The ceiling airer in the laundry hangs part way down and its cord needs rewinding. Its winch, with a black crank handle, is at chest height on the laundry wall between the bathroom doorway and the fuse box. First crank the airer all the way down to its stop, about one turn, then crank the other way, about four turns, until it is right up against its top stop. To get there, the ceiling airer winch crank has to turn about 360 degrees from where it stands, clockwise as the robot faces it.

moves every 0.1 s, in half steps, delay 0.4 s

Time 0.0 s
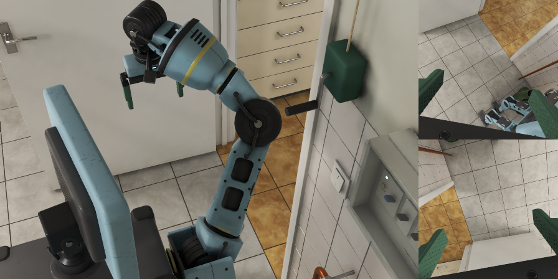C547 R462708476500600500406500467110e519691441 L334706417539574555588487454110e306710324

hold
R493500480491500507500 L508500502
R484500449479500515500 L521500508
R479500429470500519500 L538500514
R479500427467498520495e520524517 L557500518
R478498431465496519500e518530525 L567500521
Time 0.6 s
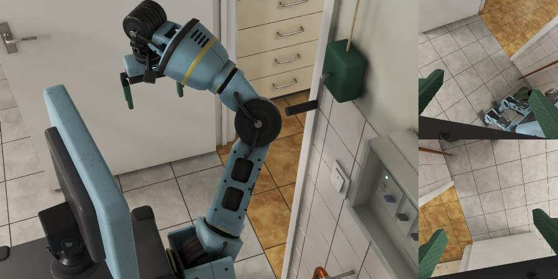C547 R462708476500600500406500467110e519691441 L334706417539574555588487454110e306710324

R480496437465496516500e514532527 L567500524
R480494439464494513500e509528524 L556498520
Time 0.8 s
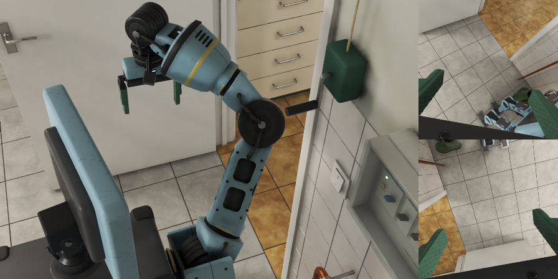C547 R460708471495600493406493468110e521692441 L336706418539574555588487454110e307708324

R483494443462492512495 L540500515
R485492451462492510500e500524523 L524500507
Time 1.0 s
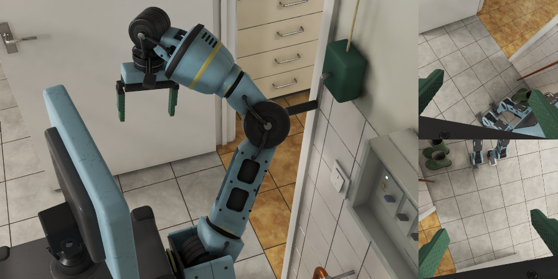C547 R458708463488597481407482468105e523694443 L342706419539574555588487454110e309705324

R488490458464490506500e494528529
R491492464463488503500
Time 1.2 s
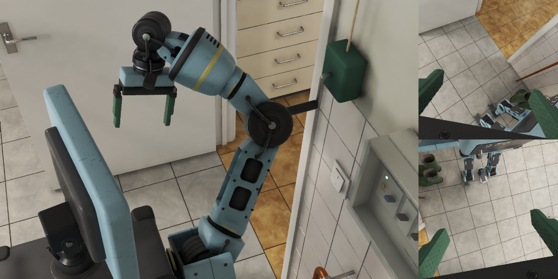C547 R455707454481592466409470470105e524697446 L351706423539574554588487454110e312701326

R495490469464486502496
R497488475465486500500
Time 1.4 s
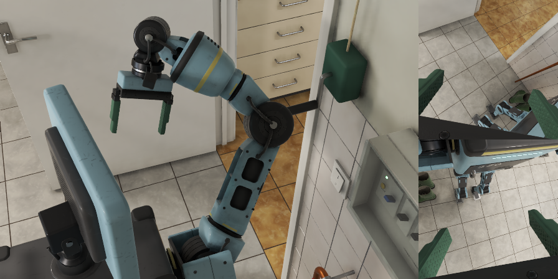C547 R453707448479585453412463472100e525700448 L355706424539574555588487454110e314699327

R501488479466484498497
R505488484464482497500
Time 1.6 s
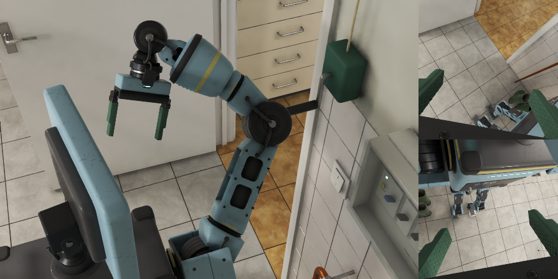C547 R453706445479580444413459474100e524703451 L355706424539574554588487454110e314698327

R507488488467480497500e484514519
R510488492467480497500e486512515
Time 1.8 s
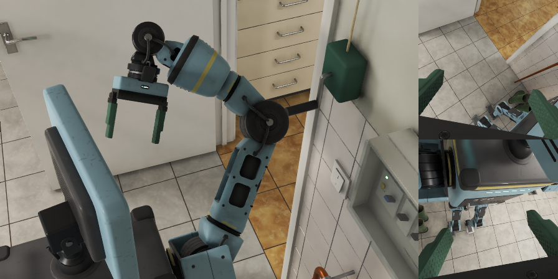C547 R452704441483569430415454475096e523705453 L355706424539574555588487454110e314698327

R512488491469478498496e482520522
R516490496473478495500e476552544
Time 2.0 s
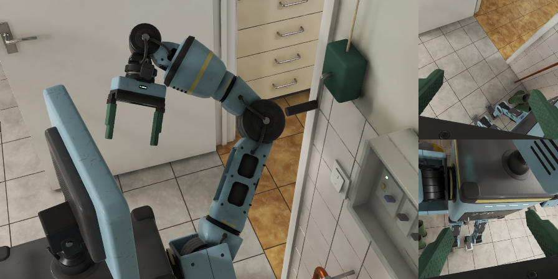C547 R452703438488560421416451476093e522707456 L355706424539574555588487454110e314698327

R519488500477478496500e469578556 Le501502503
R521490503479478497497e464584553
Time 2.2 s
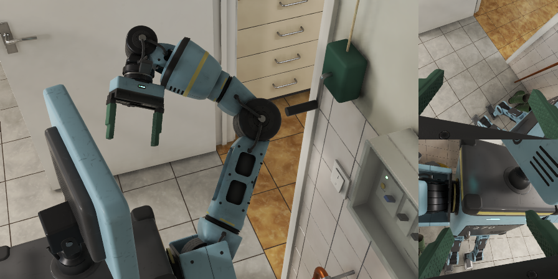C547 R453702437495549413417449476093e520709458 L355706424539574555588487454110e314698327

R526492504480478498500e458588547
R530494504482476499500e451592543
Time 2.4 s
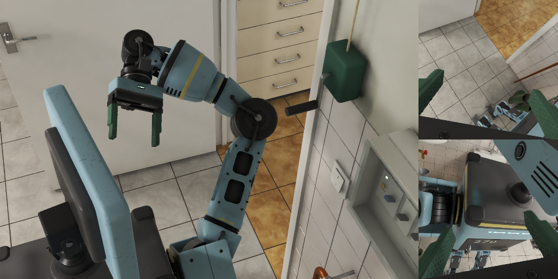C547 R455701436503539408419448475089e518710460 L355707424539574554588487454110e314698327

R533496508485474498500e441592537
R538494511488472500500e429588529
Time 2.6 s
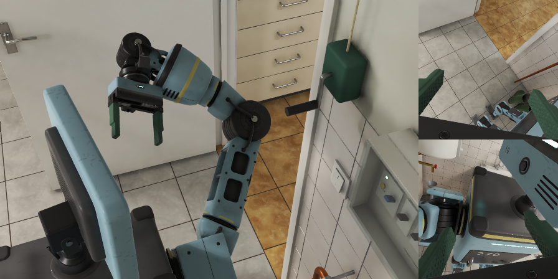C547 R457699437511531406420447473086e515719466 L355706424539574555588487454110e314699327

R544494512490472501495e423582519
R552498515495470501500e409580511
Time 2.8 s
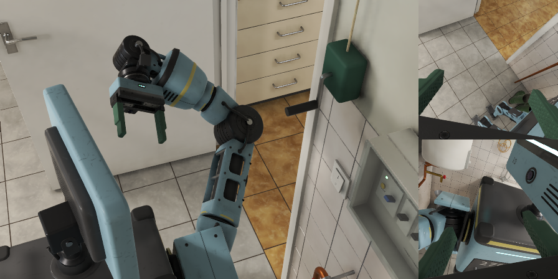C547 R460699437520525405422445470086e511728471 L355706424539574555588487454110e314698327

R560500517500466504500e401568501
R563506524503464507500e396556494
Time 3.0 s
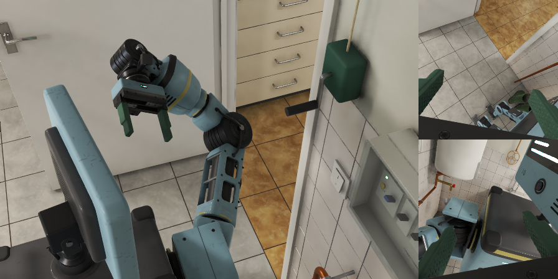C547 R464698438529520406425444465086e504738475 L355706424539574555588487454110e314698327

R568506527508464507496e404536489
R570508528512464507500e416518485
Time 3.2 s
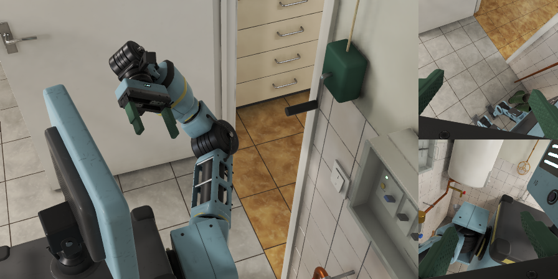C547 R469698440539517409429443459081e496747478 L355706424539574555588487454110e314698327

R571510529515464509497e432502485
R570512531519466511500e448492485
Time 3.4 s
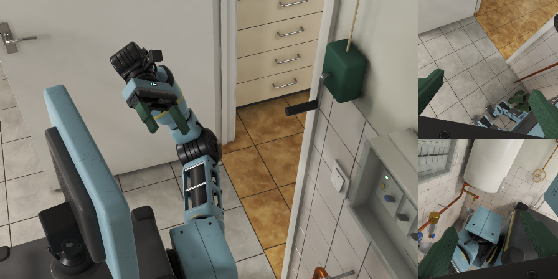C547 R476698442549519415436442450081e486755478 L355706424539574555588487454110e314698327

R569516532521468512500e458486489
R568514534521468512500e459482487
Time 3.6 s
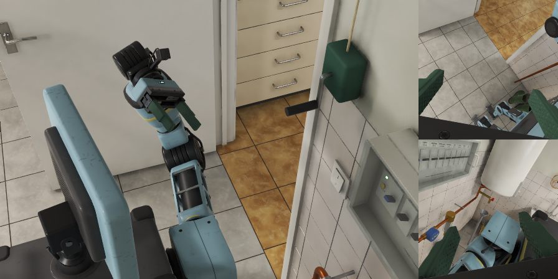C547 R483699445559523423445442440077e475759477 L355707424539574554588487454110e314698327

R566514537521468512496e457478486
R566514537522470513500e456470483
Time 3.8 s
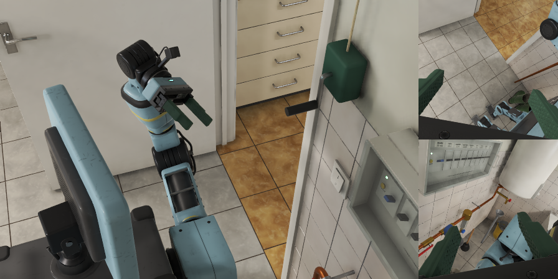C547 R491701448567530432455444430074e468760475 L355706424539574555588487454110e314698327

R567516540524470514497e457466481
R567514540525472513500e475464487
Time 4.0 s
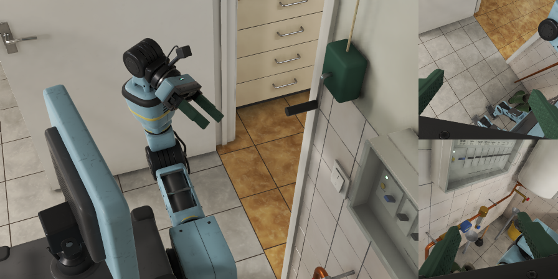C547 R498703452573538443466447422074e463759474 L355706424539574555588487454110e314698327

R565514544525472513500
R567516545525472513500e498466499
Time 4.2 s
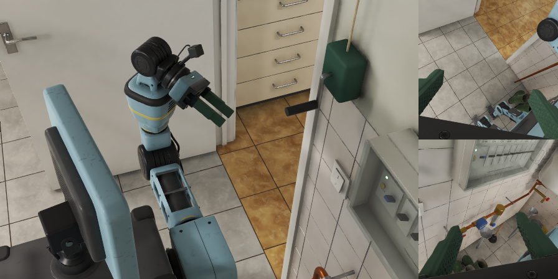C547 R506705457576546454478452415070e459757472 L355706424539574555588487454110e314698327

R567516547527472514495e492460493 L502500501
R566514549528472512500e502460497
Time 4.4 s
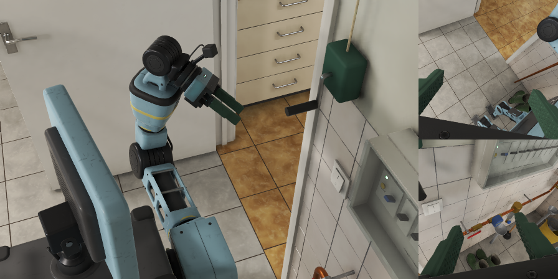C547 R513707461578554467490459409067e454753470 L355706424539574555588487454110e314698327

R565512546528474512500
R568516550526474511500
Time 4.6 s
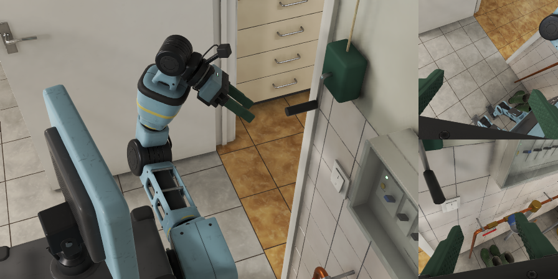C547 R520709466577560479501467406067e454750470 L355706424539574555588487454110e314698327

R567512552529474510500
R548506536523482509500
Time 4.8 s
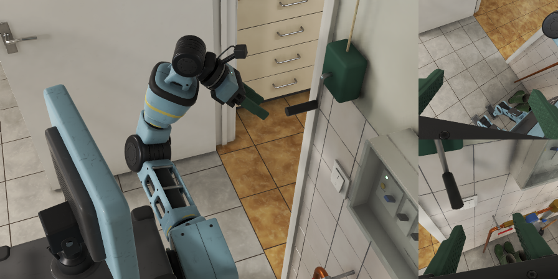C547 R525711470576565490509474404062e453747470 L355707424539574554588487454110e314698327

R522498513511492502497
R504494500504496498497
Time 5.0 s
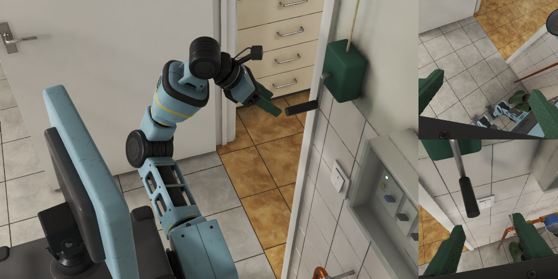C547 R534714477572569506521487403062e455743470 L355706424539574555588487454110e314698327

hold
hold
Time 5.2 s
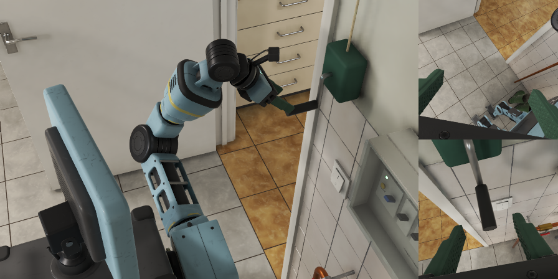C547 R539715482569571517529495404062e458740471 L355706424539574555588487454110e314698327

hold
hold
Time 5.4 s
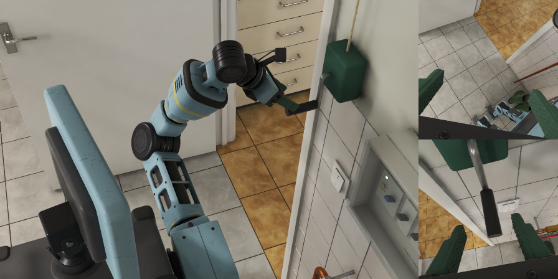C547 R542716484567571522532500405059e459738471 L355706424539574555588487454110e314698327

hold
hold
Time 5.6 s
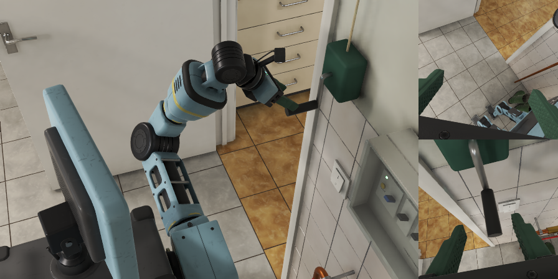C547 R542715484567571523533500405059e459738471 L355706424539574555588487454110e314698327

hold
R504504500500500500497
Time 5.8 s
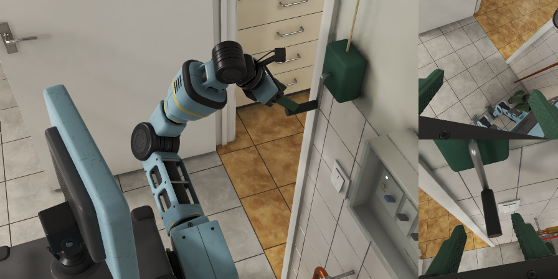C547 R542715484567571523533500405059e459738471 L355706424539574555588487454110e314698327

R520534505
R538566511500500500494
R545578515
R543572514500498500492
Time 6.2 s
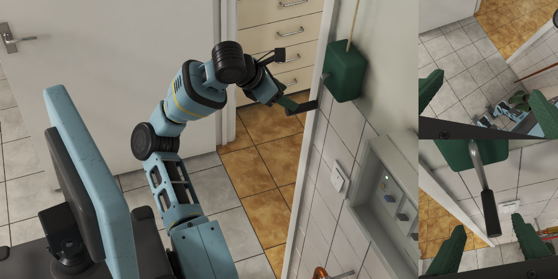C547 R542715483567570523533500405059e459738471 L355706424539574555588487454110e314698327

R534558509
R523542504
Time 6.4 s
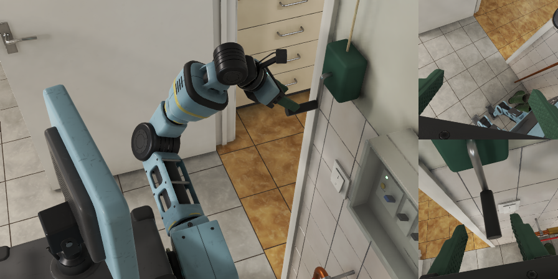C547 R543716483567570523533500405056e459740471 L355706424539574555588487454110e314698327

R511522502
R503508502
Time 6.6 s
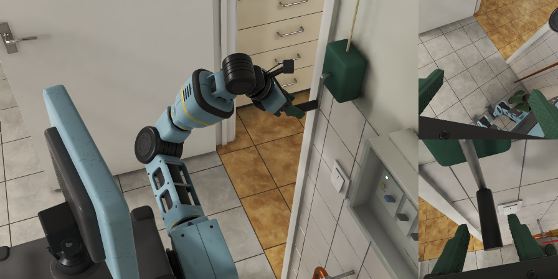C547 R549726485567570523532500405050e461746473 L355706424539574555588487454110e314698327

hold
R500500500500500500460
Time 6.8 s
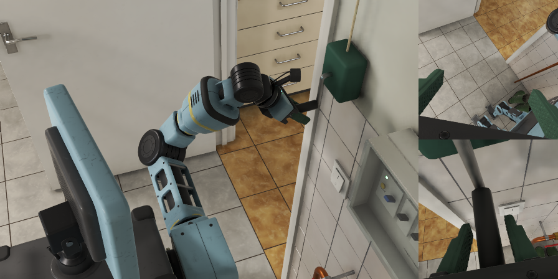C547 R553733487567570524533500406042e462750473 L355706424539574555588487454110e314698327

R500500500500500500460
R500500500500500500460
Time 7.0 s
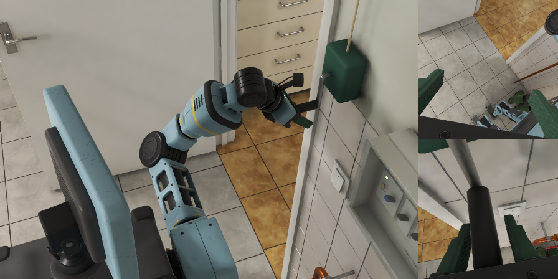C547 R554736487567570524533500406042e462752474 L355706424539574555588487454110e314698327

hold
hold
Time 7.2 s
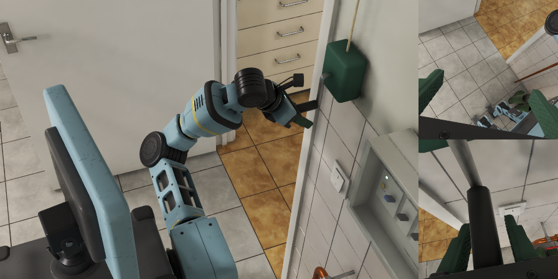C547 R554736487567570524533500406042e463752474 L355706424539574555588487454110e314698327

hold
hold
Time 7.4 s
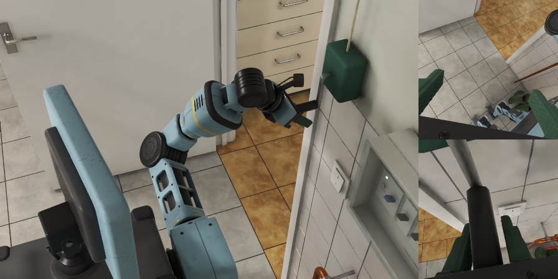C547 R554736487567570524533500406026e463752474 L355706424539574555588487454110e314698327

hold
R493498515
R488494532
R480482556
R475466573
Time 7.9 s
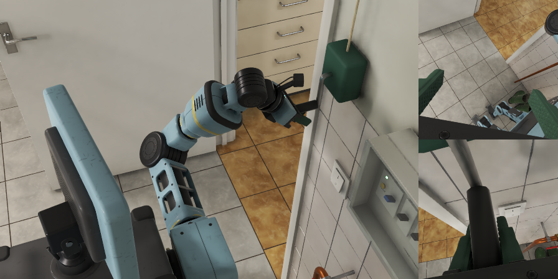C547 R554736487567570524533500406024e463752474 L355706424539574555588487454110e314698327

R474444575
R474426566
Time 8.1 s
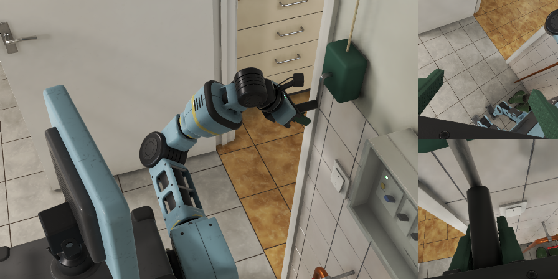C547 R554736488566571525533502406024e462752474 L355706424539574555588487454110e314698327

R481410551
R485400537
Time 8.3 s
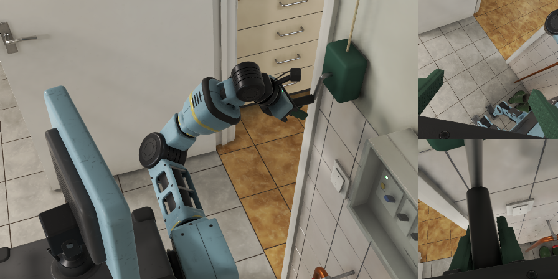C547 R552735494566571524533502405024e462752473 L355706424539574555588487454110e314698327

R492392516
R499390497
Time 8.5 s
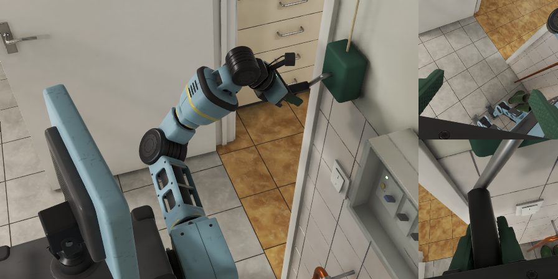C547 R549729502567571524533501405024e463749474 L355706424539574555588487454110e314698327

R504394477
R512400461
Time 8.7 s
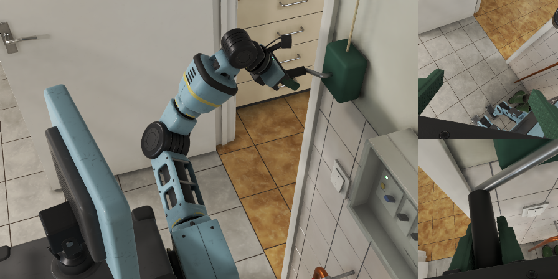C547 R548720507566571524533501405024e465742474 L355706424539574555588487454110e314698327

R517410445
R521422431
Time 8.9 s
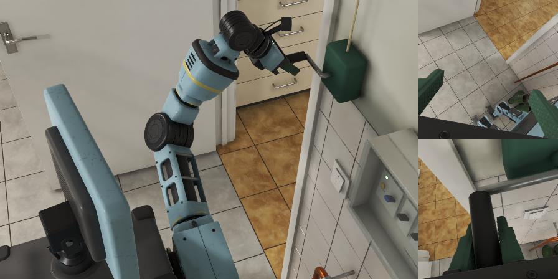C547 R547710508566571524533501406024e468734473 L355706424539574555588487454110e314698327

R526442418498500499500e523454481
R530460408e517470487
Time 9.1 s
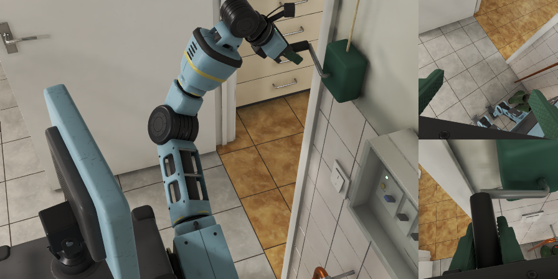C547 R548700505566571524533501406024e471725471 L355706424539574555588487454110e314698327

R533488403e508490495
R533514398
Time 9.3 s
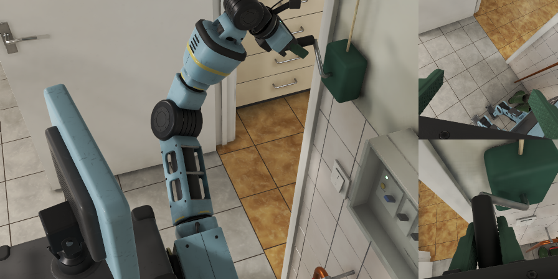C547 R550691500566571524533501406024e474718468 L355706424539574555588487454110e314698327

R531544406
R526566422
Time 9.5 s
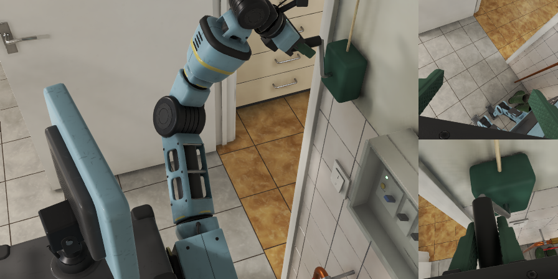C547 R553686492566571524533501406024e476713466 L355706425539574554588487454110e314698327

R522582441
R516594454
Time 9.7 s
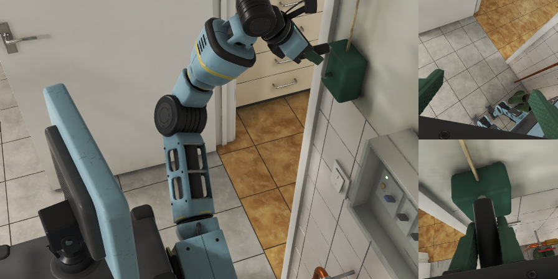C547 R555685485566571525533502406024e477711465 L355706425539574554588487454110e314698327

R509604473
R503608490
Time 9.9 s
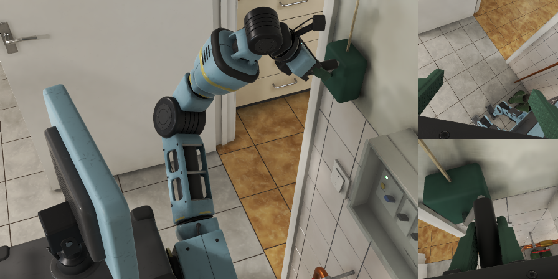C547 R559690474567570525533502406024e476713466 L355706424539574555588487454110e314698327

R496608514
R491602530
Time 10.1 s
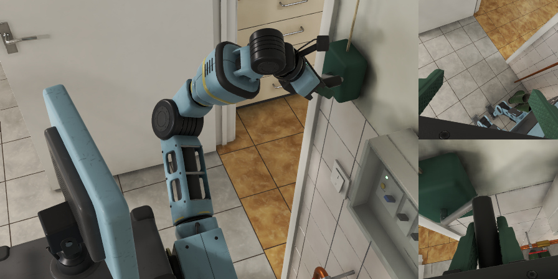C547 R561699468567570525533503406024e475717468 L355706424539574554588487454110e314698327

R485590545
R481576554
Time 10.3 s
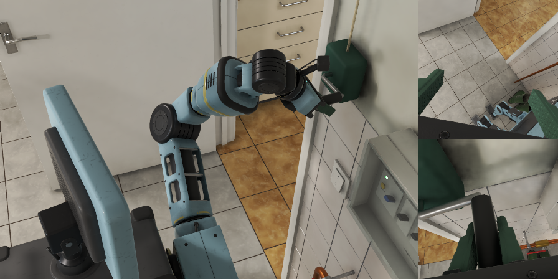C547 R561709466567570525533502406024e473723470 L355706424539574555588487454110e314698327

R481558559
R481544559
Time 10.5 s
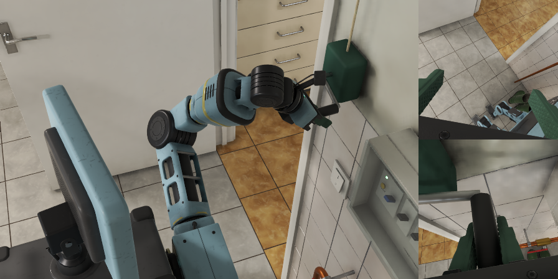C547 R561717467567570524533501405024e470730472 L355706424539574555588487454110e314698327

R481532554
R484522551
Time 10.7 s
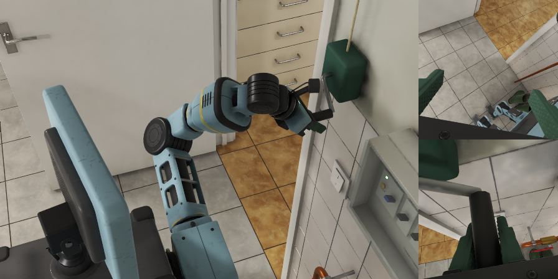C547 R559727472567570524533502405024e467738474 L355706424539574555588487454110e314698327

R485514545
R488508539
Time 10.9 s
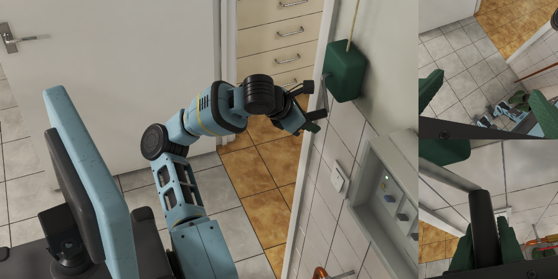C547 R558732477567570524532502405024e464744474 L355706424539574555588487454110e314698327

R489504533
R490500529
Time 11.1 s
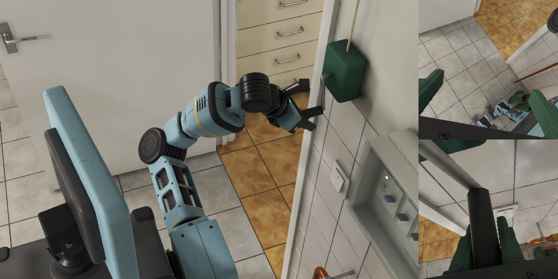C547 R556735482567571524532502405024e462748473 L355706424539574555588487454110e314698327

R493498524
hold
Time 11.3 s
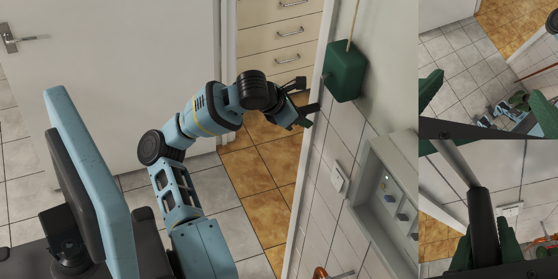C547 R555736485566571524532502405024e461749473 L355706424539574555588487454110e314698327

hold
hold
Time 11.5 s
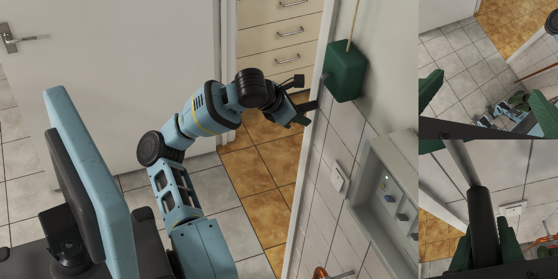C547 R554736487566571525532502405024e461750473 L355706424539574555588487454110e314698327

R498504508
R502508492 L498502508
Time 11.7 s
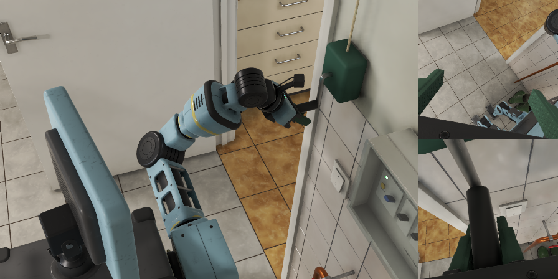C547 R554736487566571524532502405024e461750473 L355706423539574555588487454110e314698327

R507506476
R514504462
R519498446
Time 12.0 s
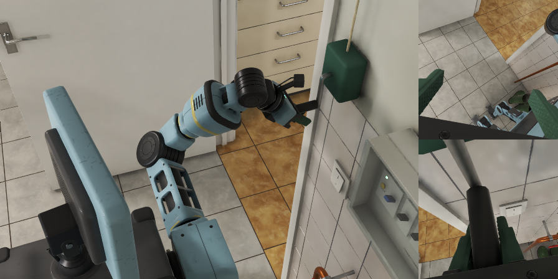C547 R554736487566571524532502405024e461750473 L355706423539574555588487454110e314698327

R523490434e519484504
R524476433
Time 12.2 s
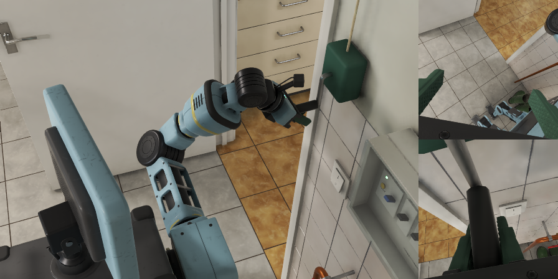C547 R554736487566571524533501406024e461750473 L355706425539574554588487454110e314698327

R524462433
R524444433
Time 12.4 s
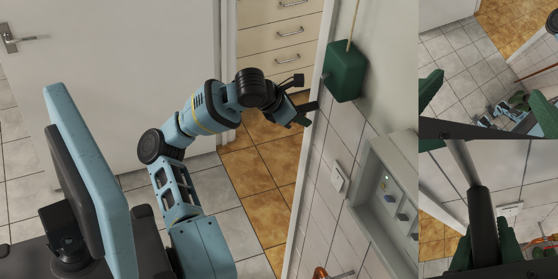C547 R555736485567571522533498406024e462750473 L354707426540574554588487454110e314698327

R522426436
R519408446
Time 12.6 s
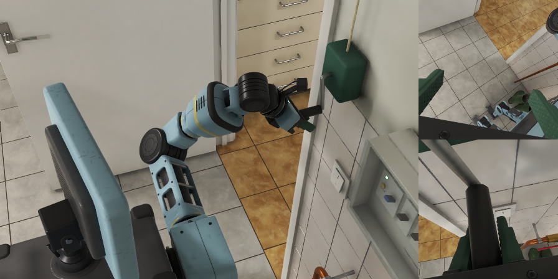C547 R557736480568570521533497406023e463750474 L355706425539574554588487454110e314698327

R514394457
R506386478
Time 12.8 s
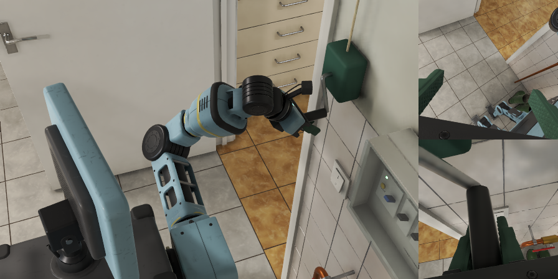C547 R559732475568570521533497406024e465747474 L355706425539574555588487454110e314698327

R499382497
R493384519
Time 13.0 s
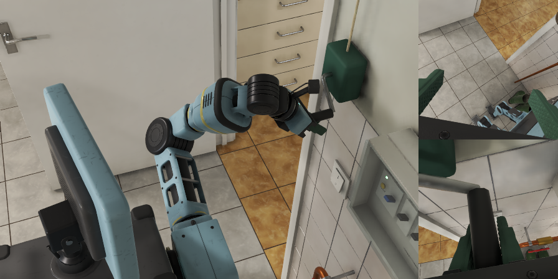C547 R561725469568570522533499405024e468740474 L355706425539574555588487454110e314698327

R486392538
R479404558
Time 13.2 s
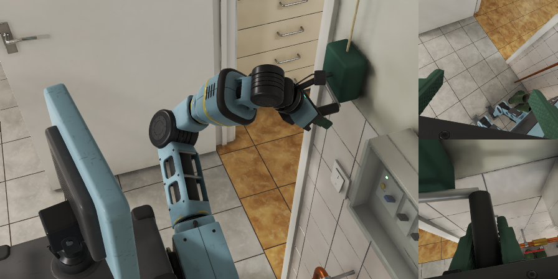C547 R562715466567570522532499405024e471731473 L355706425539574555588487454110e314698327

R475416573
R468436588
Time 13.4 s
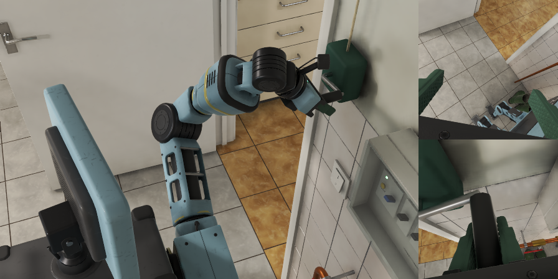C547 R561704466567571522532499405024e473723470 L355706424539574555588487454110e314698327

R465458598
R462486606
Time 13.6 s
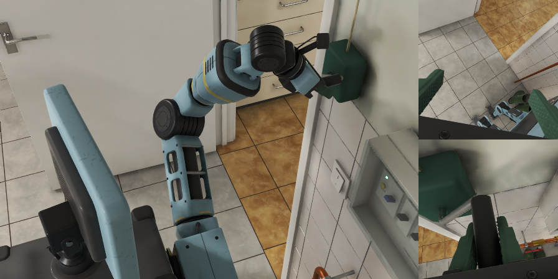C547 R560695471567571522532499405024e475717468 L355706424539574555588487454110e314698327

R460516609
R459550611
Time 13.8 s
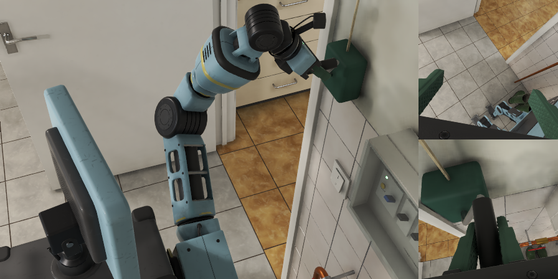C547 R558688478566572522532499405024e476713466 L355706424539574555588487454110e314698327

R461582607
R468604584e470584534
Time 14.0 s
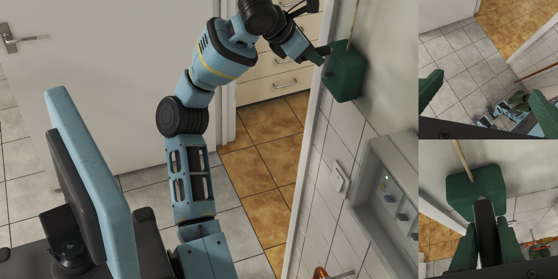C547 R555685486566572522532499405024e477711465 L356706423539574555588488454110e314698327

R479612558
R488616532
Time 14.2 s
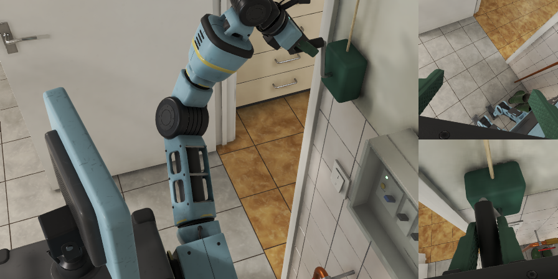C547 R552685494567571522532499405024e477711465 L355706422539574555588487454110e314698327

R495620513
R503620488
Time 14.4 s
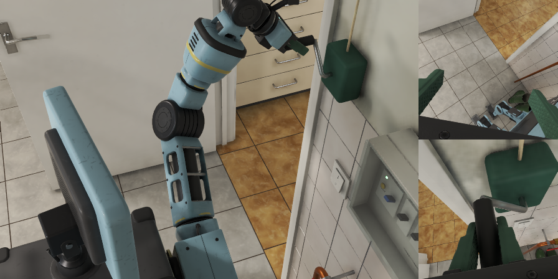C547 R549691501568570522532499405023e475717468 L355707423539574554588487454110e314698327

R511614467
R519602446
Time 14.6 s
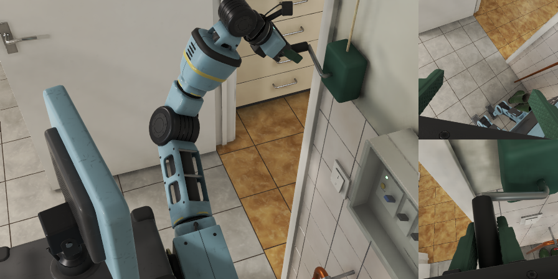C547 R547704507568570524533500406024e472726471 L355707424539574555588487454110e314698327

R525588427
R530568411
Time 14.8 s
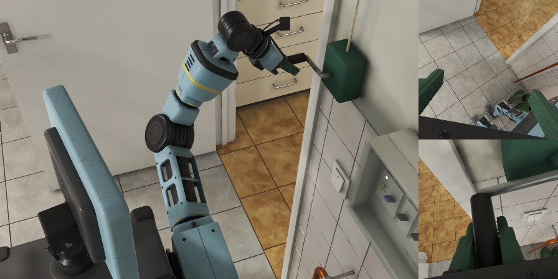C547 R547715508568570523533499406024e468735473 L355707424539574554588487454110e314698327

R535544400e503526502
R538516390
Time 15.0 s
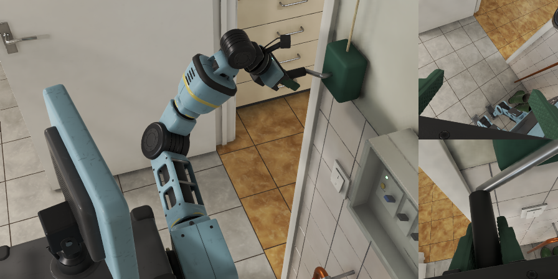C547 R548725504567570523533499406024e465743474 L355707425539574554588487454110e314698327

R540486386
R539452393
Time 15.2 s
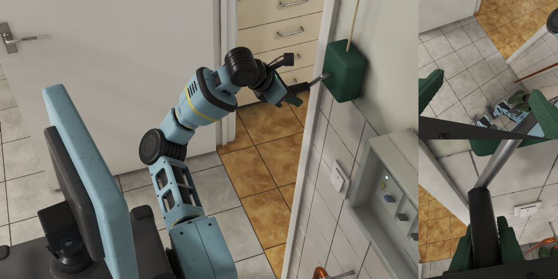C547 R551732497568570523533499406024e463750474 L355707425539574554588487454110e314698327

R534426401
R526406422
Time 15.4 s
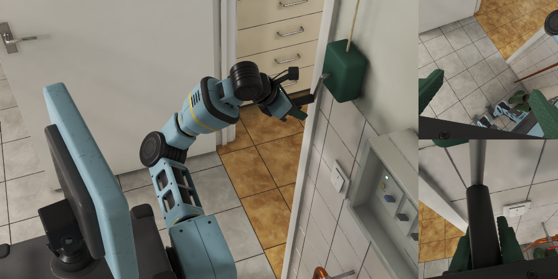C547 R553737489568570522533497406024e463753474 L354707426539574554588487454110e314698327

R520396444
R511390467
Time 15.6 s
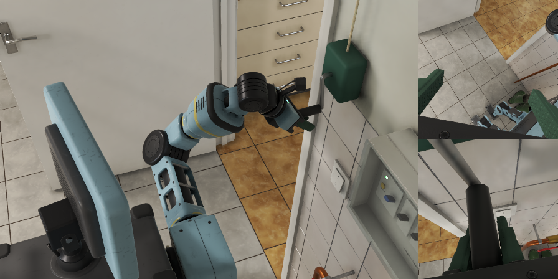C547 R557735479568570521533497406024e464752475 L355706425539574554588487454110e314699327

R504384486
R496382507
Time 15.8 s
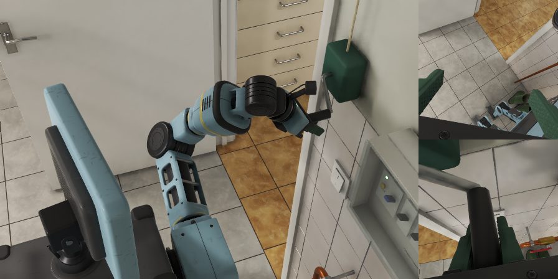C547 R559730472568570522533498405024e468745475 L355706424539574555588487454110e314698327

R489388526
R483398548e510430468
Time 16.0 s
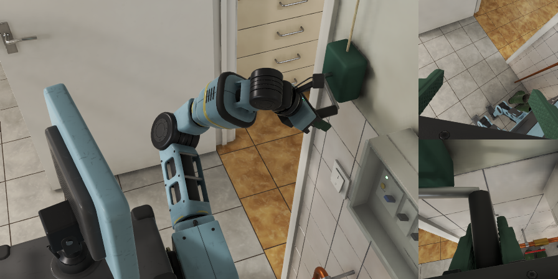C547 R562718466567570522532499405024e472735474 L355706425539574555588487454110e314698327

R477410566e498442468
R471426583e503456476
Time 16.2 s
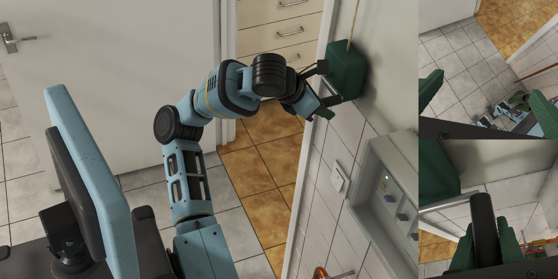C547 R562707466567571523532500405024e474726472 L355706424539574555588487454110e314698327

R467446594e504476486
R463472604
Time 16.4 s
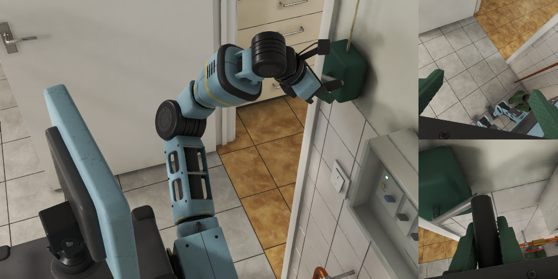C547 R561697469566571522532499405024e476719469 L355706424539574555588487454110e314698327

R462500610
R460534614
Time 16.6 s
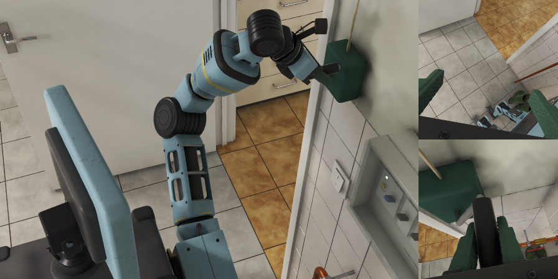C547 R558689475566572522532499405024e476713466 L355706424539574555588487454110e314698327

R459568611
R466596596
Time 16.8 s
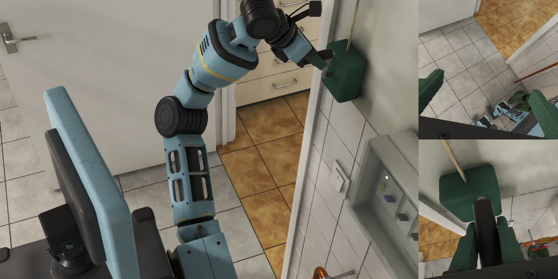C547 R556685483566572522532499405024e477710465 L355706423539574555588487454110e314698327

R473610572
R483614544
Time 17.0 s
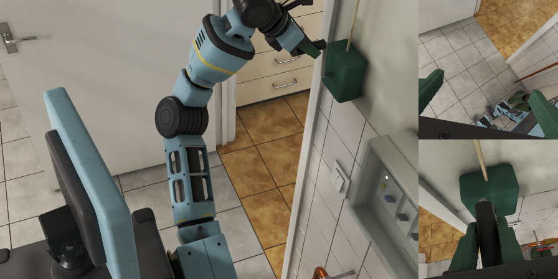C547 R554684489567571522532499405024e477710465 L356706422539574555588488454110e314698327

R491620523
R499624502
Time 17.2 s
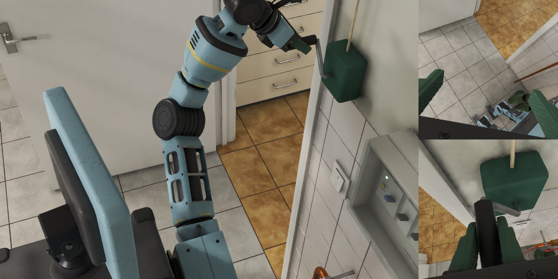C547 R549691501568570522533499405024e475715467 L355707423539574554588487454110e314698327

R505618480
R514610457
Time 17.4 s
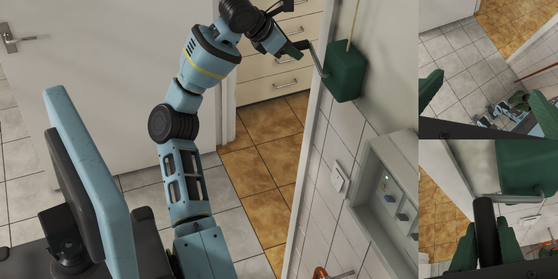C547 R548698506568570523533500405024e472723470 L355707424540574554588487454110e314698327

R520600440
R524578428e488558500
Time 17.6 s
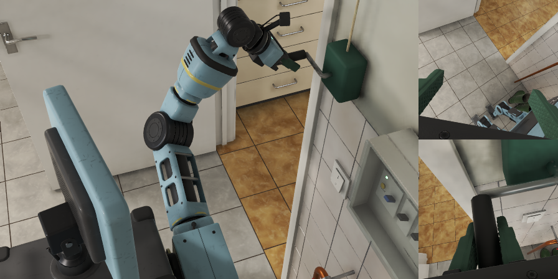C547 R547712508568570523533499405024e468731472 L355707424539574554588487454110e314698327

R526558425
R525540431
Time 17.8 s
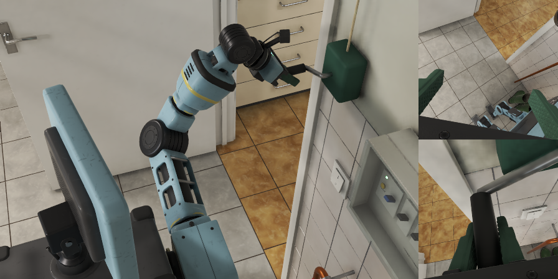C547 R548722505568570523533499405024e464740473 L355707424539574554588487454110e314698327

R522526441
R517516456
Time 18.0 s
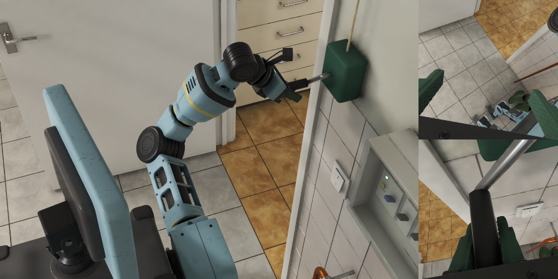C547 R550730499567570523533499406024e461746473 L355707425539574554588487454110e314698327

hold
hold
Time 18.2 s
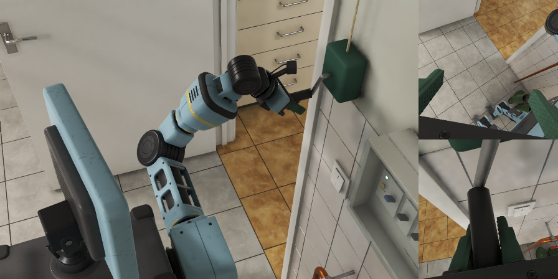C547 R552734493567570523533499406024e461750473 L355707425539574554588487454110e314698327

hold
R514508464
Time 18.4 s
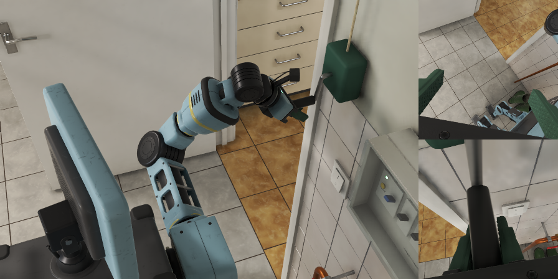C547 R553736490567570522533498406024e461751473 L355707425539574554588487454110e314698327

R521504445
R528490426
R531470414
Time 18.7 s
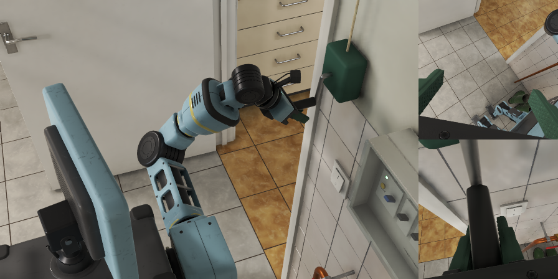C547 R553736489568570522533498406024e461751473 L355706425539574554588487454110e314698327

R534440408
R531416414
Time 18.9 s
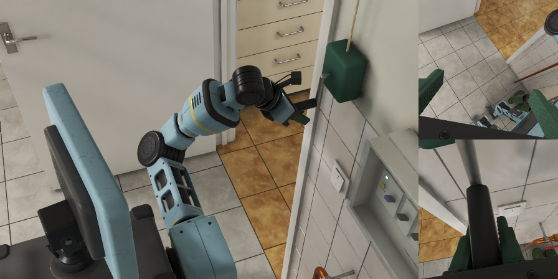C547 R554736487568570522533498406024e461752473 L355706425539574554588487454110e314698327

R524400433
R516392454
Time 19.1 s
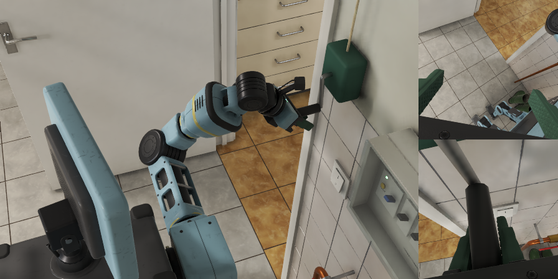C547 R556736481568570521533497406023e462751474 L355707426539574554588487454110e314698327

R509386477
R502382497
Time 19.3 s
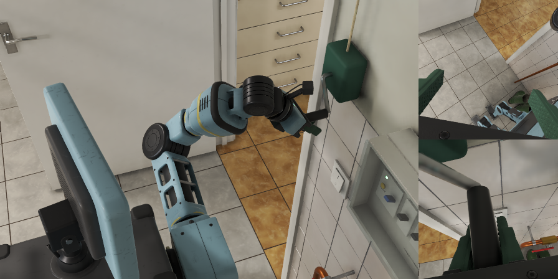C547 R559730473568570523533499406024e465745474 L355706425539574555588487454110e314698327

R493384519
R486392538
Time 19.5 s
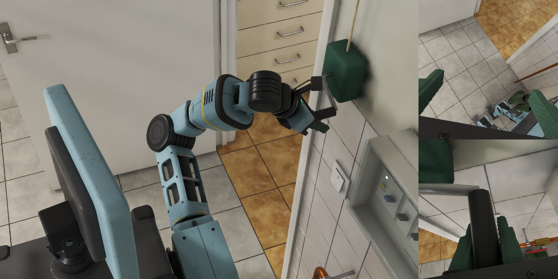C547 R561720467567570523533499406024e469736473 L355706424539574555588487454110e314698327

R479404558
R474418575
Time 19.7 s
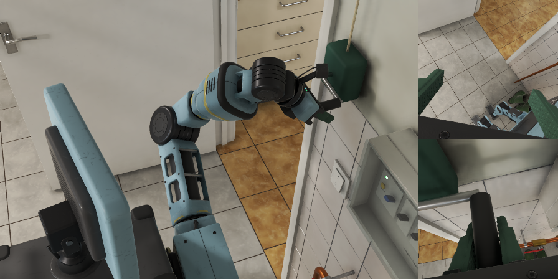C547 R562709466567571523533500405024e472727472 L355706424539574555588487454110e314698327

R469438591
R464460602
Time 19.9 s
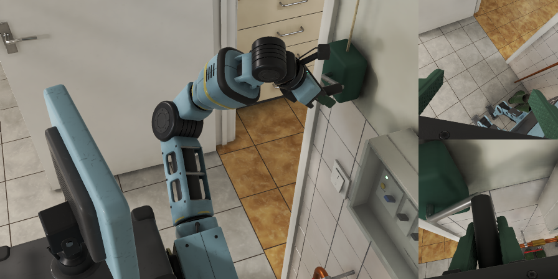C547 R561699468567571522532499405024e474719469 L355706424539574555588487454110e314698327

R461490612
R461520616
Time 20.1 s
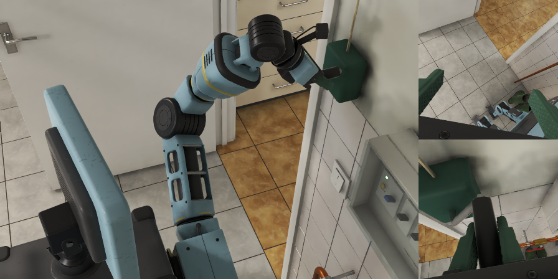C547 R559692472566572522532499405024e476714467 L355706424539574555588487454110e314698327

R459556615
R461586607
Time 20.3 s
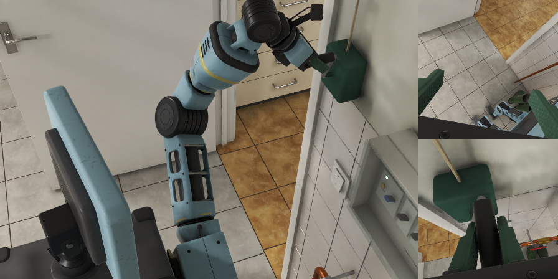C547 R556685481566572521532499405024e477711465 L355706423539574555588487454110e314698327

R471606583e470584534
R480612556e468592530
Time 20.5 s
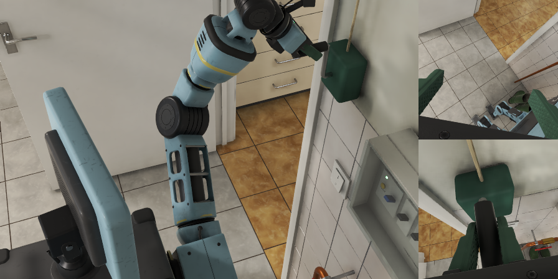C547 R554684489567571522532499405023e477710465 L355706422539574555588488454110e314698327

R489620531e465596523
R497622510
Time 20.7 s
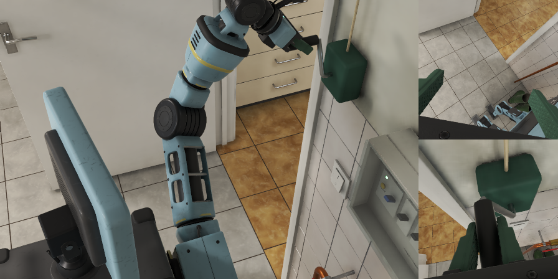C547 R550689499568570522532499405024e476714467 L355707423539574555588487454110e314698327

R504622486
R512616465
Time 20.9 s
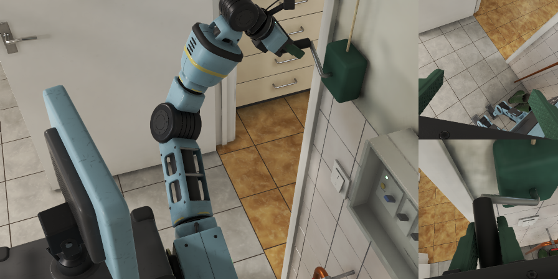C547 R548699506568570523533499405024e473722470 L355707424539574554588487454110e314698327

R520602444
R526588425
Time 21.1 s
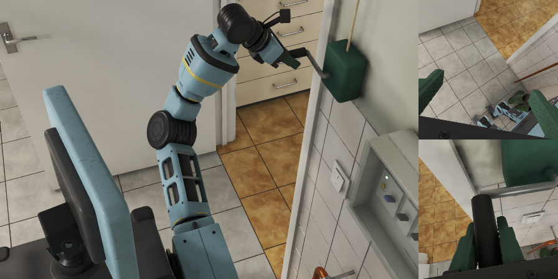C547 R547709508567570524533501406024e470731472 L355706424539574555588487454110e314698327

R533566410
R536544401
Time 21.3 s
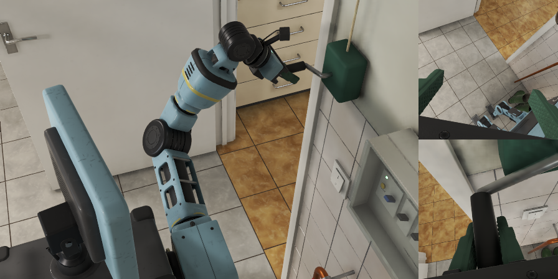C547 R548720506568570523533500406024e466740473 L355707424539574554588487454110e314698327

R540514391
R542484388
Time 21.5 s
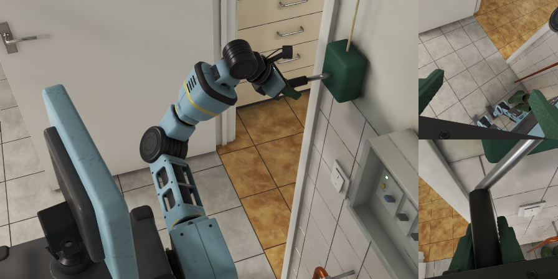C547 R549727502567570524533501406024e463747474 L355707424539574554588487454110e314698327

R539450393
R534422404
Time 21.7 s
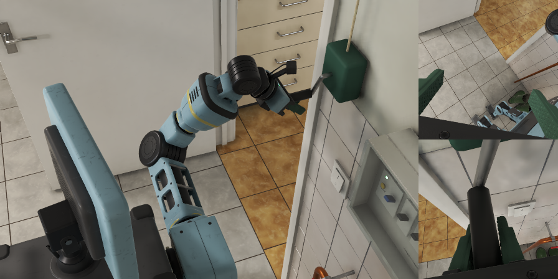C547 R551734495568570523533499406024e462752474 L355707425539574554588487454110e314698327

R526404425e546402497
R518398448
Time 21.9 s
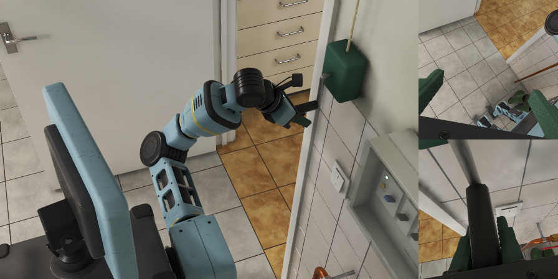C547 R555736484568570521533497406023e463753474 L354707426540574554588487454110e314698327

R511388469
R504380489
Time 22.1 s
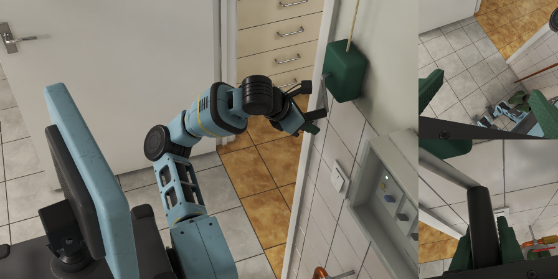C547 R559731474568570522533498406024e466747474 L355706425539574555588487454110e314698327

R497384512
R489388533
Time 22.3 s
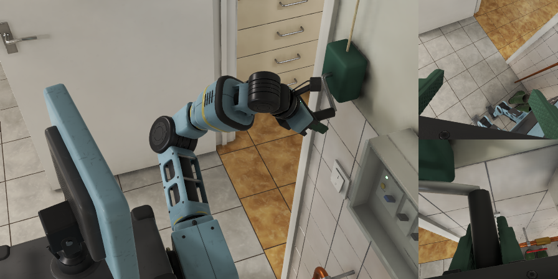C547 R560724469568570522532499405024e470738474 L355706424539574555588487454110e314698327

R482400552e504438470
R477414570e496440467
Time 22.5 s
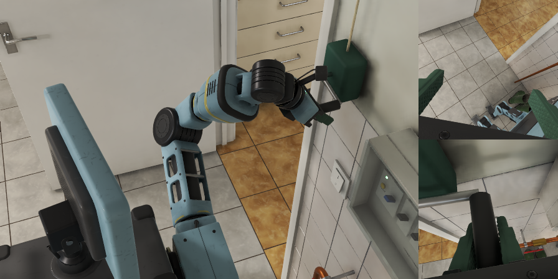C547 R562711465567571522533499405024e473729473 L355706424539574555588487454110e314698327

R471432587
R465450600
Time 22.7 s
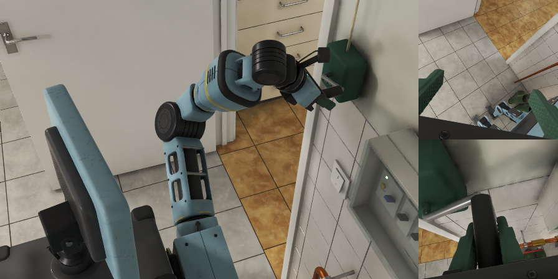C547 R561700467567571522532499405024e475722470 L355706424539574555588487454110e314698327

R463480608
R460510614
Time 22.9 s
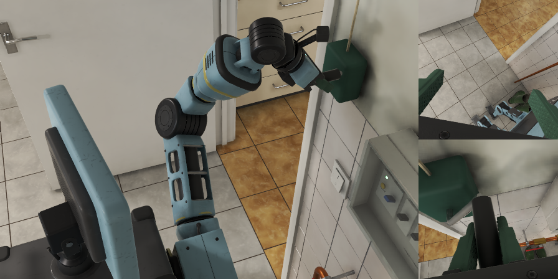C547 R559692473566572522532499405024e476715468 L355706424539574555588487454110e314698327

R460546614
R461578612
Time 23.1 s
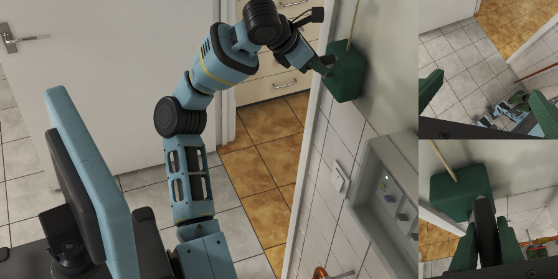C547 R557687478566572521532499405024e476711465 L355706423539574555588487454110e314698327

R468602593
R477612566
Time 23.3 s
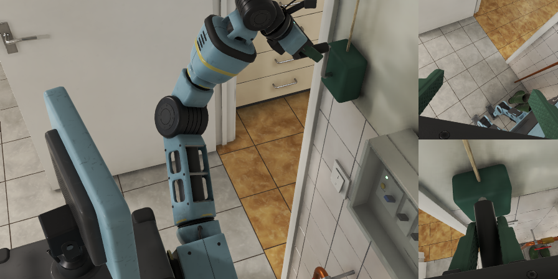C547 R554684488566572522532499405024e477710464 L355706422539574555588488454110e314698327

R486616538
R494622517
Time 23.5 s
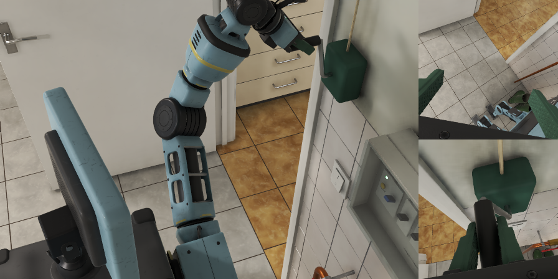C547 R551688498568570522532498405024e476713466 L355706423539574555588487454110e314698327

R502624492
R509618473
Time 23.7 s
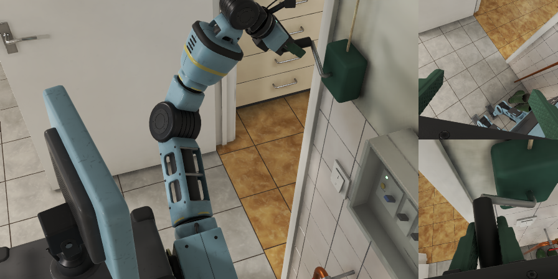C547 R548695504568570522533498405023e473720469 L355707424539574554588487454110e314698327

R515604455e476578504
R521588442
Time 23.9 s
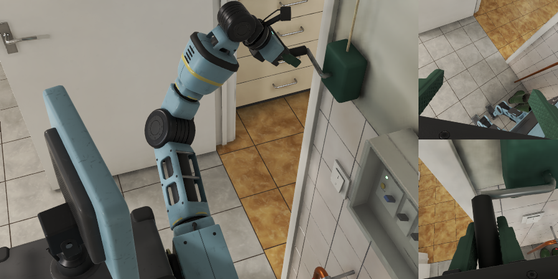C547 R547708508568570523533500405024e469728471 L355706424539574555588487454110e314698327

R521568438
R523554434
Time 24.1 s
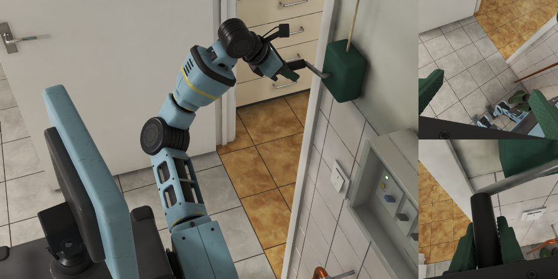C547 R547716507568570522532499405024e465737473 L355707424539574554588487454110e314698327

R523540439
R521528442
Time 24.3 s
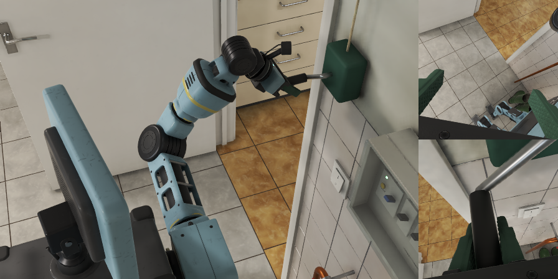C547 R549727502568570523533499406024e463745473 L355707424539574554588487454110e314698327

R519518449
R519512453
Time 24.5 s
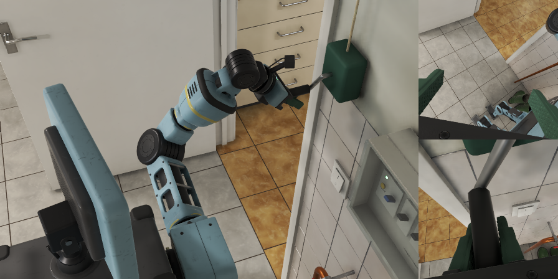C547 R551733496567570523533499406024e461749473 L355707425539574554588487454110e314698327

R517508456
R516504458
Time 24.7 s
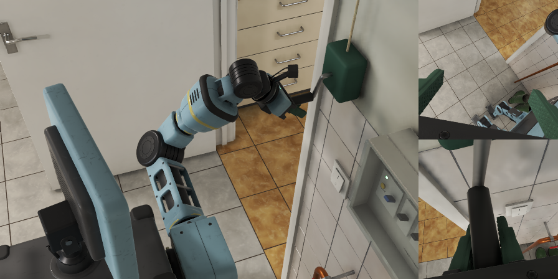C547 R552735492567570523533499406024e461751473 L355706425539574554588487454110e314698327

hold
R514502469
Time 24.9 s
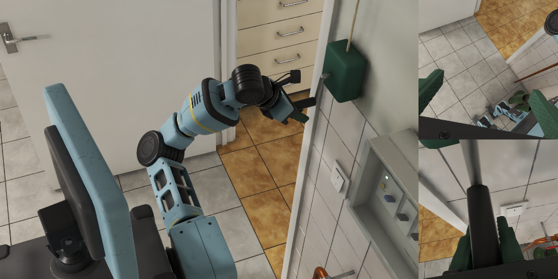C547 R553736489567570522533498406024e461751473 L355706425539574554588487454110e314698327

hold
hold
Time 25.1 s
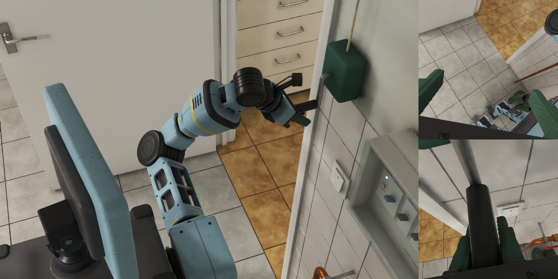C547 R554737487568570522533498406024e461751473 L355706425539574554588487454110e314698327

R508500484503500502510
R502500497503500502521
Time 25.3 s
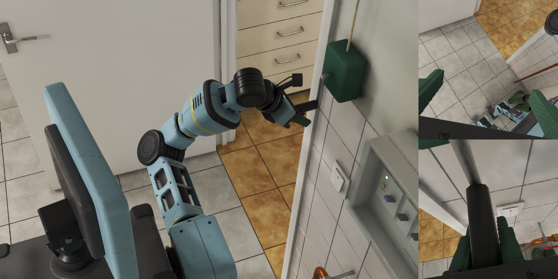C547 R554737487568570522533498406023e461751473 L354706426539574554588487454110e314698327

R500498500
hold
hold
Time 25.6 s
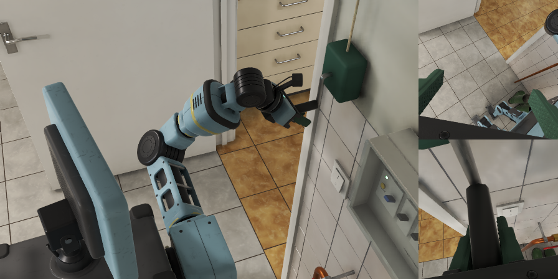C547 R554737487568570522533498406023e462751473 L354706425539574554588487454110e314698327

hold
hold
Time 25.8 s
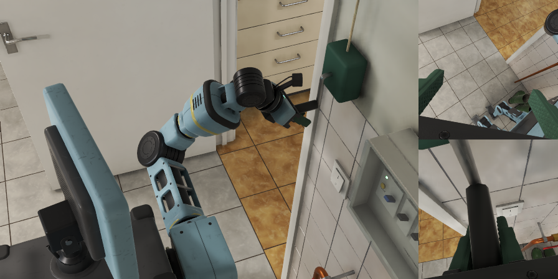C547 R554737487568570522533498405023e461751473 L355706424539574555588487454110e314698327

hold
hold
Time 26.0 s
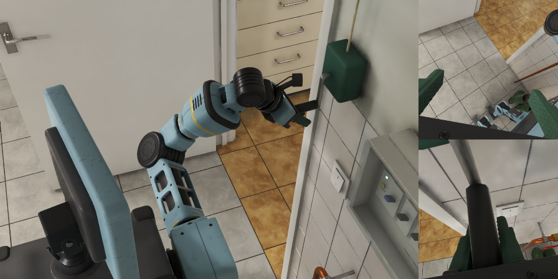C547 R554737487568570522533498405023e461752473 L355706424539574555588487454110e314698327

R499502502502500501520
R494498499
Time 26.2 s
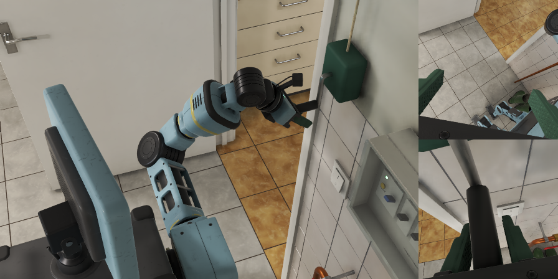C547 R554736487568570522533499405036e461751473 L355706424539574555588487454110e314698327

R487494495500500500521
R465484488
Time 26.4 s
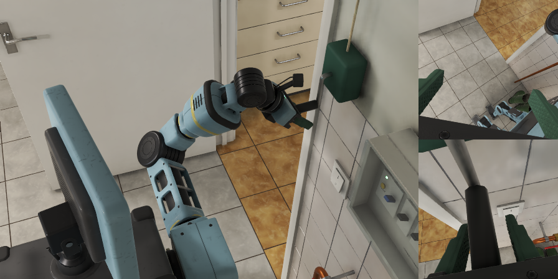C547 R554736486567571523533499406044e461751473 L355706424539574555588487454110e314698327

R443474482500500500516
R427464475
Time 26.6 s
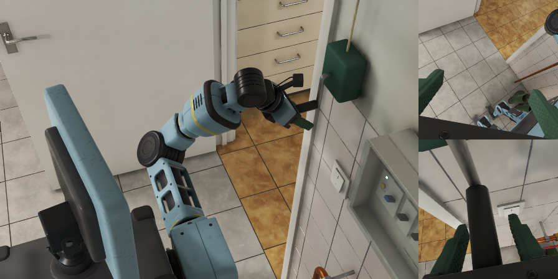C547 R554736487567571523533500406059e461751473 L355706424539574555588487454110e314698327

R417460471500500500516
R414458469
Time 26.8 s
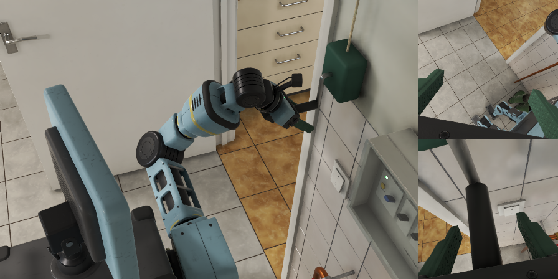C547 R553736486567571523533500406071e460751473 L355706424539574555588487454110e314698327

R415460470e455490473
R421462472e476500486
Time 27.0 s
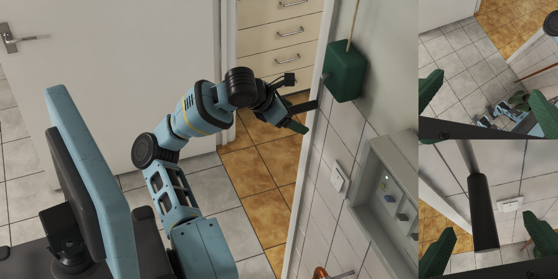C547 R547733484567571523533500406094e456750471 L355706424539574555588487454110e314698327

R431468475e486502492
R459482487e491500495
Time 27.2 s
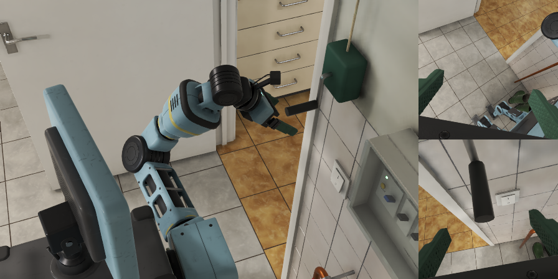C547 R538729481567570524533500406108e450749468 L355706424539574555588487454110e314698327

R486494496
hold
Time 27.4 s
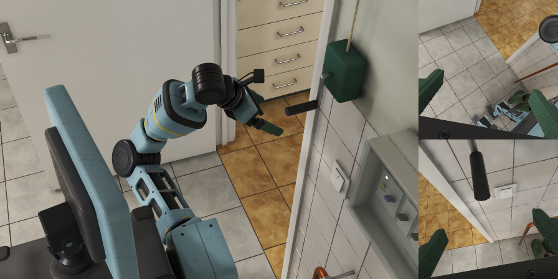C547 R528724478567570524533500406110e445747465 L355706424539574555588487454110e314698327

hold
hold
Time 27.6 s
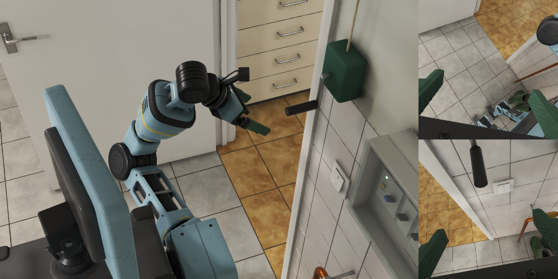C547 R522721475567570524533500406110e443748464 L355706424539574555588487454110e314698327

hold
hold
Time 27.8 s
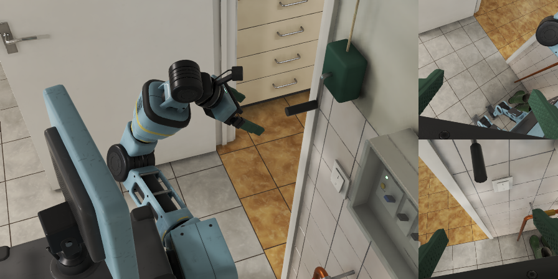C547 R519719474567570524533500406110e443748464 L355706424539574555588487454110e314698327

R501502503
hold
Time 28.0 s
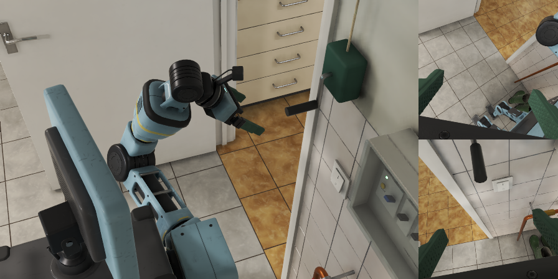C547 R519720474567570523533500406110e443748464 L355706424539574555588487454110e314698327

R500500500
hold
hold
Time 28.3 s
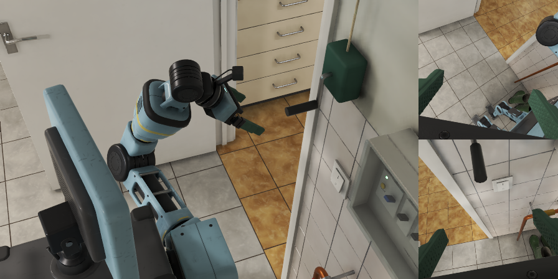C547 R519720474567571523533500406110e443748464 L355706424539574555588487454110e314698327

hold
hold
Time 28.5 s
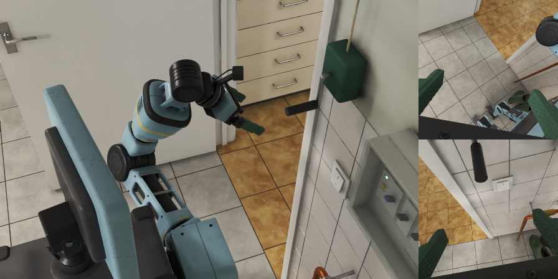C547 R519720475567571523533500406110e443748464 L355706424539574555588487454110e314698327

hold
hold
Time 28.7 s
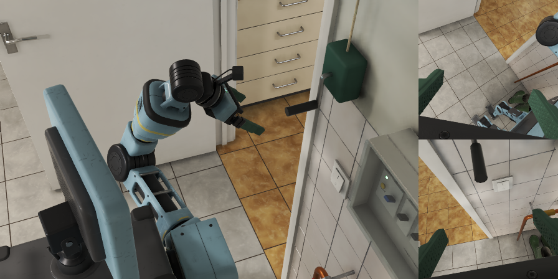C547 R519720474567571523533500406110e443748464 L355706424539574555588487454110e314698327

hold
hold
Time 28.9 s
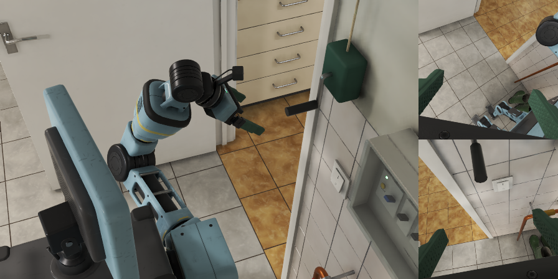C547 R519720474567571523533500406110e443748464 L355706424539574555588487454110e314698327

hold
hold
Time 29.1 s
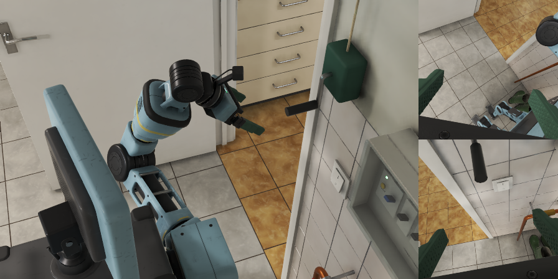C547 R519720474567571523533500406110e443748464 L355706424539574555588487454110e314698327

done
